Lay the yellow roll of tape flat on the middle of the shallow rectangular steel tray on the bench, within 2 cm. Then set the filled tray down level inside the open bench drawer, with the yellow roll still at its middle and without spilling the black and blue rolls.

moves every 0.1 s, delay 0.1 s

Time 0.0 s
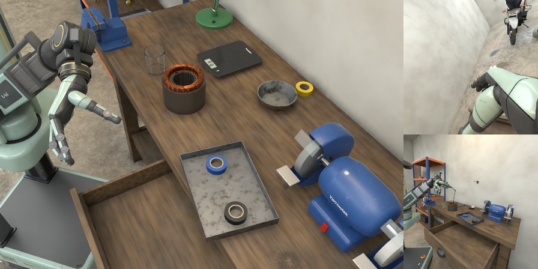C548 R449632371569535437428522434096t515488623i521606624m504606625r487607622e417627432

hold
R500497499
R501491499e500491500
R501482499e500482500
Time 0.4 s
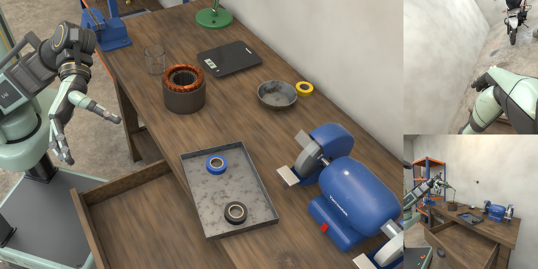C548 R449631371569535437428522434096t515488623i521606624m504606625r487607622e417626431

R501473500e501474500
R500471500e500472500
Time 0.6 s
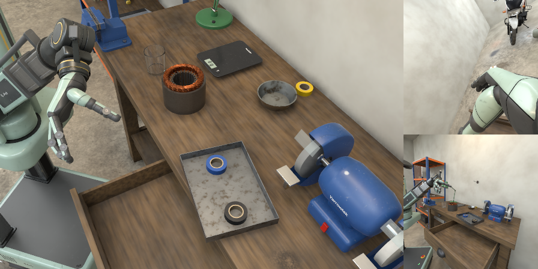C548 R449628371569535437428522434096t515488623i521606624m504606625r487607622e417622431

R500471500e500472500
R500473499e500473500
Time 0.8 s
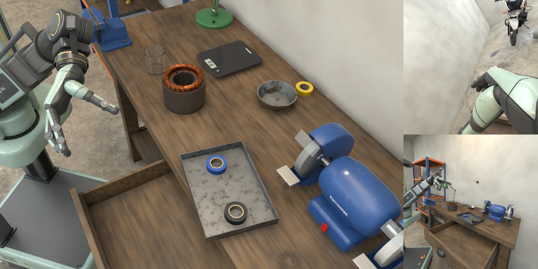C548 R449622371569535436428522434096t515488623i521606624m504606625r487607622e417617431

R501472499e500472500
R501475499e500475499
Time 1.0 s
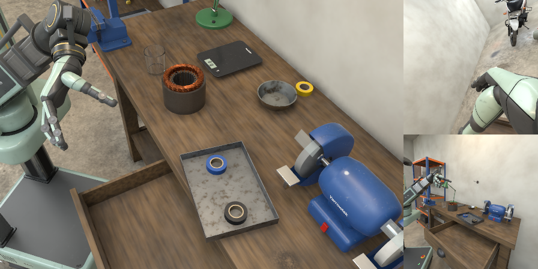C548 R449617371569535436428522434096t515488623i521606624m504606625r487607622e417612431

R501481500e500481500
Re499490500
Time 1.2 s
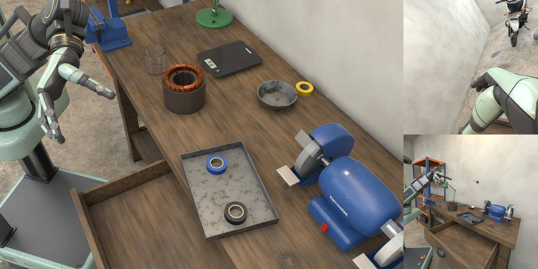C548 R449614371569535437428522434096t515488623i521606624m504606625r487607622e417608431

hold
hold
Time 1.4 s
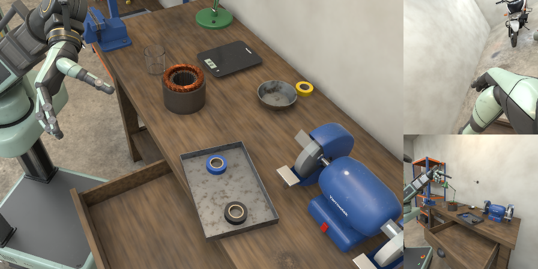C548 R449612371569535437428522434096t515488623i521606624m504606625r487607622e417607432

hold
hold
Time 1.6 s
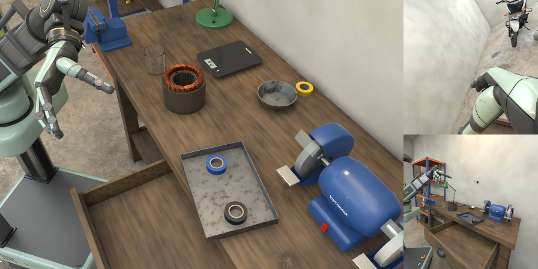C548 R449612371569535437428522434096t515488623i521606624m504606625r487607622e417607432

hold
Rm500497500
Ri498500500m500480498r500487501
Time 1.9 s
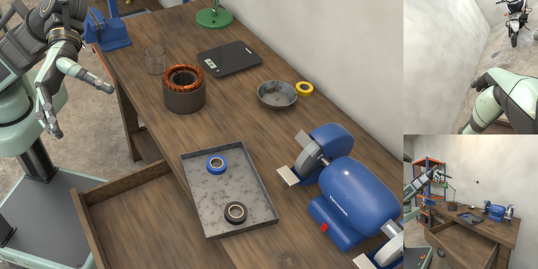C548 R449612371569535437428522434096t515488623i521606624m504606625r487607622e417607432

Ri496500500m501453483r500460494
Ri495500500m502445459r502440468
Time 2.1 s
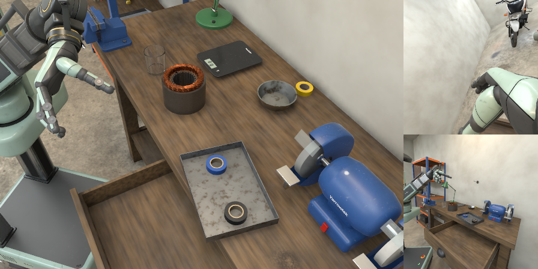C548 R449612371569535437428522434090t515488623i519605624m504581621r487588622e417607432

Rm502462455r503451451
Ri498500500m501486469r503477454
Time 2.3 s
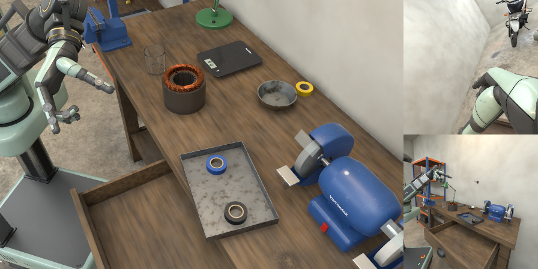C548 R449612371569535437428522434072t515488623i516604624m506546587r489544591e417607432

hold
Rm500500496r500500491
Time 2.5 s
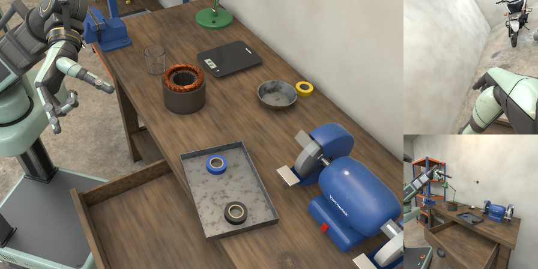C548 R449612371569535437428522434072t515488623i515605624m506544576r490540567e417607432

Rt500501500i500499500
R507504505500497501500t500504501i500496501
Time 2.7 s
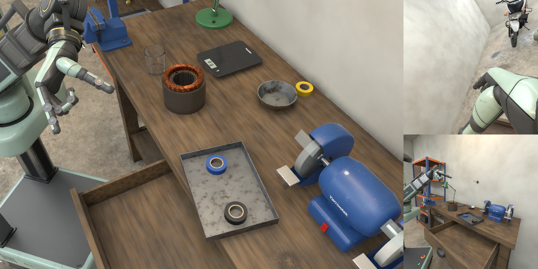C548 R449612371569535437428522434071t515488623i515605624m506544575r490540567e417607432

R517509514501493502500t500507501i500493501
R530516525502488504500t500508501i500492501
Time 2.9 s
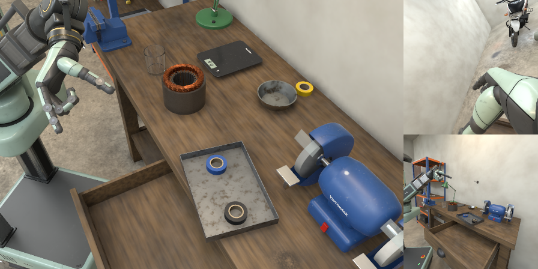C548 R451614373570536439430522432065t515492624i515601625m506544575r490540566e417608433

R539520533502485505500t500509502i500490502m500500499r500500499
R544523537502483505500t500501500i500499500
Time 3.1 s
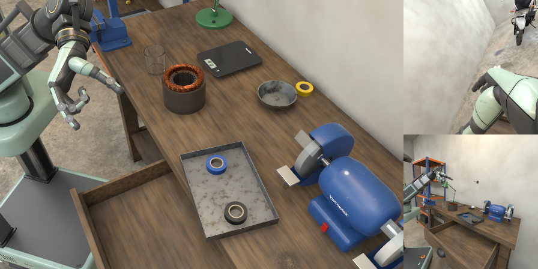C548 R457617379574539445435521427057t515497625i516595626m506544574r490540566e419610436

R546524539502482506500t500501500i500498500
R546525539502481506500t500512501i500488501m500500498r500500499
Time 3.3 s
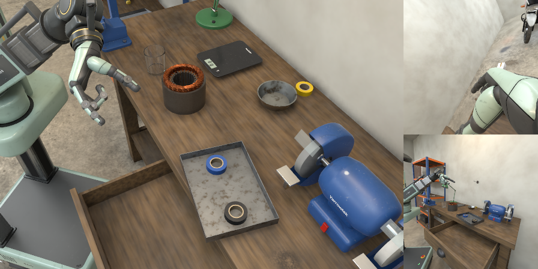C548 R467622387579543455444519419055t515498625i516593626m506544574r490540565e422613439

R546525539502480506500t500499500i500501500m500499500
R547525539502480506500t500498499m500500501r500500501
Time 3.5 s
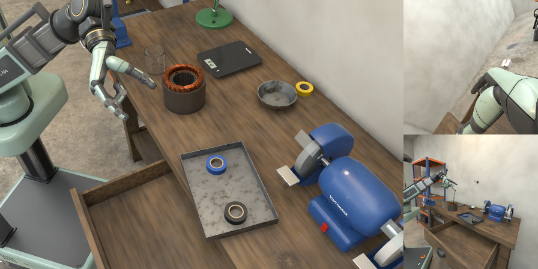C548 R474626393581545463451518415047t515504626i515588627m506544573r490540565e426615443

R547524539501481506500
R547524540501481506500m500500501
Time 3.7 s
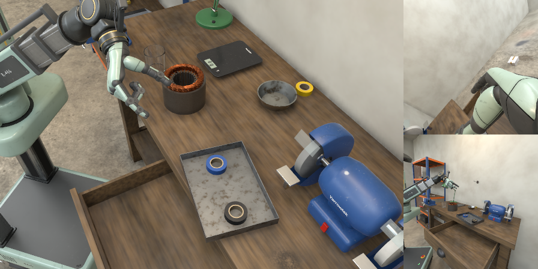C548 R484631402583549475462517409055t515499624i515595626m506544574r490540566e429618446

R547525540500481506500
R547525539500481507500
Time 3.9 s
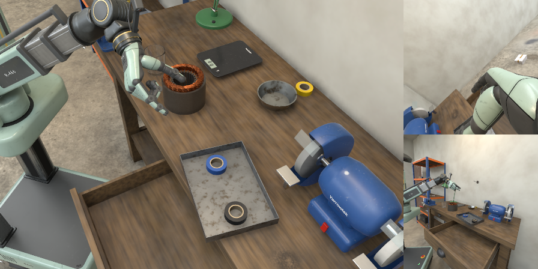C548 R490635408584552482470516406056t515499624i515595626m506544574r490540566e433620448

R548525539500481507500
R548524539500481506500
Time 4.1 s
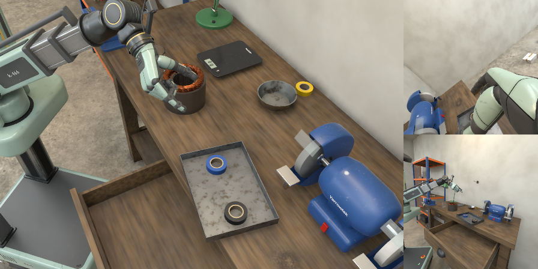C548 R498639415583555491480514403056t515499624i515595626m506543575r490540566e438622451

R548525539500481506500
R548524539499481506500
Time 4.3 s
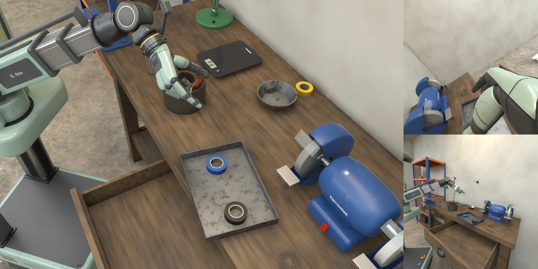C548 R507644422581558500490513401056t515498624i515595626m506543575r490540566e444625453

R548524539498481506500
R548525540498481506500
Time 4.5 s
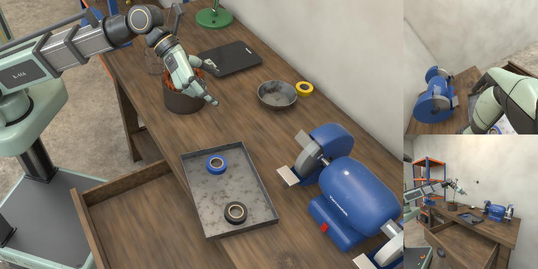C548 R515649430579561508501512401056t515498624i515595626m506543575r490540566e450627456

R548525539498482506500
R549525539498482506500
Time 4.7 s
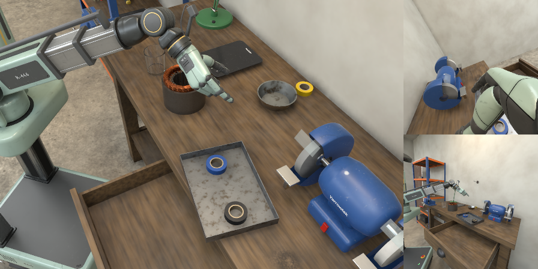C548 R525654439574565517514511401056t515498624i515595626m506543575r490540566e456630458

R549524539497482505500
R549524540497481505500
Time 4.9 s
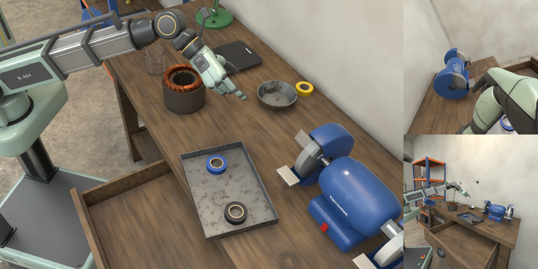C548 R531658444571567522521510403056t515498624i515595626m506543575r490540566e464632461

R549524540497481505500
R549524539497482505500
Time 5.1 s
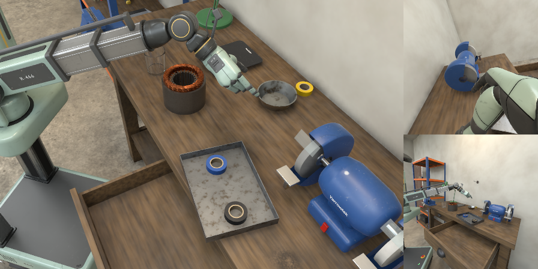C548 R542663454564570530534508406056t515498624i515595626m506543575r490540566e471634463

R549524540496482505500
R549525540496482504500
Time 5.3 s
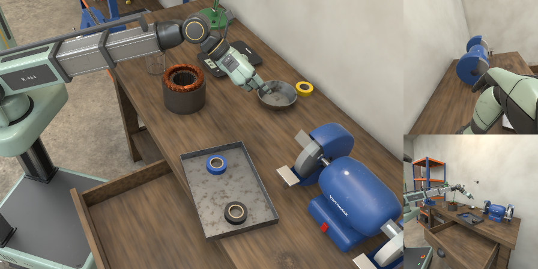C548 R548667459560572534541508409056t515498624i515595626m506543575r490540566e479637466

R549525540495482504500
R548525540495482504500
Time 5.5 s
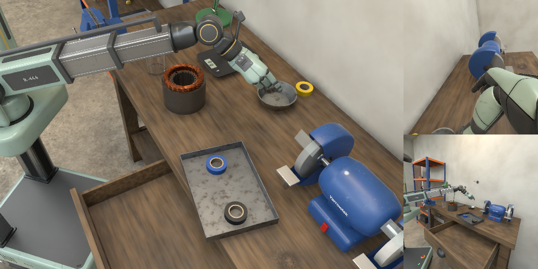C548 R556671467554575538551506414056t515498624i515595626m506543575r490540566e488640469

R548524540495482504500
R548524541495482503500
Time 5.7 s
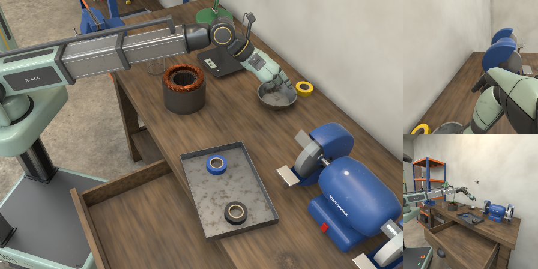C548 R564676474548578541560505420056t515498624i515595626m506543575r490540566e497642473

R549524541495482503500
R548526540495482502500
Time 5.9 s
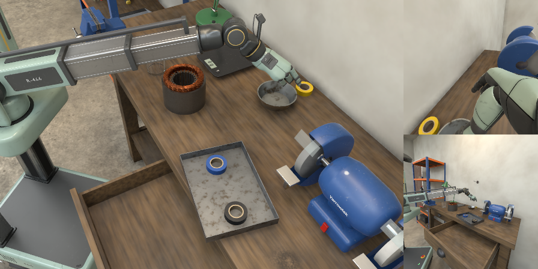C548 R573680481542580543568504427056t515498624i515595626m506543575r490540566e506645476

R547527540495482502500
R541533537495483502500
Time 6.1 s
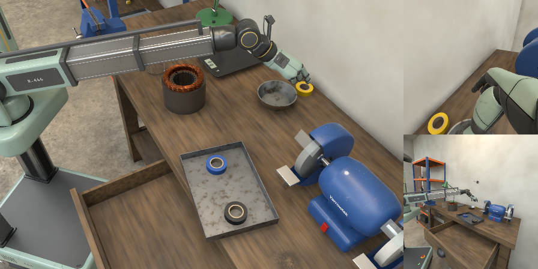C548 R581685489536582545576502435056t515498624i515595626m506543575r490540566e515649480

R535539533494483502500
R525541525495485501500
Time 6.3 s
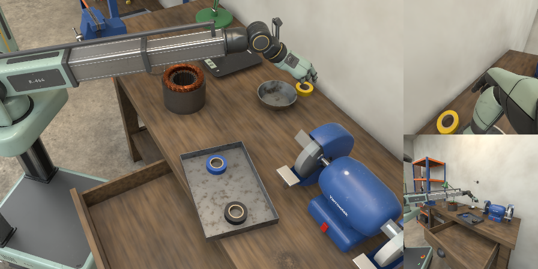C548 R588692495530584545582501443056t515498624i515595626m506543575r490540566e523654483

R516536518496488501500
R507523509498493500500
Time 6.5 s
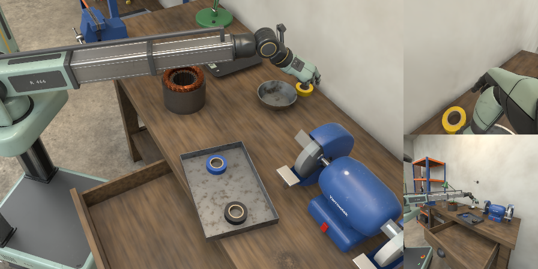C548 R591701499525586545587500451056t515498624i515595626m506543575r490540566e527660485

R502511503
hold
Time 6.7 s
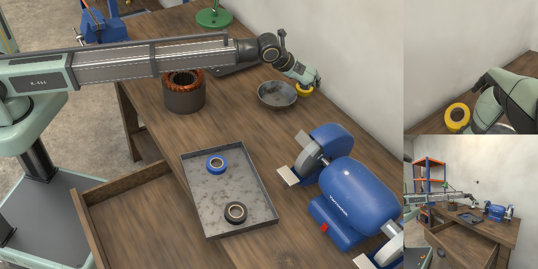C548 R592702500525586545588500452056t515498624i515595626m506543575r490540566e528662485

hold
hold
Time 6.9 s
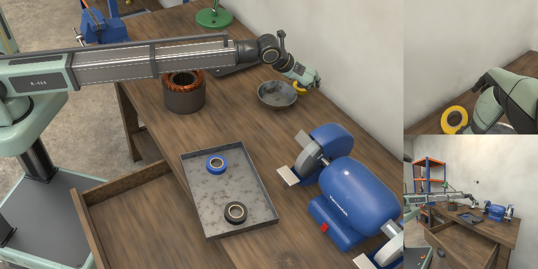C548 R592702500525586545588500452056t515498624i515595626m506543575r490540566e528662485

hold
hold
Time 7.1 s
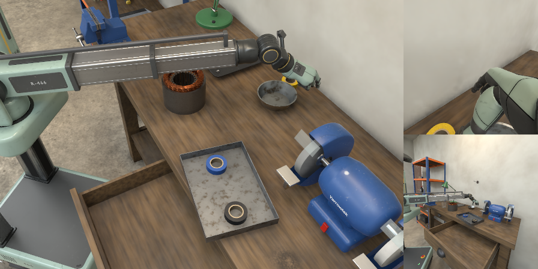C548 R592702500525586545588500452056t515498624i515595626m506543575r490540566e528662485

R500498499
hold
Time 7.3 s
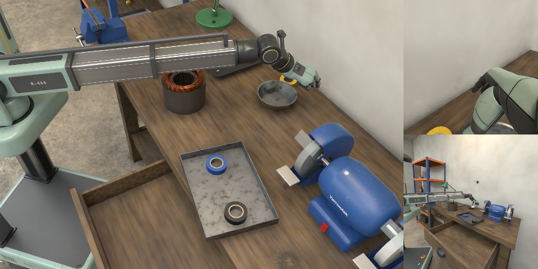C548 R592702500525586545588500452056t515498624i515595626m506543575r490540566e528662485

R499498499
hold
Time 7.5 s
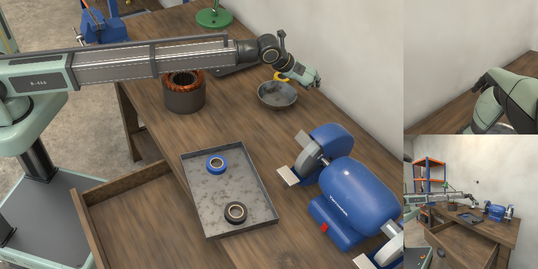C548 R592702500525586545588500452056t515498624i515595626m506543575r490540566e528662485

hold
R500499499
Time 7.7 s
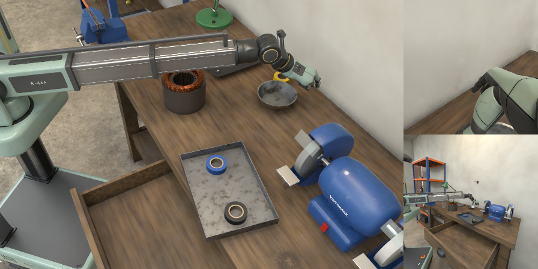C548 R591702500525586545588500452056t515498624i515595626m506543575r490540566e528662485

hold
R499499501500497500500
R497498504500494500500
R494498508499488501500
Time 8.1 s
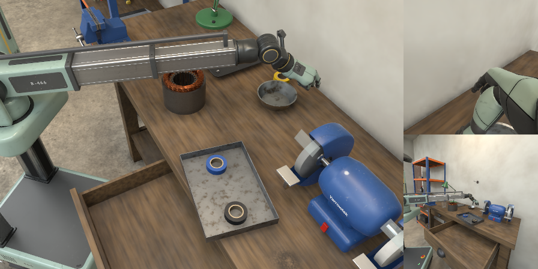C548 R591702500524586546589500455056t515498624i515595626m506543575r490540566e528662484

R491497511499484501500
R489497514498481501500
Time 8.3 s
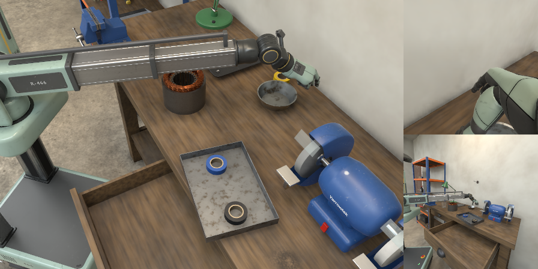C548 R590702502519586547593500463056t515498624i515595626m506543575r490540566e528661484

R488497515498480501500
R489497516498480501500
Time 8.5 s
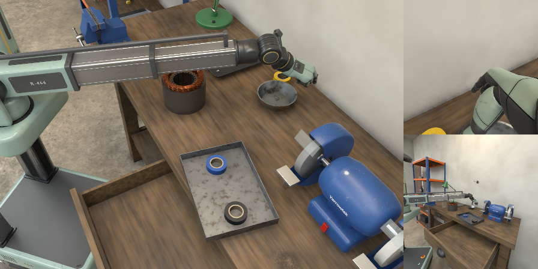C548 R587701505513587547597500474056t515498624i515595626m506543575r490540566e528661483

R489497515499480501500
R489497515499479500500
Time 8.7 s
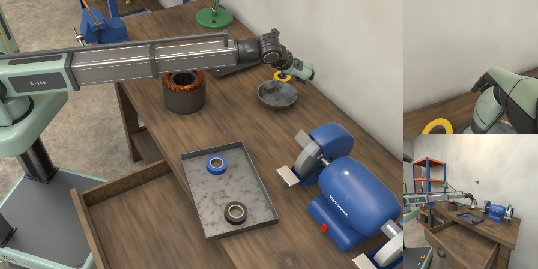C548 R585701508507588547599500486056t515498624i515595626m506543575r490540566e529660483

R489497515499479500500
R489500516498480500500
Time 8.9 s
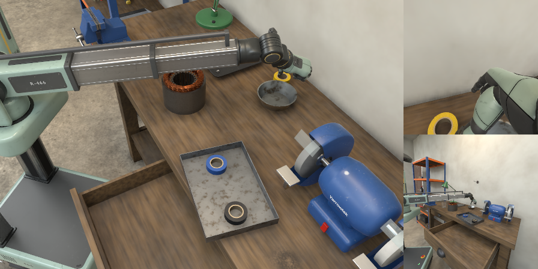C548 R583701511501588547600500499056t515498624i515595626m506543575r490540566e530660482

R490503516498481500500
R492508514499484500500
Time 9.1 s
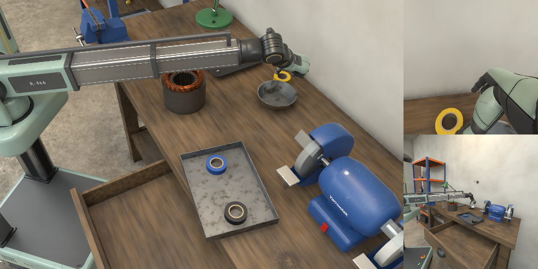C548 R581701513497589546600500507056t515498624i515595626m506543575r490540566e531660482

R494512510499487500500
R497511506
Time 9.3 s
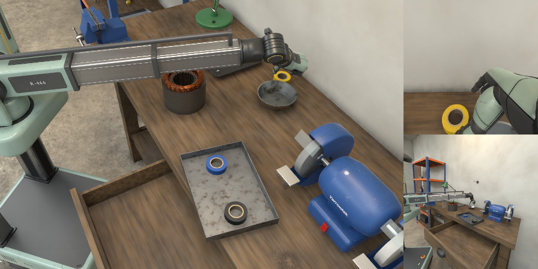C548 R580703516491589544598500519056t515498624i515595626m506543575r490540566e533661483

R498507503500496500500
hold
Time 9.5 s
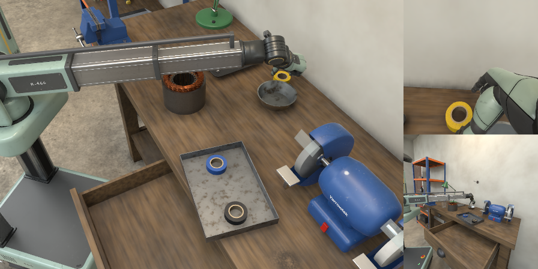C548 R579705517490589544598500522056t515498624i515595626m506543575r490540566e533663483

R500499499
hold
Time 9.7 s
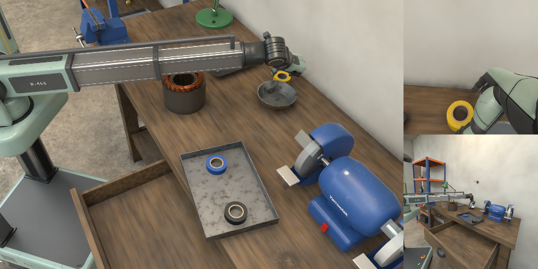C548 R579705517490589544597500522056t515498624i515595626m506543575r490540566e533663483

hold
hold
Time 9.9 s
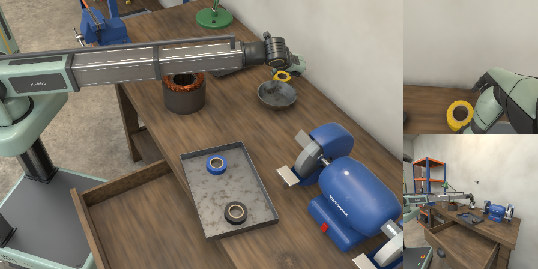C548 R579705517490589544597500522056t515498624i515595626m506543575r490540566e533663483

R499505501500501500500
R498512504t500503500i500499500
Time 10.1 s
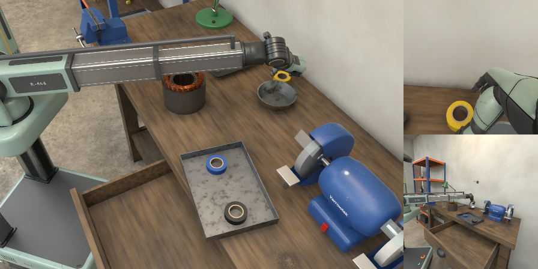C548 R579705517490589544598500522056t515498624i515595626m506543575r490540566e533663483

R497519507t500502500
R497521508t500506501i500495501m500500499r500500499
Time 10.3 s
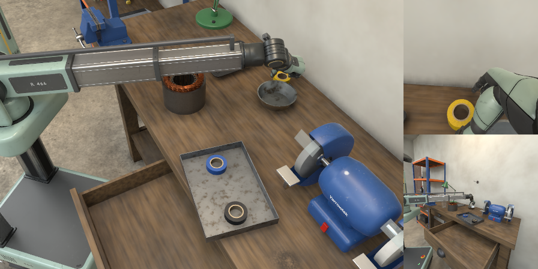C548 R579709518490589544598500522053t515501624i516594626m506543575r490540566e533666484

R497519508t500501500i499500500m500500499r500500499
R498515506t500501500r499500500
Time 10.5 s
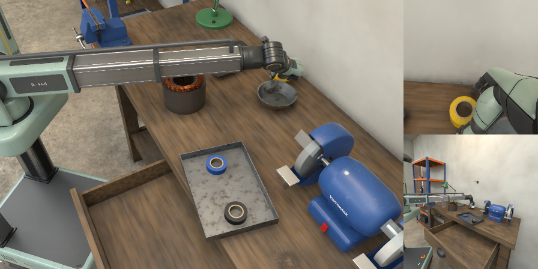C548 R578713520490589544598500522050t516503625i515592626m506543574r490540566e532669485

R499508503t500507500i500495500m500500499r500500499
Rt500514500i501487501m500500497r500500497
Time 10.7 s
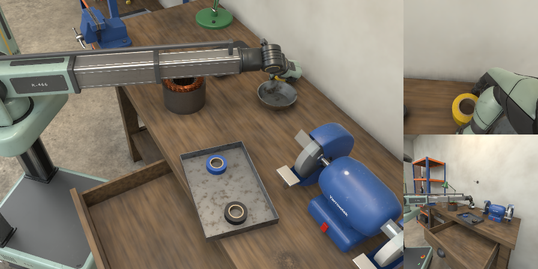C548 R578715521490589544598500522045t515506625i515590626m506544573r490540565e532671486

Rt499498500i500502500m500500501r500500501
Rt500494500i500504499r500500502
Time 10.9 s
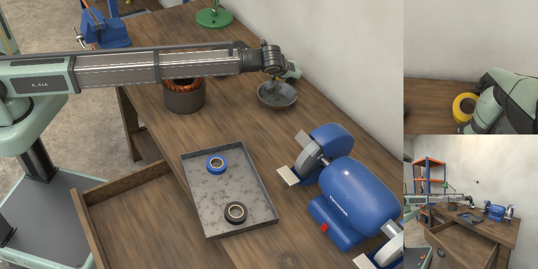C548 R578715521490589544598500522043t515508625i515589627m506543573r490540565e532672486

Rt500502500i500502499m500500502r500500502
Rt500514499i500491500m500500498r500501498
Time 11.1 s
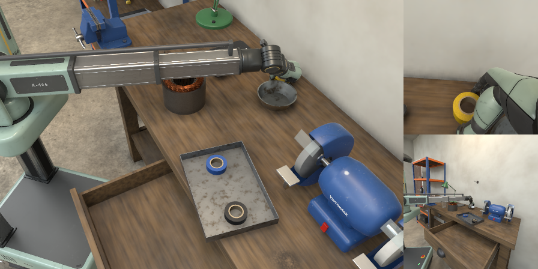C548 R578715521490589544598500522043t515508625i515589626m506543574r490540566e532671486

Rt500499500i500501500m501500500r501500500
Rt500496500i500501500m500500501r500500501
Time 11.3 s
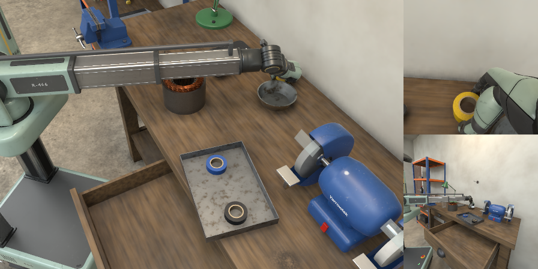C548 R578715521490589544598500522037t515513625i515587626m506543573r490541565e532671486

Rt500503500i500497500m500500501r500500501
Rt501514499i501488500m500500497r500500498
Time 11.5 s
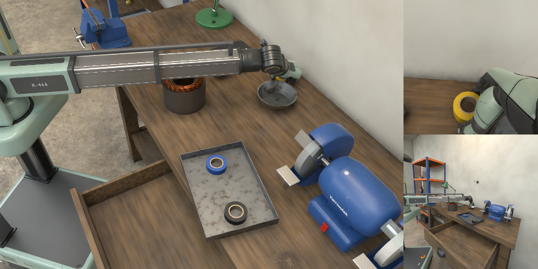C548 R578715521490589544598500522041t515509625i515587626m506543574r490540566e532671486

Rt500498500i500502500m500501500r500499500
Rt500500499i500500499m500500501r500500501
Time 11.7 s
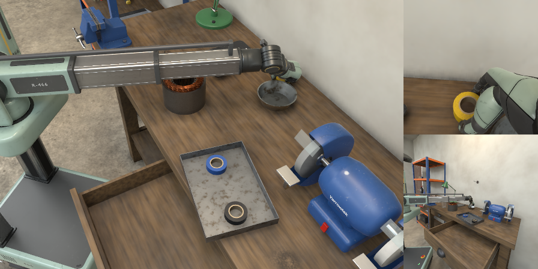C548 R578715521490589544598500522038t515512625i515586626m506544573r490540565e532671486

Rt500507499i500493499m500500499r500500499
Rt501516498i501485499m500500497r500500497
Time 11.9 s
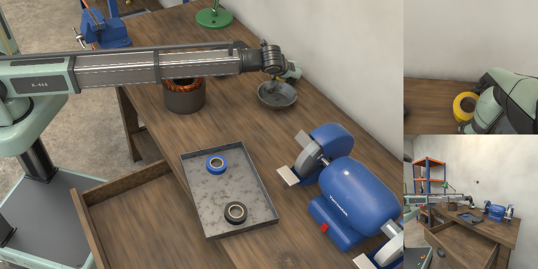C548 R578715521490589544598500522036t515513624i515585625m506544573r490540565e532671486

Rt501517498i501484499r500500497
Rt501519497i501482498m500500497r500500497
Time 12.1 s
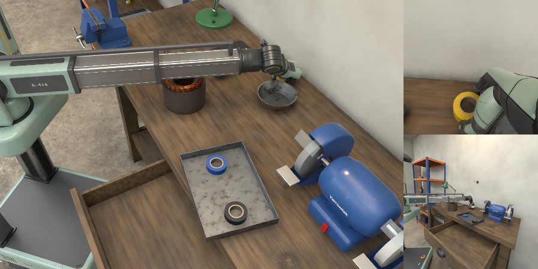C548 R578715521490589544598500522035t515514624i515584625m506544571r490540563e532671486

Rm500500497r500500497
Rm500500497
Rm500500497r500500497
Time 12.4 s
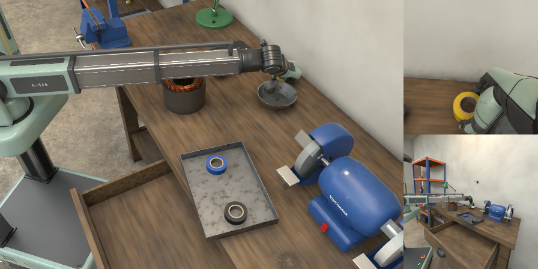C548 R578715521490589544598500522034t515515624i515584625m506544568r490540560e532671486

hold
Rm500500497r500501497
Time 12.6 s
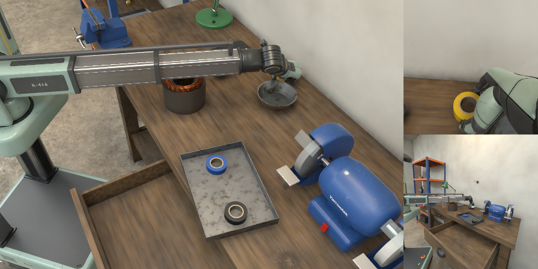C548 R578715521490589544598500522034t515515624i515584625m506544566r490540559e532671486

R500497499
R499487499500501500500
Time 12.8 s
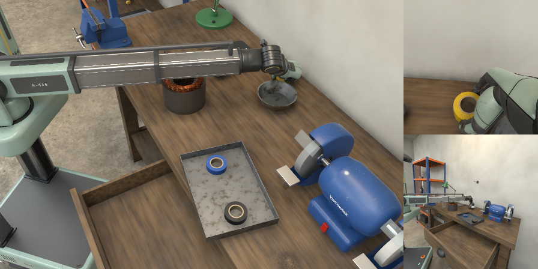C548 R578715521490589544598500522034t515515624i515584625m506544564r490541557e532671486

R498474497500503500500m500501498r500501499
R496457494500505500500
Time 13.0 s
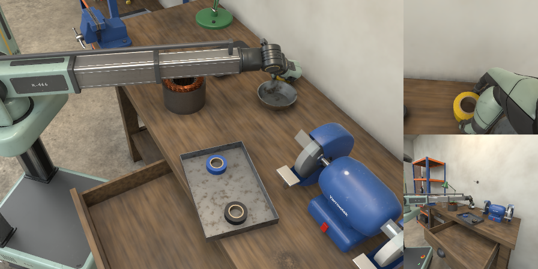C548 R578711520491589544598500521034t515515624i515584625m506544564r490541557e531668486

R494448488500508500500
R489448478500513500500r500502499
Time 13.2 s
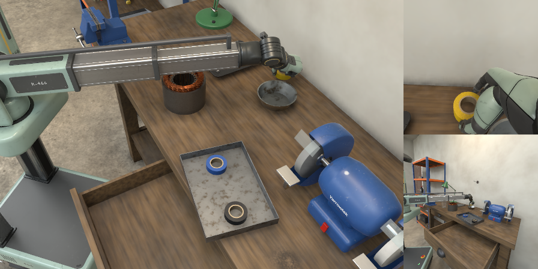C548 R577701518493589545599500515035t515515624i515584625m506545563r490542556e530661486

R483458468501518500500
R479474460501521500500
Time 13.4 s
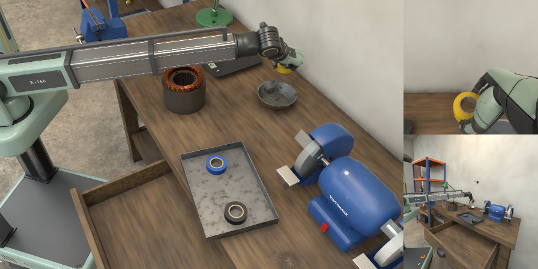C548 R575695514497589545600500507035t515515624i515584625m506545563r490543556e525654484

R477487457500522500500
R477497456500523500500
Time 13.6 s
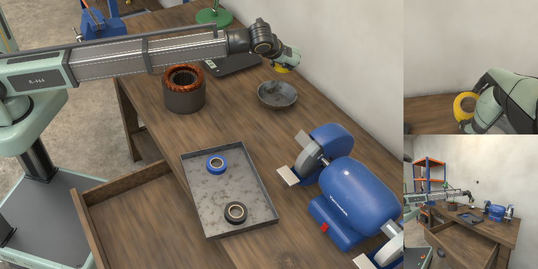C548 R570692505504589545600500490035t515515624i515584625m506545563r490544555e517651480

R477500456500523500500
R477501456500523500500
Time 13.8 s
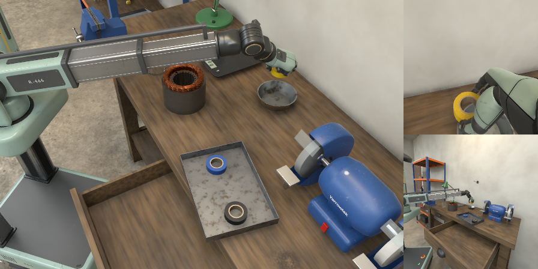C548 R568692499509589545598500479035t515515624i515584625m506545563r490544555e510652477

R477501456500522500500
R477501456499523500500
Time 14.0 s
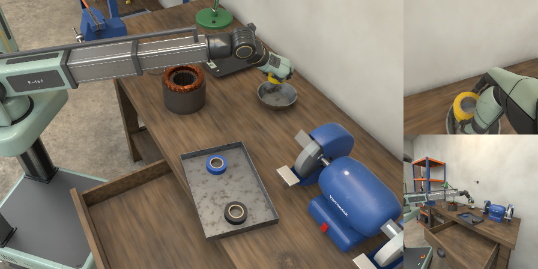C548 R564692492515589543594500466035t515515624i515584625m506545563r490544555e504652475

R477501456499523500500
R477501457499523500500
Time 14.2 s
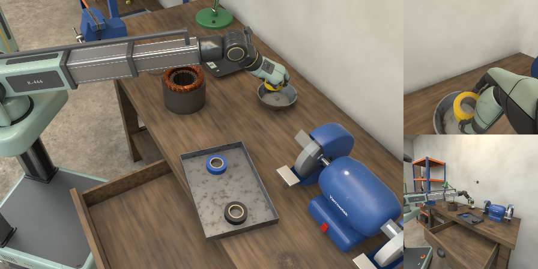C548 R560693484521589541588500453035t515515624i515584625m506545563r490544555e499652472

R477501457500523500500
R477501457500522500500
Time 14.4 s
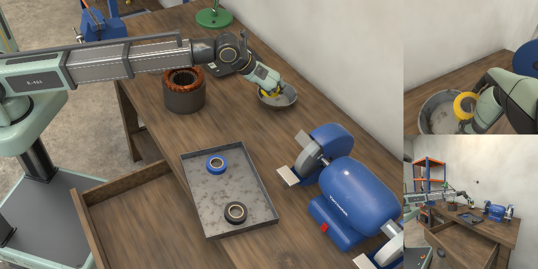C548 R556693476527589537581500442035t515515624i515584625m506545563r490544555e494653470

R477501457500523500500
R478501457500523500500
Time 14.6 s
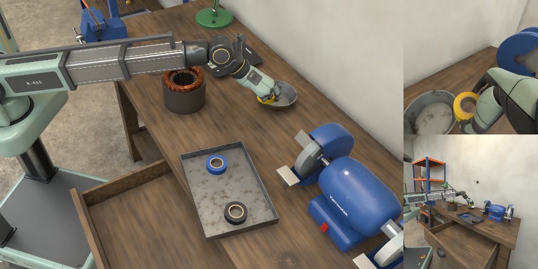C548 R552693469531589534573500431035t515515624i515584625m506545563r490544555e489653468

R478501457500523500500
R478501457500522501500
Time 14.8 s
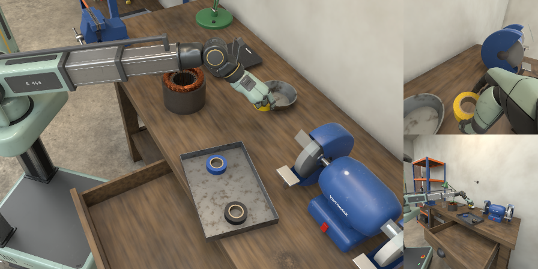C548 R548693459537589528560500420035t515515624i515584625m506545563r490544555e486654466

R478501457499522501500
R478501457499523501500
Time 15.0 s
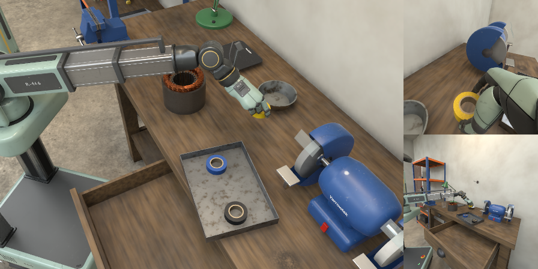C548 R545694453539589524551501414035t515515624i515584625m506545563r490544555e483654464

R478502458499523500500
R478502458500523500500
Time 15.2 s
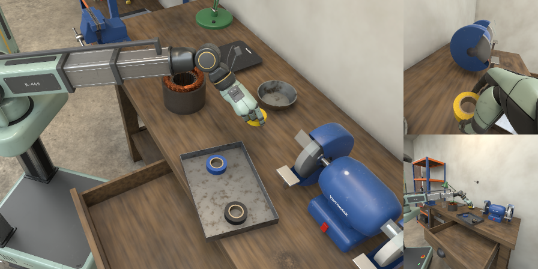C548 R540694444543589517536500407035t515515624i515584625m506545563r490544555e481654462

R478502458500523500500
R479501457500523501500
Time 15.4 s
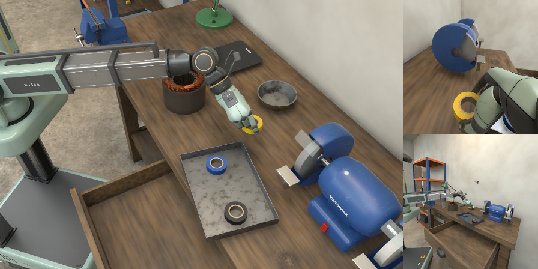C548 R537694438545589512526501403035t515515624i515584625m506545563r490544555e480654459

R479501457499523501500
R479501458499523501500t500518497
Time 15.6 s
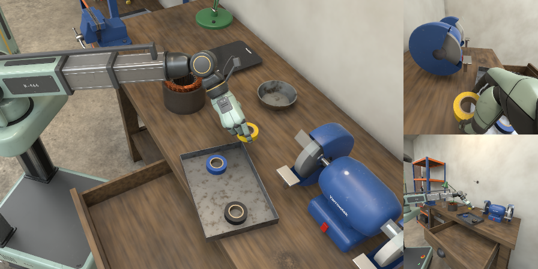C548 R533695429545589504509500400035t515515624i515584625m506545563r490544555e479655456

R478502457499523500500
R479502458500523500500
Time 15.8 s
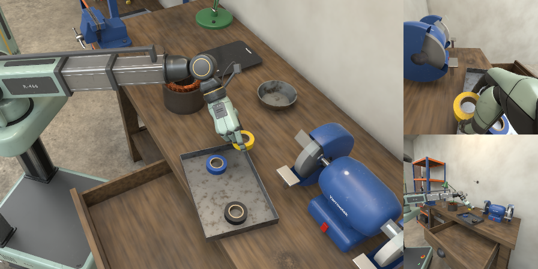C548 R529695421546589498495500400035t514515624i515584625m506545563r490544555e479655453

R479502458500523500500
R480502458500523500500
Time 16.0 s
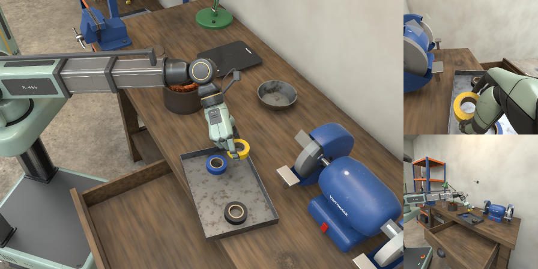C548 R525695413545589492481501402035t514515624i515584625m506545563r490544555e480655450

R480503459500522500500
R483508465500522500500
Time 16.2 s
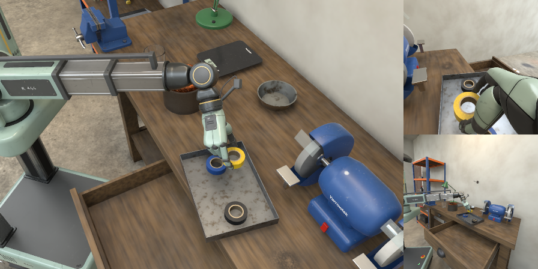C548 R522696408544589487471501404035t514515624i515584625m506545563r490544555e480656446

R487514473500521501500
R492518484500518501500
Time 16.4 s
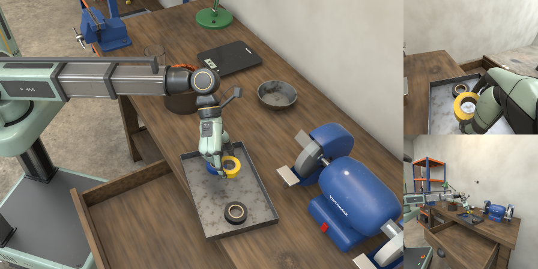C548 R520698402542589482459501409035t514515624i515584625m506545563r490544555e482657443

R497518491500514501500
R499512497
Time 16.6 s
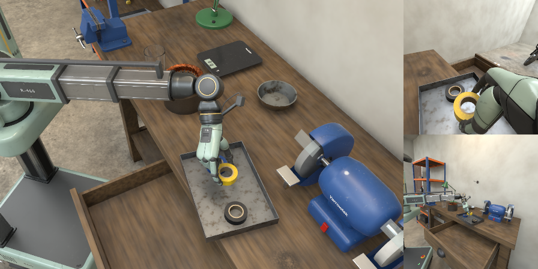C548 R519701400540589478450501413035t514515624i515584625m506545563r490544555e485660442

hold
hold
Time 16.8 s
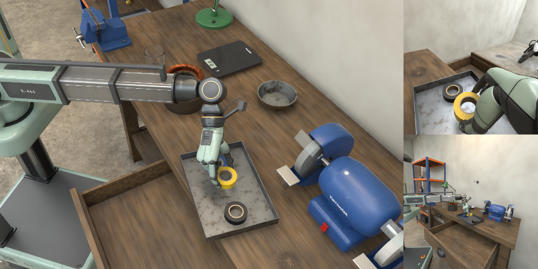C548 R519703400539589477448501415035t514515624i515584625m506545563r490544555e486661442

R500500500
hold
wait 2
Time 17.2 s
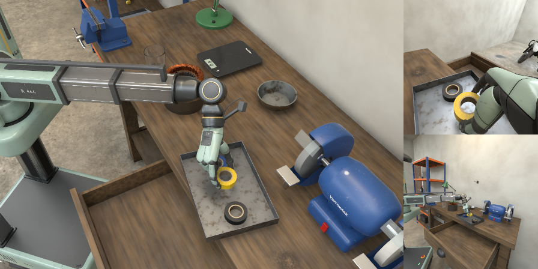C548 R519703400539589477448500415035t514515624i515584625m506545563r490544555e486662442

hold
hold
R500500500
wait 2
R502506499
R503514499499501500500
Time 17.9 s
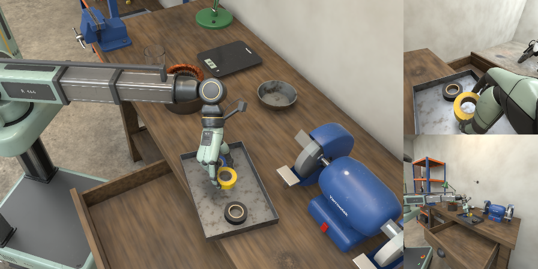C548 R519704400539589477448500415035t514515624i515584625m506545563r490544555e486662442

R503522499
R502526499
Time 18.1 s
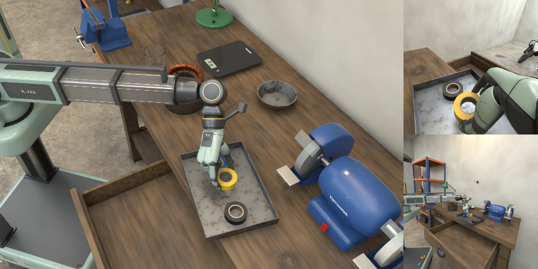C548 R519706400539589476448500415035t514515624i515584625m506545563r490544555e487665442

R501523499
R500517499
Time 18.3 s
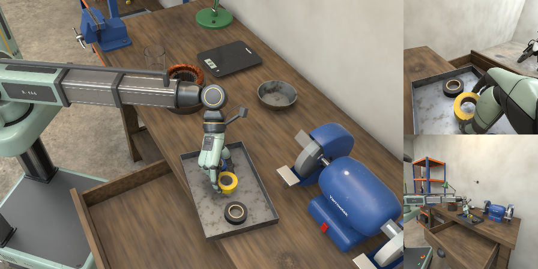C548 R520711400539589475447500415035t514515624i515584625m506545563r490544555e487669442

R500509500
hold
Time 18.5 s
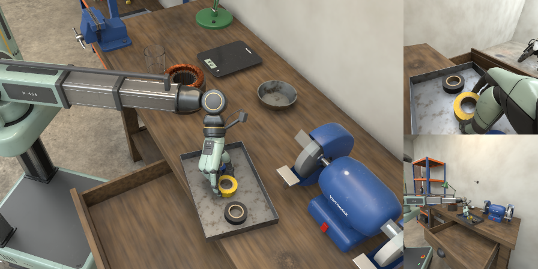C548 R520714400539589475447500415035t514515624i515584625m506545563r490544555e487671442

Rt502518498
hold
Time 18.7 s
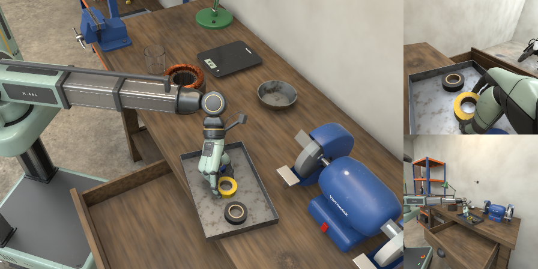C548 R520714400539589475447500415035t514515624i515584625m506545563r490544555e487672442

hold
Rt501509499i501491500
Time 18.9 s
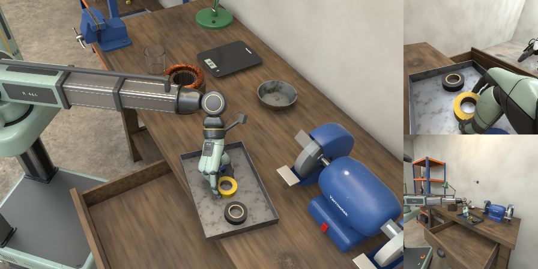C548 R520714400539589476447500415035t515514624i515584625m506545563r490544555e487671442

Rt499500500i500500501
Rt499500500i500501500
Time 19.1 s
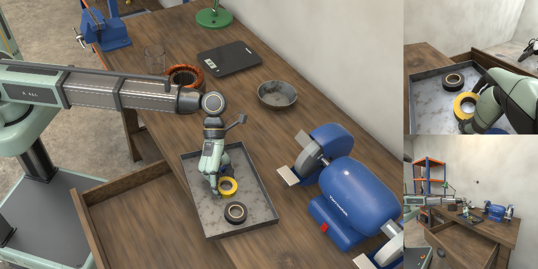C548 R520714400539589476447500415036t515514624i515585626m506545563r490544555e487671442

Rt499499500
Ri500500499
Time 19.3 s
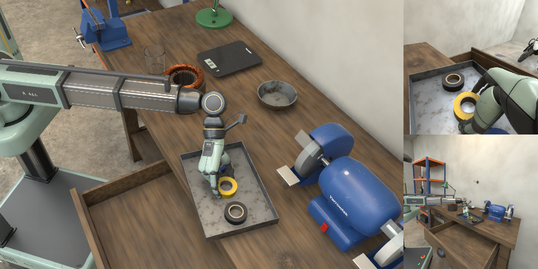C548 R520714400539589476447500415037t514513625i515586626m506545563r490544555e487671442

Rt500499500i500501500
Rt500495500i500505500m500500501
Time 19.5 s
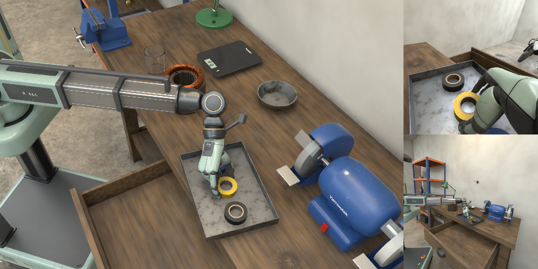C548 R520714400539589476447500415038t514512624i515586625m506545563r490544555e487671442

Rt500492499i500505500m500499505r500498504
Rt500494500i500502500m500498507r500497506
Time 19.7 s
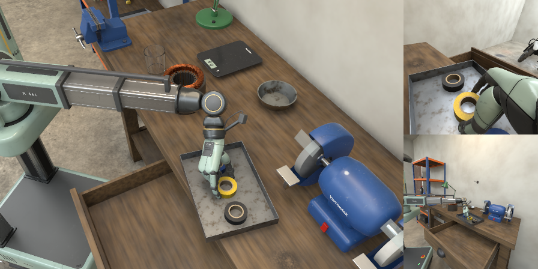C548 R520714400539589476447500415042t514510625i515589625m506545563r490544556e487671442

Rt501497500i500499500m500499507r500498507
R500495499i500498500m500500506r500499506
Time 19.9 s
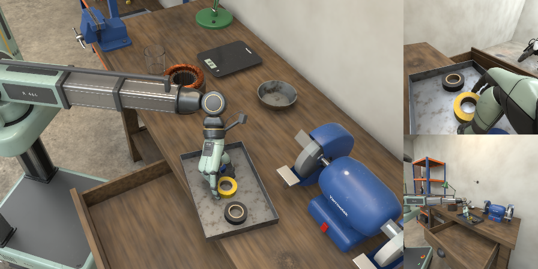C548 R520714400539589476447500415046t514506624i515591625m506543569r490541560e487671442

R500486499i500498500r500499504
R496475498501501500500t500496500i500503500m500500503
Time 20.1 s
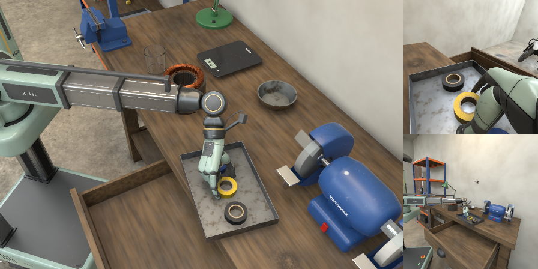C548 R520714400539589476447500415046t515505624i515589625m506543572r490541564e487670442

R490466496503502500500t500492500i500507500r500500501
R484465494505504500500t500491500i500509500r500500501
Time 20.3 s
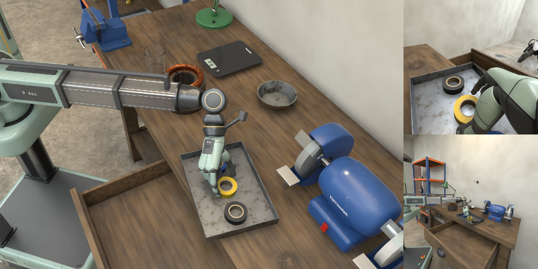C548 R519709400539589476447500415049t515503624i515591625m506543574r490540565e486665441

R479469492506505500500
R482479494505504500500t500497500
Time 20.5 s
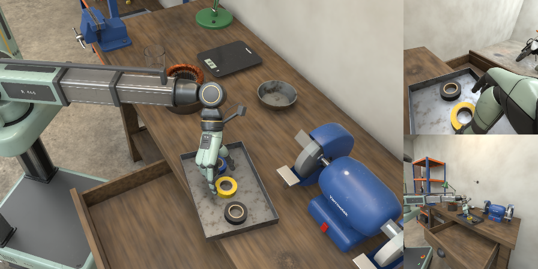C548 R515702398538590478444504417060t515496624i515598625m506543574r490540566e484659439

R489489496
R496496498501501500500
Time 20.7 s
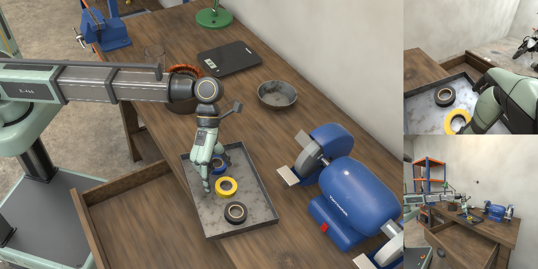C548 R513699398538590480443506418061t515495624i515599625m506543574r490540566e482656438

hold
hold
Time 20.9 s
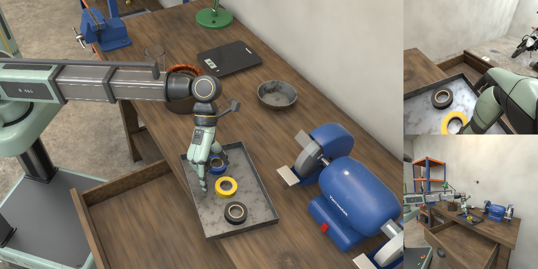C548 R512699398538590480442506419061t515495624i515599625m506543574r490540566e482656437

hold
Rm500500501
Rt500498500i502502500m499501511r500499505
Rt500496499i504505499m498510531r499502526
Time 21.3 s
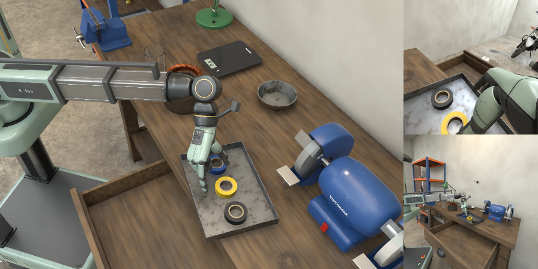C548 R512699398538590480442506419063t515494624i516600625m506543582r490539570e482656438

Rt500494499i505506499m498538546r497529551
Rt500495499i504505500m498559537r497557548
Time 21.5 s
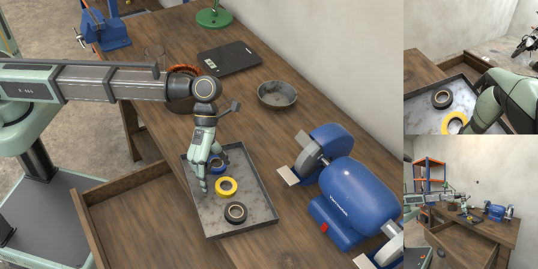C548 R512699398538590480442506419073t515491624i519603624m504555608r489543597e482656438

Rm500543518r499557526
Rm500525501r500533506
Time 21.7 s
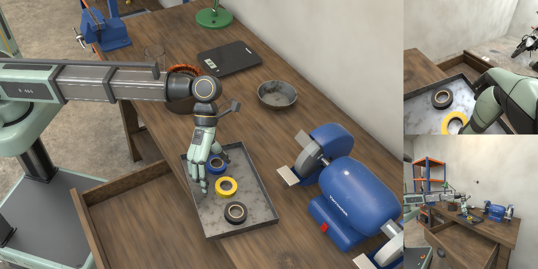C548 R512699398538590480442506419096t515488623i521605624m504597626r488595623e482656438

Rm500511499r500516498
Rr500509498
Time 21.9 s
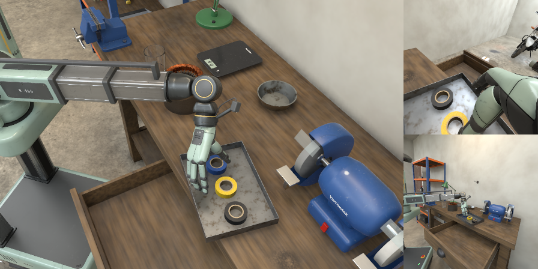C548 R512699398538590480442506419096t515488623i521605625m504604625r487602623e482656438

R498500499501501500500t500503501i500497501m500494500r500500498
R495500498504503500500t500506501i500493501m500488500r500493499
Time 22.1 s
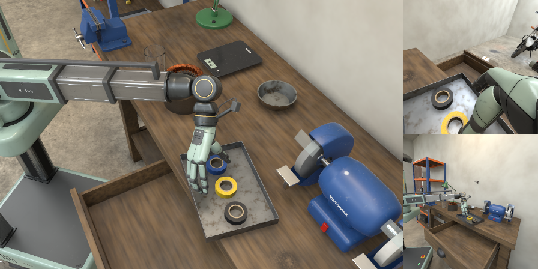C548 R512699398538590480442506419096t515489623i521604625m504604625r488604622e482656437

R492500496506506499500t500509501i500490501m500489500r500489500
R491500496508507499500t500510500i500492499m500491500r500490500
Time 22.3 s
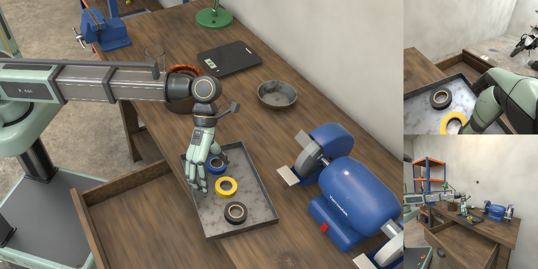C548 R510699397537591482439510421083t515496624i520594627m504594625r488595621e482655436

R490500496508508499500t500510500i501495498m500491500r500490500
R490501496508507499500t500510500i501495499m500490500r500489500
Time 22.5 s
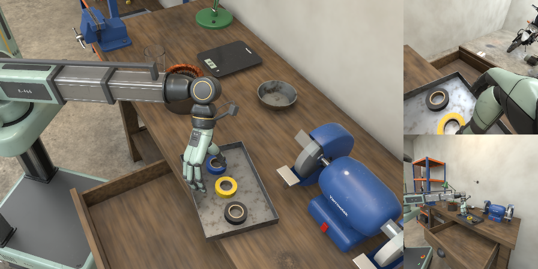C548 R509699397537591484436513424074t515501624i521592625m504589625r488590621e481654434

R489501495508507498500t500511500i500493500m500489500r500489500
R490501495508507498500t500511500i500490500m500489500r500489500
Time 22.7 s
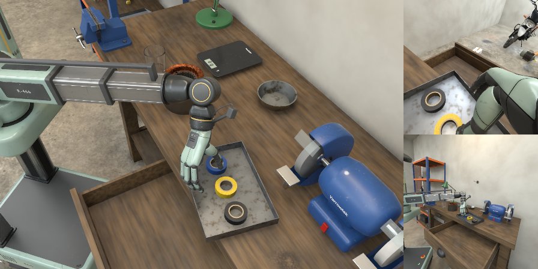C548 R507700396538592488433518428059t515509624i521586625m504580625r488581621e480653431

R489501495508507498500t500511500i500490500m500489500r500489500
R489501495508507498500t500510500i500489500m500489500r500489500
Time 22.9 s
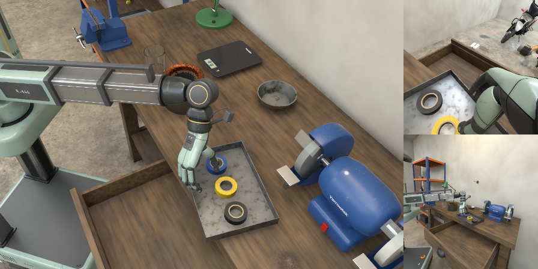C548 R505700395538592490430522431049t515514624i521581625m504575625r488576621e479652429

R489501495508507497500t500510500i500489500m500489500r500489500
R489501495508507497500t500510500i500489500m500495500r500495500
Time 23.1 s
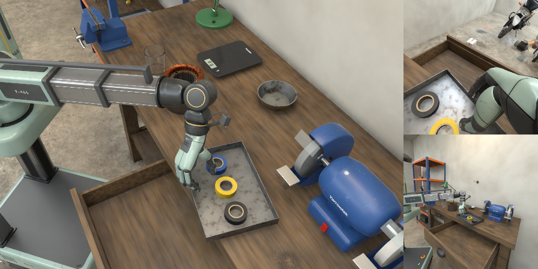C548 R503700395540591493428527437032t515522624i521572625m504567626r488567622e478651426

R489501495508507497500t500510500i500490500m500496500r500495500
R489501495508507497500t500503499i500498499m500497499
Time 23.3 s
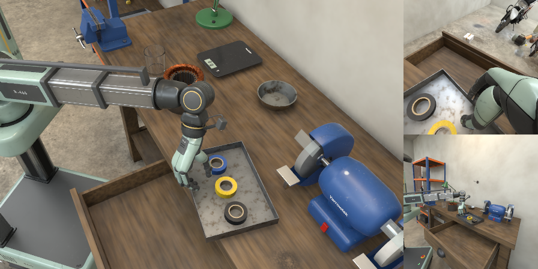C548 R501700394542591496425531441023t515528625i521566625m504565626r488565622e476651424

R489501496508507497500t500499500i500499500m500498500r500499500
R488502495508507496500t500501500i500498500r500499500
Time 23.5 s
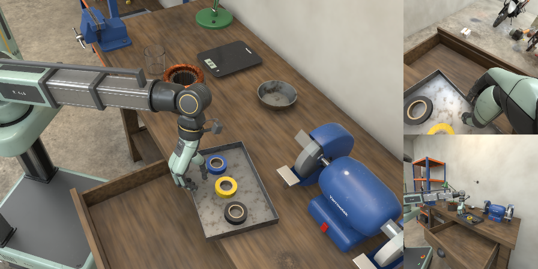C548 R500701393543590498424535445023t515527624i521567625m504564625r488564622e474650421

R488503495508507496500t501504499i500498500m500499500
R489504495507507496500t501512498i500495499m500497499
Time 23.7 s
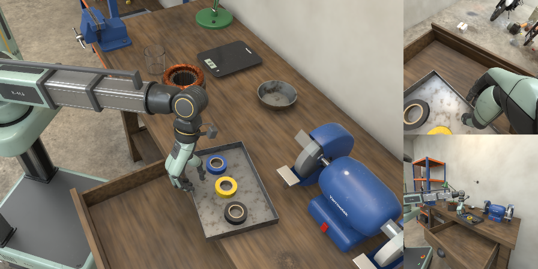C548 R497701392546589501422540451019t515530624i521565625m504563625r488564622e472650418

R491507496507506496500t500501500i500499500m500500499
R493511497506506496500t500502500i500498500m500499500
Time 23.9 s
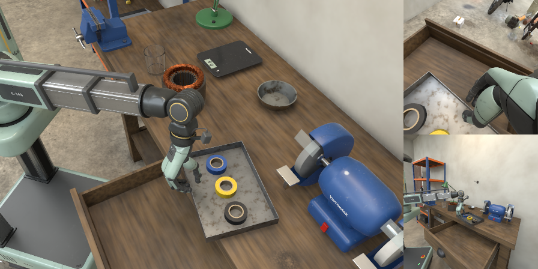C548 R496702392547588502422543455013t516534623i521563625m504562625r488564622e469650416

R495511498505504497500t499496502i500501501m500502501
R497507499503503498500t500497501r500501500
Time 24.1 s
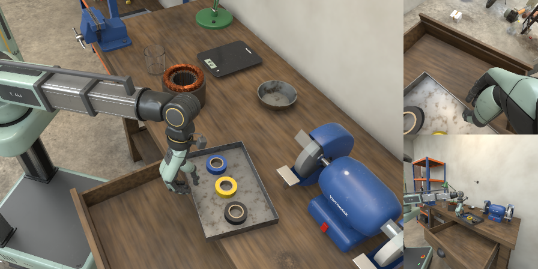C548 R495705392550587504421547459017t515531624i521564625m504563625r488564622e468652414

hold
hold
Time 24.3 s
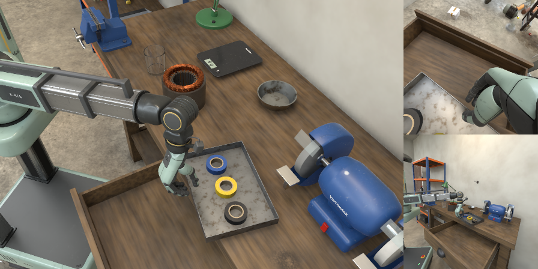C548 R495705392550586504421548460019t515530625i521564626m504564626r488565622e467652414

hold
R500505499499499502500
R500510500499499503500
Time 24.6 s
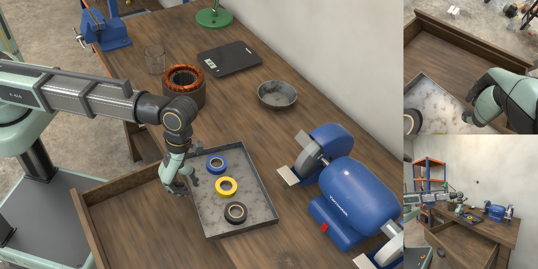C548 R495705392550586504421547460019t515530625i521564626m504564626r488565622e467653414

R500517500498499504500
R500519500
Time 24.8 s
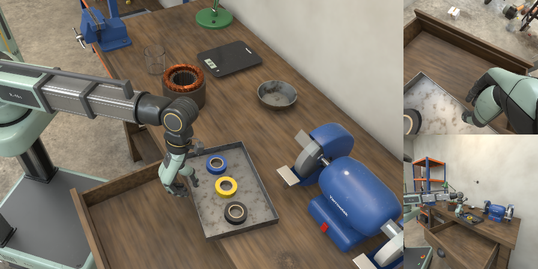C548 R495707392548587504421545459019t515530625i521564626m504564626r488565622e468655414

R500518499499500502500
R500515499t500503500i500497500m500498500r500498500
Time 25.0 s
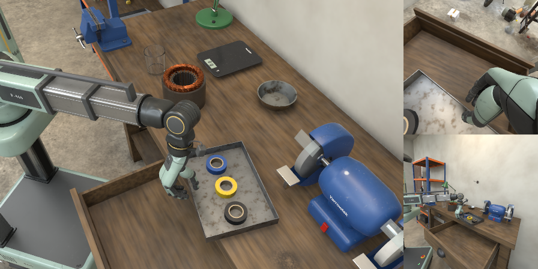C548 R495711392547588503420544459019t515530625i521564626m504564626r488565622e469658415

R500509500499500501500t500506500i500494500m500495500r500495500
R500504500i500494500m500494500
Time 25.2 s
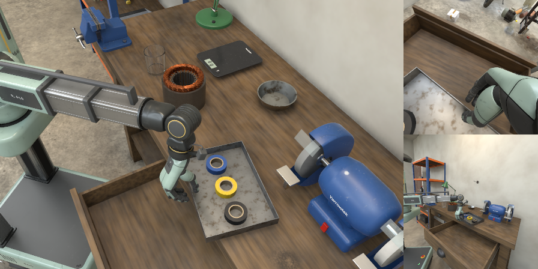C548 R495713392546589503420543459016t515531625i521562626m504563626r488564622e469660415

R500501500t500505500i500493500m500494500r500495500
R500501499t500500499i500494500m500494500r500495500
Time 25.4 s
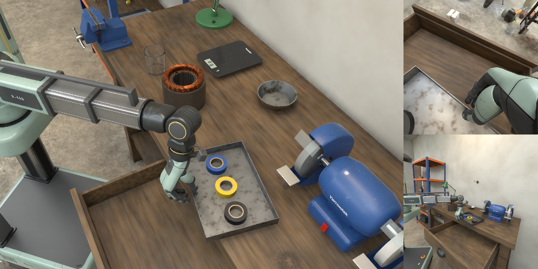C548 R495714392546589502420543458008t515534625i521557626m504558626r488559622e469660415

Ri500493500m500494500r500495500
R499501499t500502499i500496499m500497499r500495500
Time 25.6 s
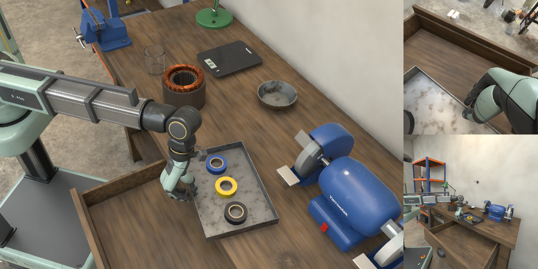C548 R495714392546589502420542458006t515534624i521554626m504555626r488557622e469661415

Rt501512497i499494497m500498498r500493500
Rt502526491i499488494m501496497
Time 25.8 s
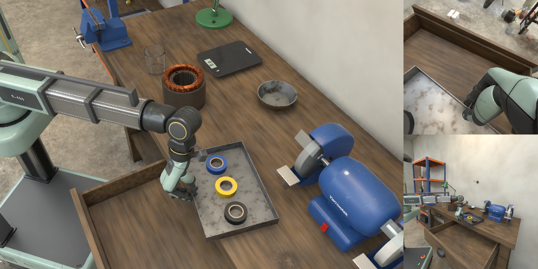C548 R494714392546589502420542458003t515534624i521552625m504552625r487553622e469661415

R500500500t504537482i498482490m501493495
Rt504534483i498481490
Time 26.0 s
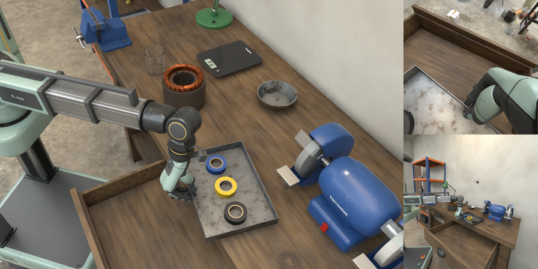C548 R494714392546589502420542458000t516538624i522552625m505552624r487549622e469661415

Ri497480490m500492496r500499500
hold
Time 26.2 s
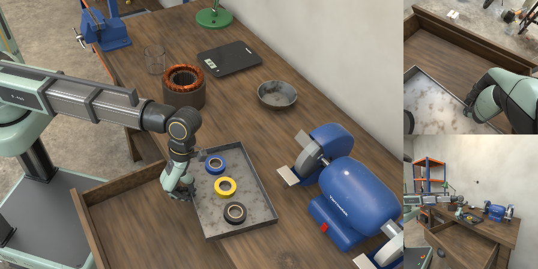C548 R494714392545589502419542458000t516539623i522552625m504552624r487549622e469661415

Rr501494497
R500500500
R497497498501500498500
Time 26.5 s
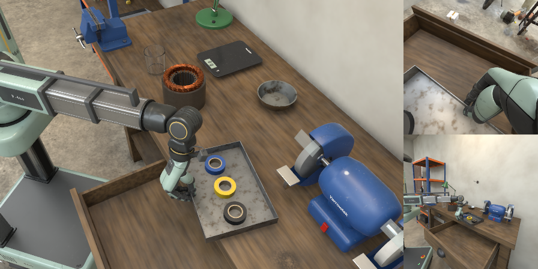C548 R494714392545589501419541458000t516538624i522552625m504552624r487548621e470661415

R493494496502500498500
R486491491502499498500
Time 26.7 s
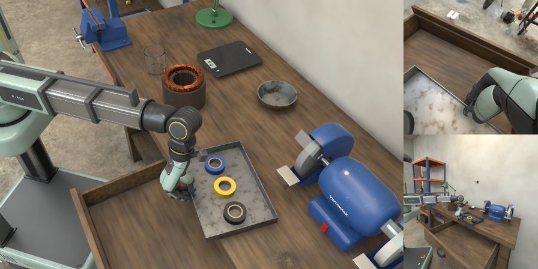C548 R494714391545589502419542459000t516538624i522552625m504552624r487548621e469660415

R480488487
R472490482501497498500
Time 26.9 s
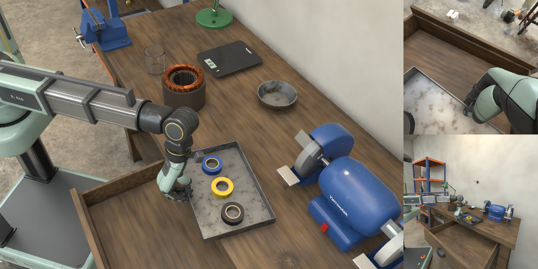C548 R489712389545589503420542458000t516538624i522552625m504552624r487548621e466659413

R466491478500496498500
R460494474500495497500t502532483m501491495r501496498
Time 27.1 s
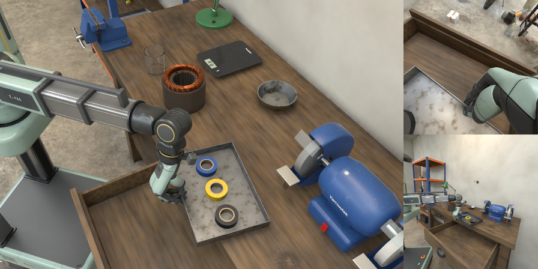C548 R483711385545589504421543456000t516538624i522552625m504552624r487548621e460658410

R458495473500494498500
R457496472501494498500
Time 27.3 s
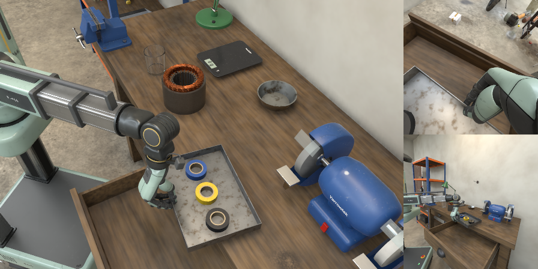C548 R478711381546589505422543454000t516538624i522552625m505552624r488548621e453658406

R457496472501494498500
R457496472501494498500
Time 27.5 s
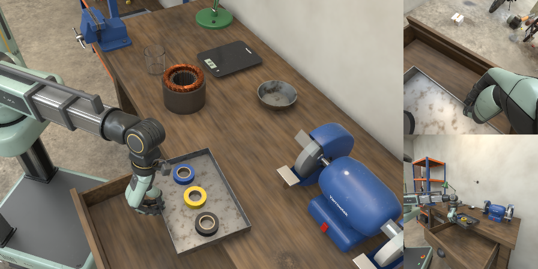C548 R470710376546589508424543451000t516538624i522552625m505552624r488548621e446657402

R457496472500494498500
R459496473500494499500
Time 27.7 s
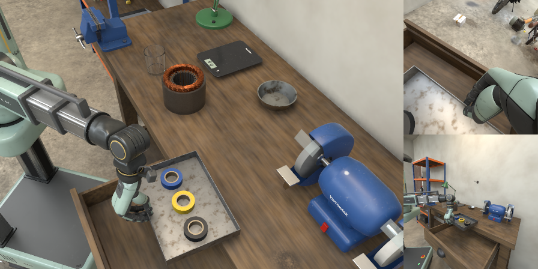C548 R461710370545589510427543447000t516538624i522552625m505552624r488548621e438657399

R461496474500495499500
R466496478500496499500
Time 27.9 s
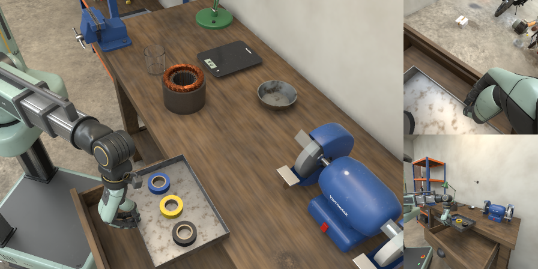C548 R456710367545589511428543445000t516538624i522552625m505552624r488548621e432657395

R471497482500497498500
R479497486501497498500
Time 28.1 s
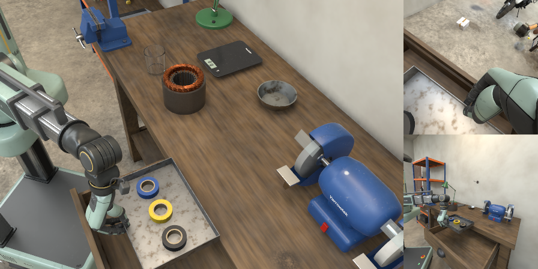C548 R449709363545589512430543444000t516538624i522552625m505552624r488548621e427657393

R485498490
R492498494501499499500
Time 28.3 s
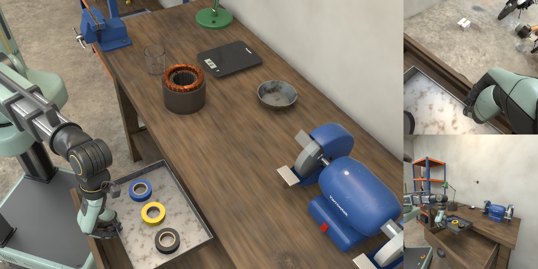C548 R447709361545588513430543443000t516538624i522552625m505552624r488548621e424657391

R496498498
Rm500490494
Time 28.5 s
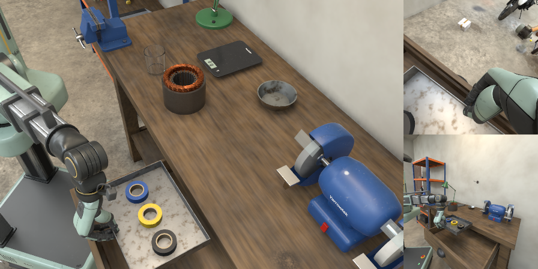C548 R446709361544589513430543443000t516538624i522552625m505552624r488548621e423657390

R500498500501500498500
R500498500
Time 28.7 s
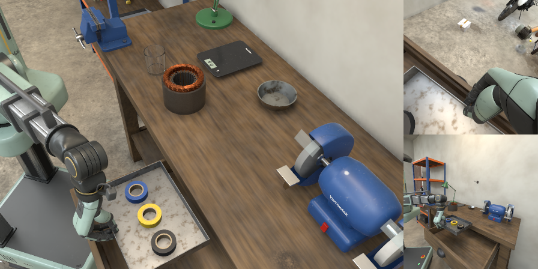C548 R446709361544589513430543443000t516538624i522552625m504552624r488548621e423657391

hold
R500499500
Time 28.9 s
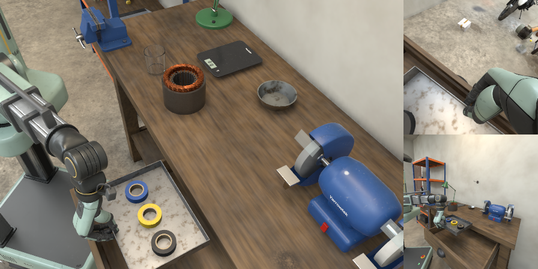C548 R446709361545589513431543443000t516538624i522552625m503552623r488548621e423657390

R500503500
R500509500
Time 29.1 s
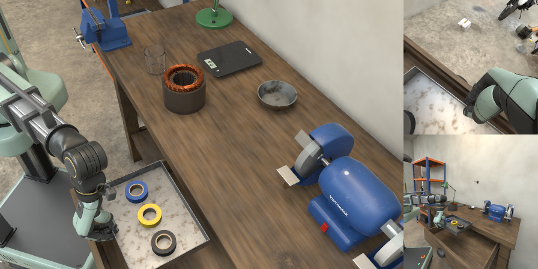C548 R446710361545589513431543443000t516538624i522552625m503552623r488548621e423657390

R500517500501501498500
R500524501500501498500
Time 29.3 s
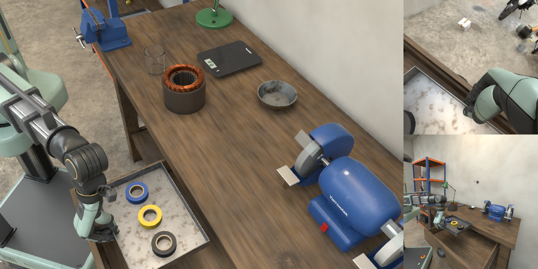C548 R446712361545589513430543443000t516538624i522552625m503552623r488548621e423659391

R501530501
R502534502
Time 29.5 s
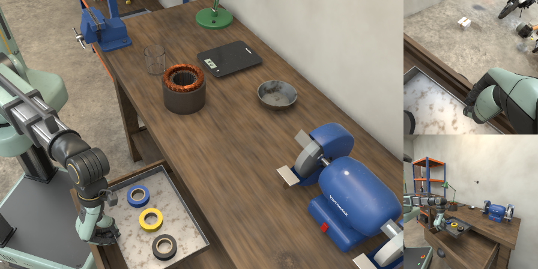C548 R446718361545588512430543443000t516538624i522552625m503552623r488548621e423664391

R504536502
R505536503
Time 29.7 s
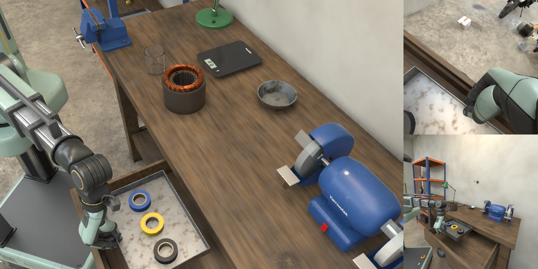C548 R447724361545588512430543443000t516538624i522552625m503552623r488548621e423669391

R509535505501500498500
R513533508t501532484
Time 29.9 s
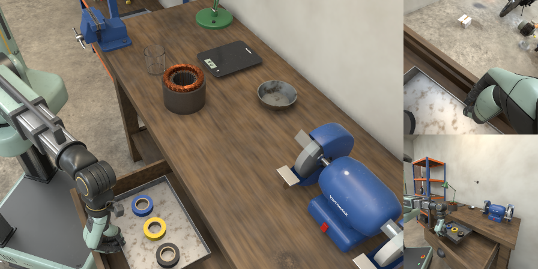C548 R448731362545588512430543443000t516538624i522552625m503552623r488548621e424675392

R517531510502500497500
R519529510
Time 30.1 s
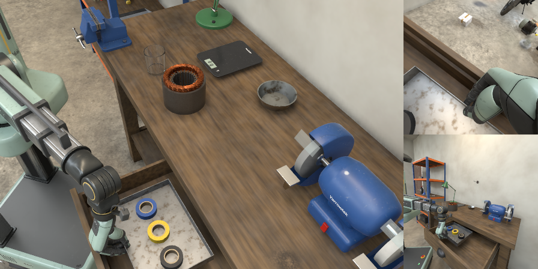C548 R451737364546588512430544443000t516538624i522552625m503552623r488548621e427680393

R518529510502500497500
R517530509502500497500
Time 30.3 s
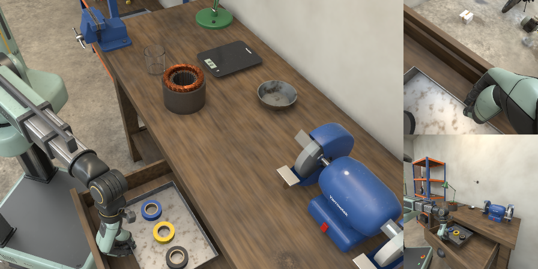C548 R455743365546588513431545443000t516538624i522552625m503552623r488548621e429684394

R512528507
R508525505
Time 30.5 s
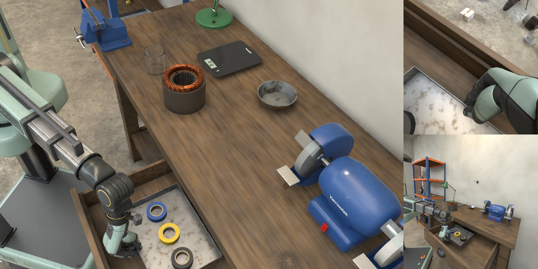C548 R458749367547587513431546444000t516538624i522552625m503552623r488548621e431689395

R504519503
R502513501
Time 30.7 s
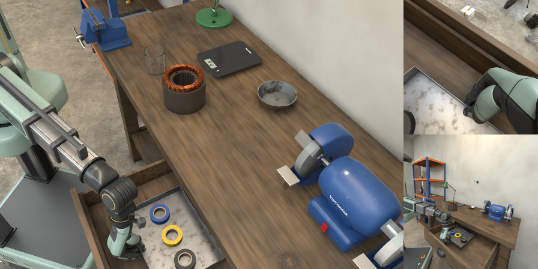C548 R458753367547587513431546444000t516538624i522552625m503552623r488548621e432692395

hold
R500501500
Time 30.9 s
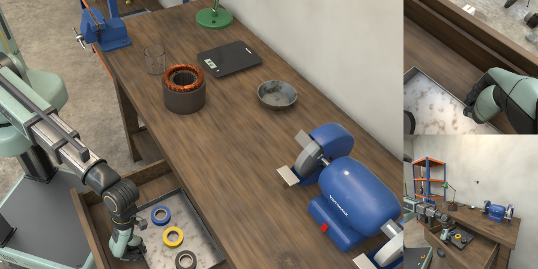C548 R459754367547587513431546444000t516538624i522552625m503552623r488548621e433694395

hold
hold
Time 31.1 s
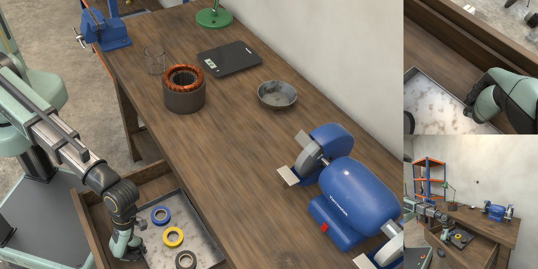C548 R458754367547587513431546444000t516538624i522552625m503552623r488548621e433694395

R500500500500500500500t500518493i498490496m501495498r501498499
R500499500t500501500i500499500m500499500r500499500
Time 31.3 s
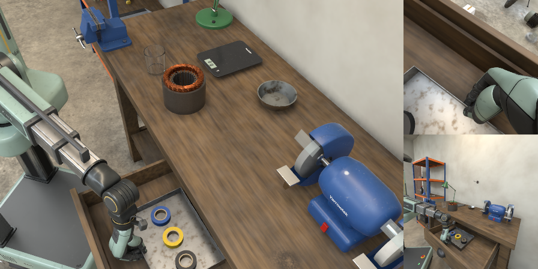C548 R458754367547587513431545444000t516538624i522552625m504552623r488548621e433694395

R500498500t500499500i500501500m500501500r500501500
R500497500
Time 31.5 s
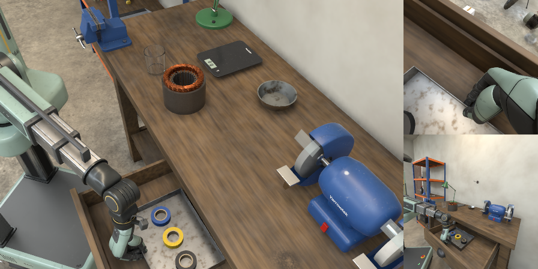C548 R458754368547587513431545444003t516535624i522554626m504552623r488549621e433694395

R501497500i500501500m500502500r500502500
R501495500t500500499m500502500
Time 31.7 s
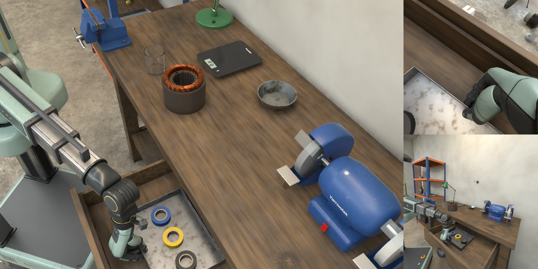C548 R458753368547587513431545444004t516535624i522555626m504553623r488550621e433693395

R500488500t500496499i500505499m500505500r500505500
R500478500t500498500i500504499m500502501r500503500
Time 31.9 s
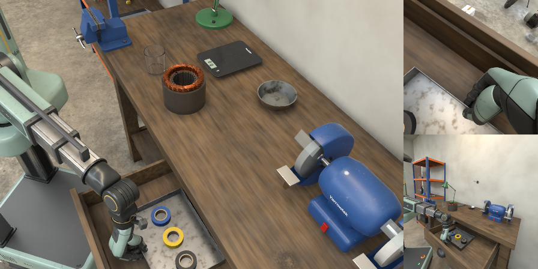C548 R459751368547587513431546444008t516534623i522557625m504556623r488553621e433692395

R500464500t500496500i500507499m500505501r500507500
R500453499t499494500i500508500m500508501r500509500
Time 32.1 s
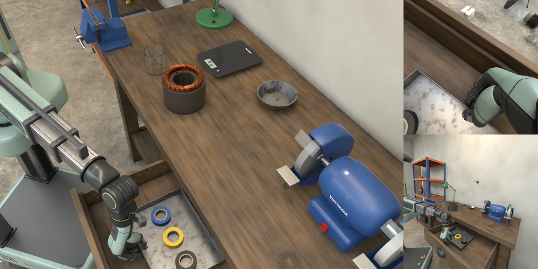C548 R458745368547587513431546444013t516532624i522561625m504558624r488556621e432688395

R499444499501500499500t499491501i499510501m500512501r500514500
R497441498502500498500t500489501i499510501m500512501
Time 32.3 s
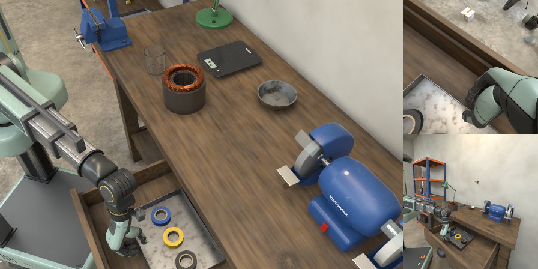C548 R458738367547587513431546444022t515528624i522566625m503564625r488562621e432680395

R495439497503500496500t500489501i499510501m500512501r500512500
R492439495504500495500t500493500i500507500r500510500
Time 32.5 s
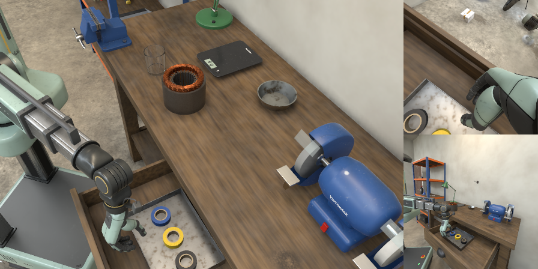C548 R458727367549586514432548445036t515521625i521572626m503572625r488569621e431671394

R490440494506500493500
R489443493506499492500
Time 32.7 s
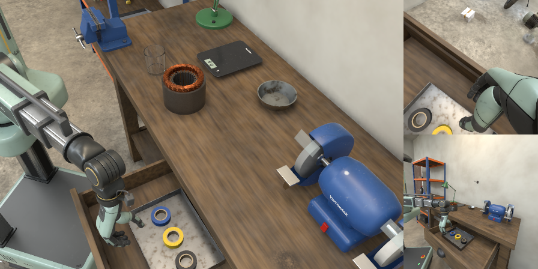C548 R456716366552584517434552446043t515518624i521575626m503576626r488576621e427663392

R490452494506499493500
R492463495505500494500
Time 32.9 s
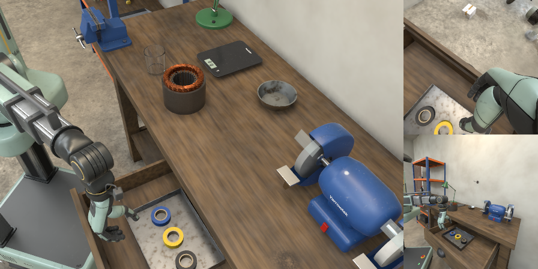C548 R454705365557580521437558448043t515517624i521576626m503576626r488576621e424655390

R495478496
R498490498
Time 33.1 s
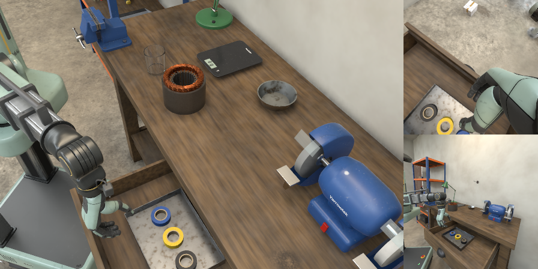C548 R453702365558578522438560450043t515517624i521576626m503576626r488576621e422651388

hold
hold
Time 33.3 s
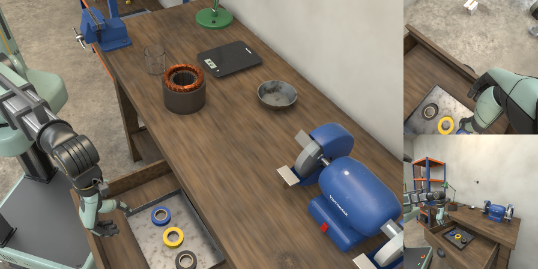C548 R453701365559578522438560450043t515517624i521576626m503576626r488576621e421651388

hold
hold
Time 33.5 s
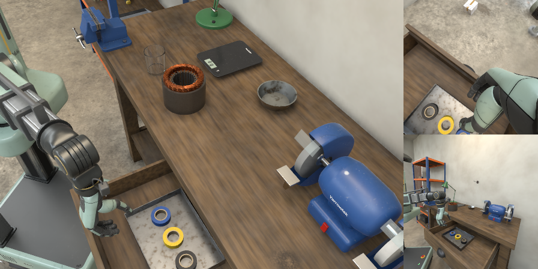C548 R453701365559578522438560450043t515517624i521576626m503576626r488576621e421651388

hold
hold
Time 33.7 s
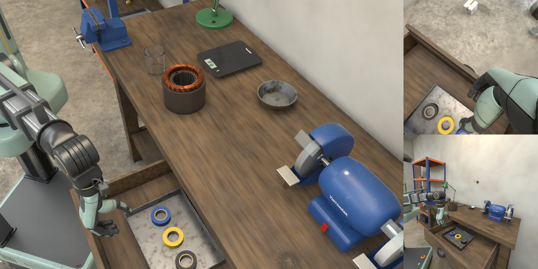C548 R453701365559578522438560450043t515517624i521576626m503576626r488576621e421651388

hold
hold
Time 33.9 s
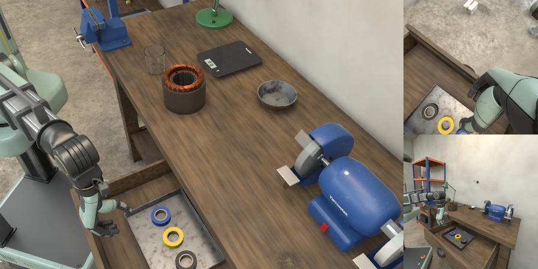C548 R453701365559578522438560450043t515517624i521576626m503576626r488576621e421651388

done
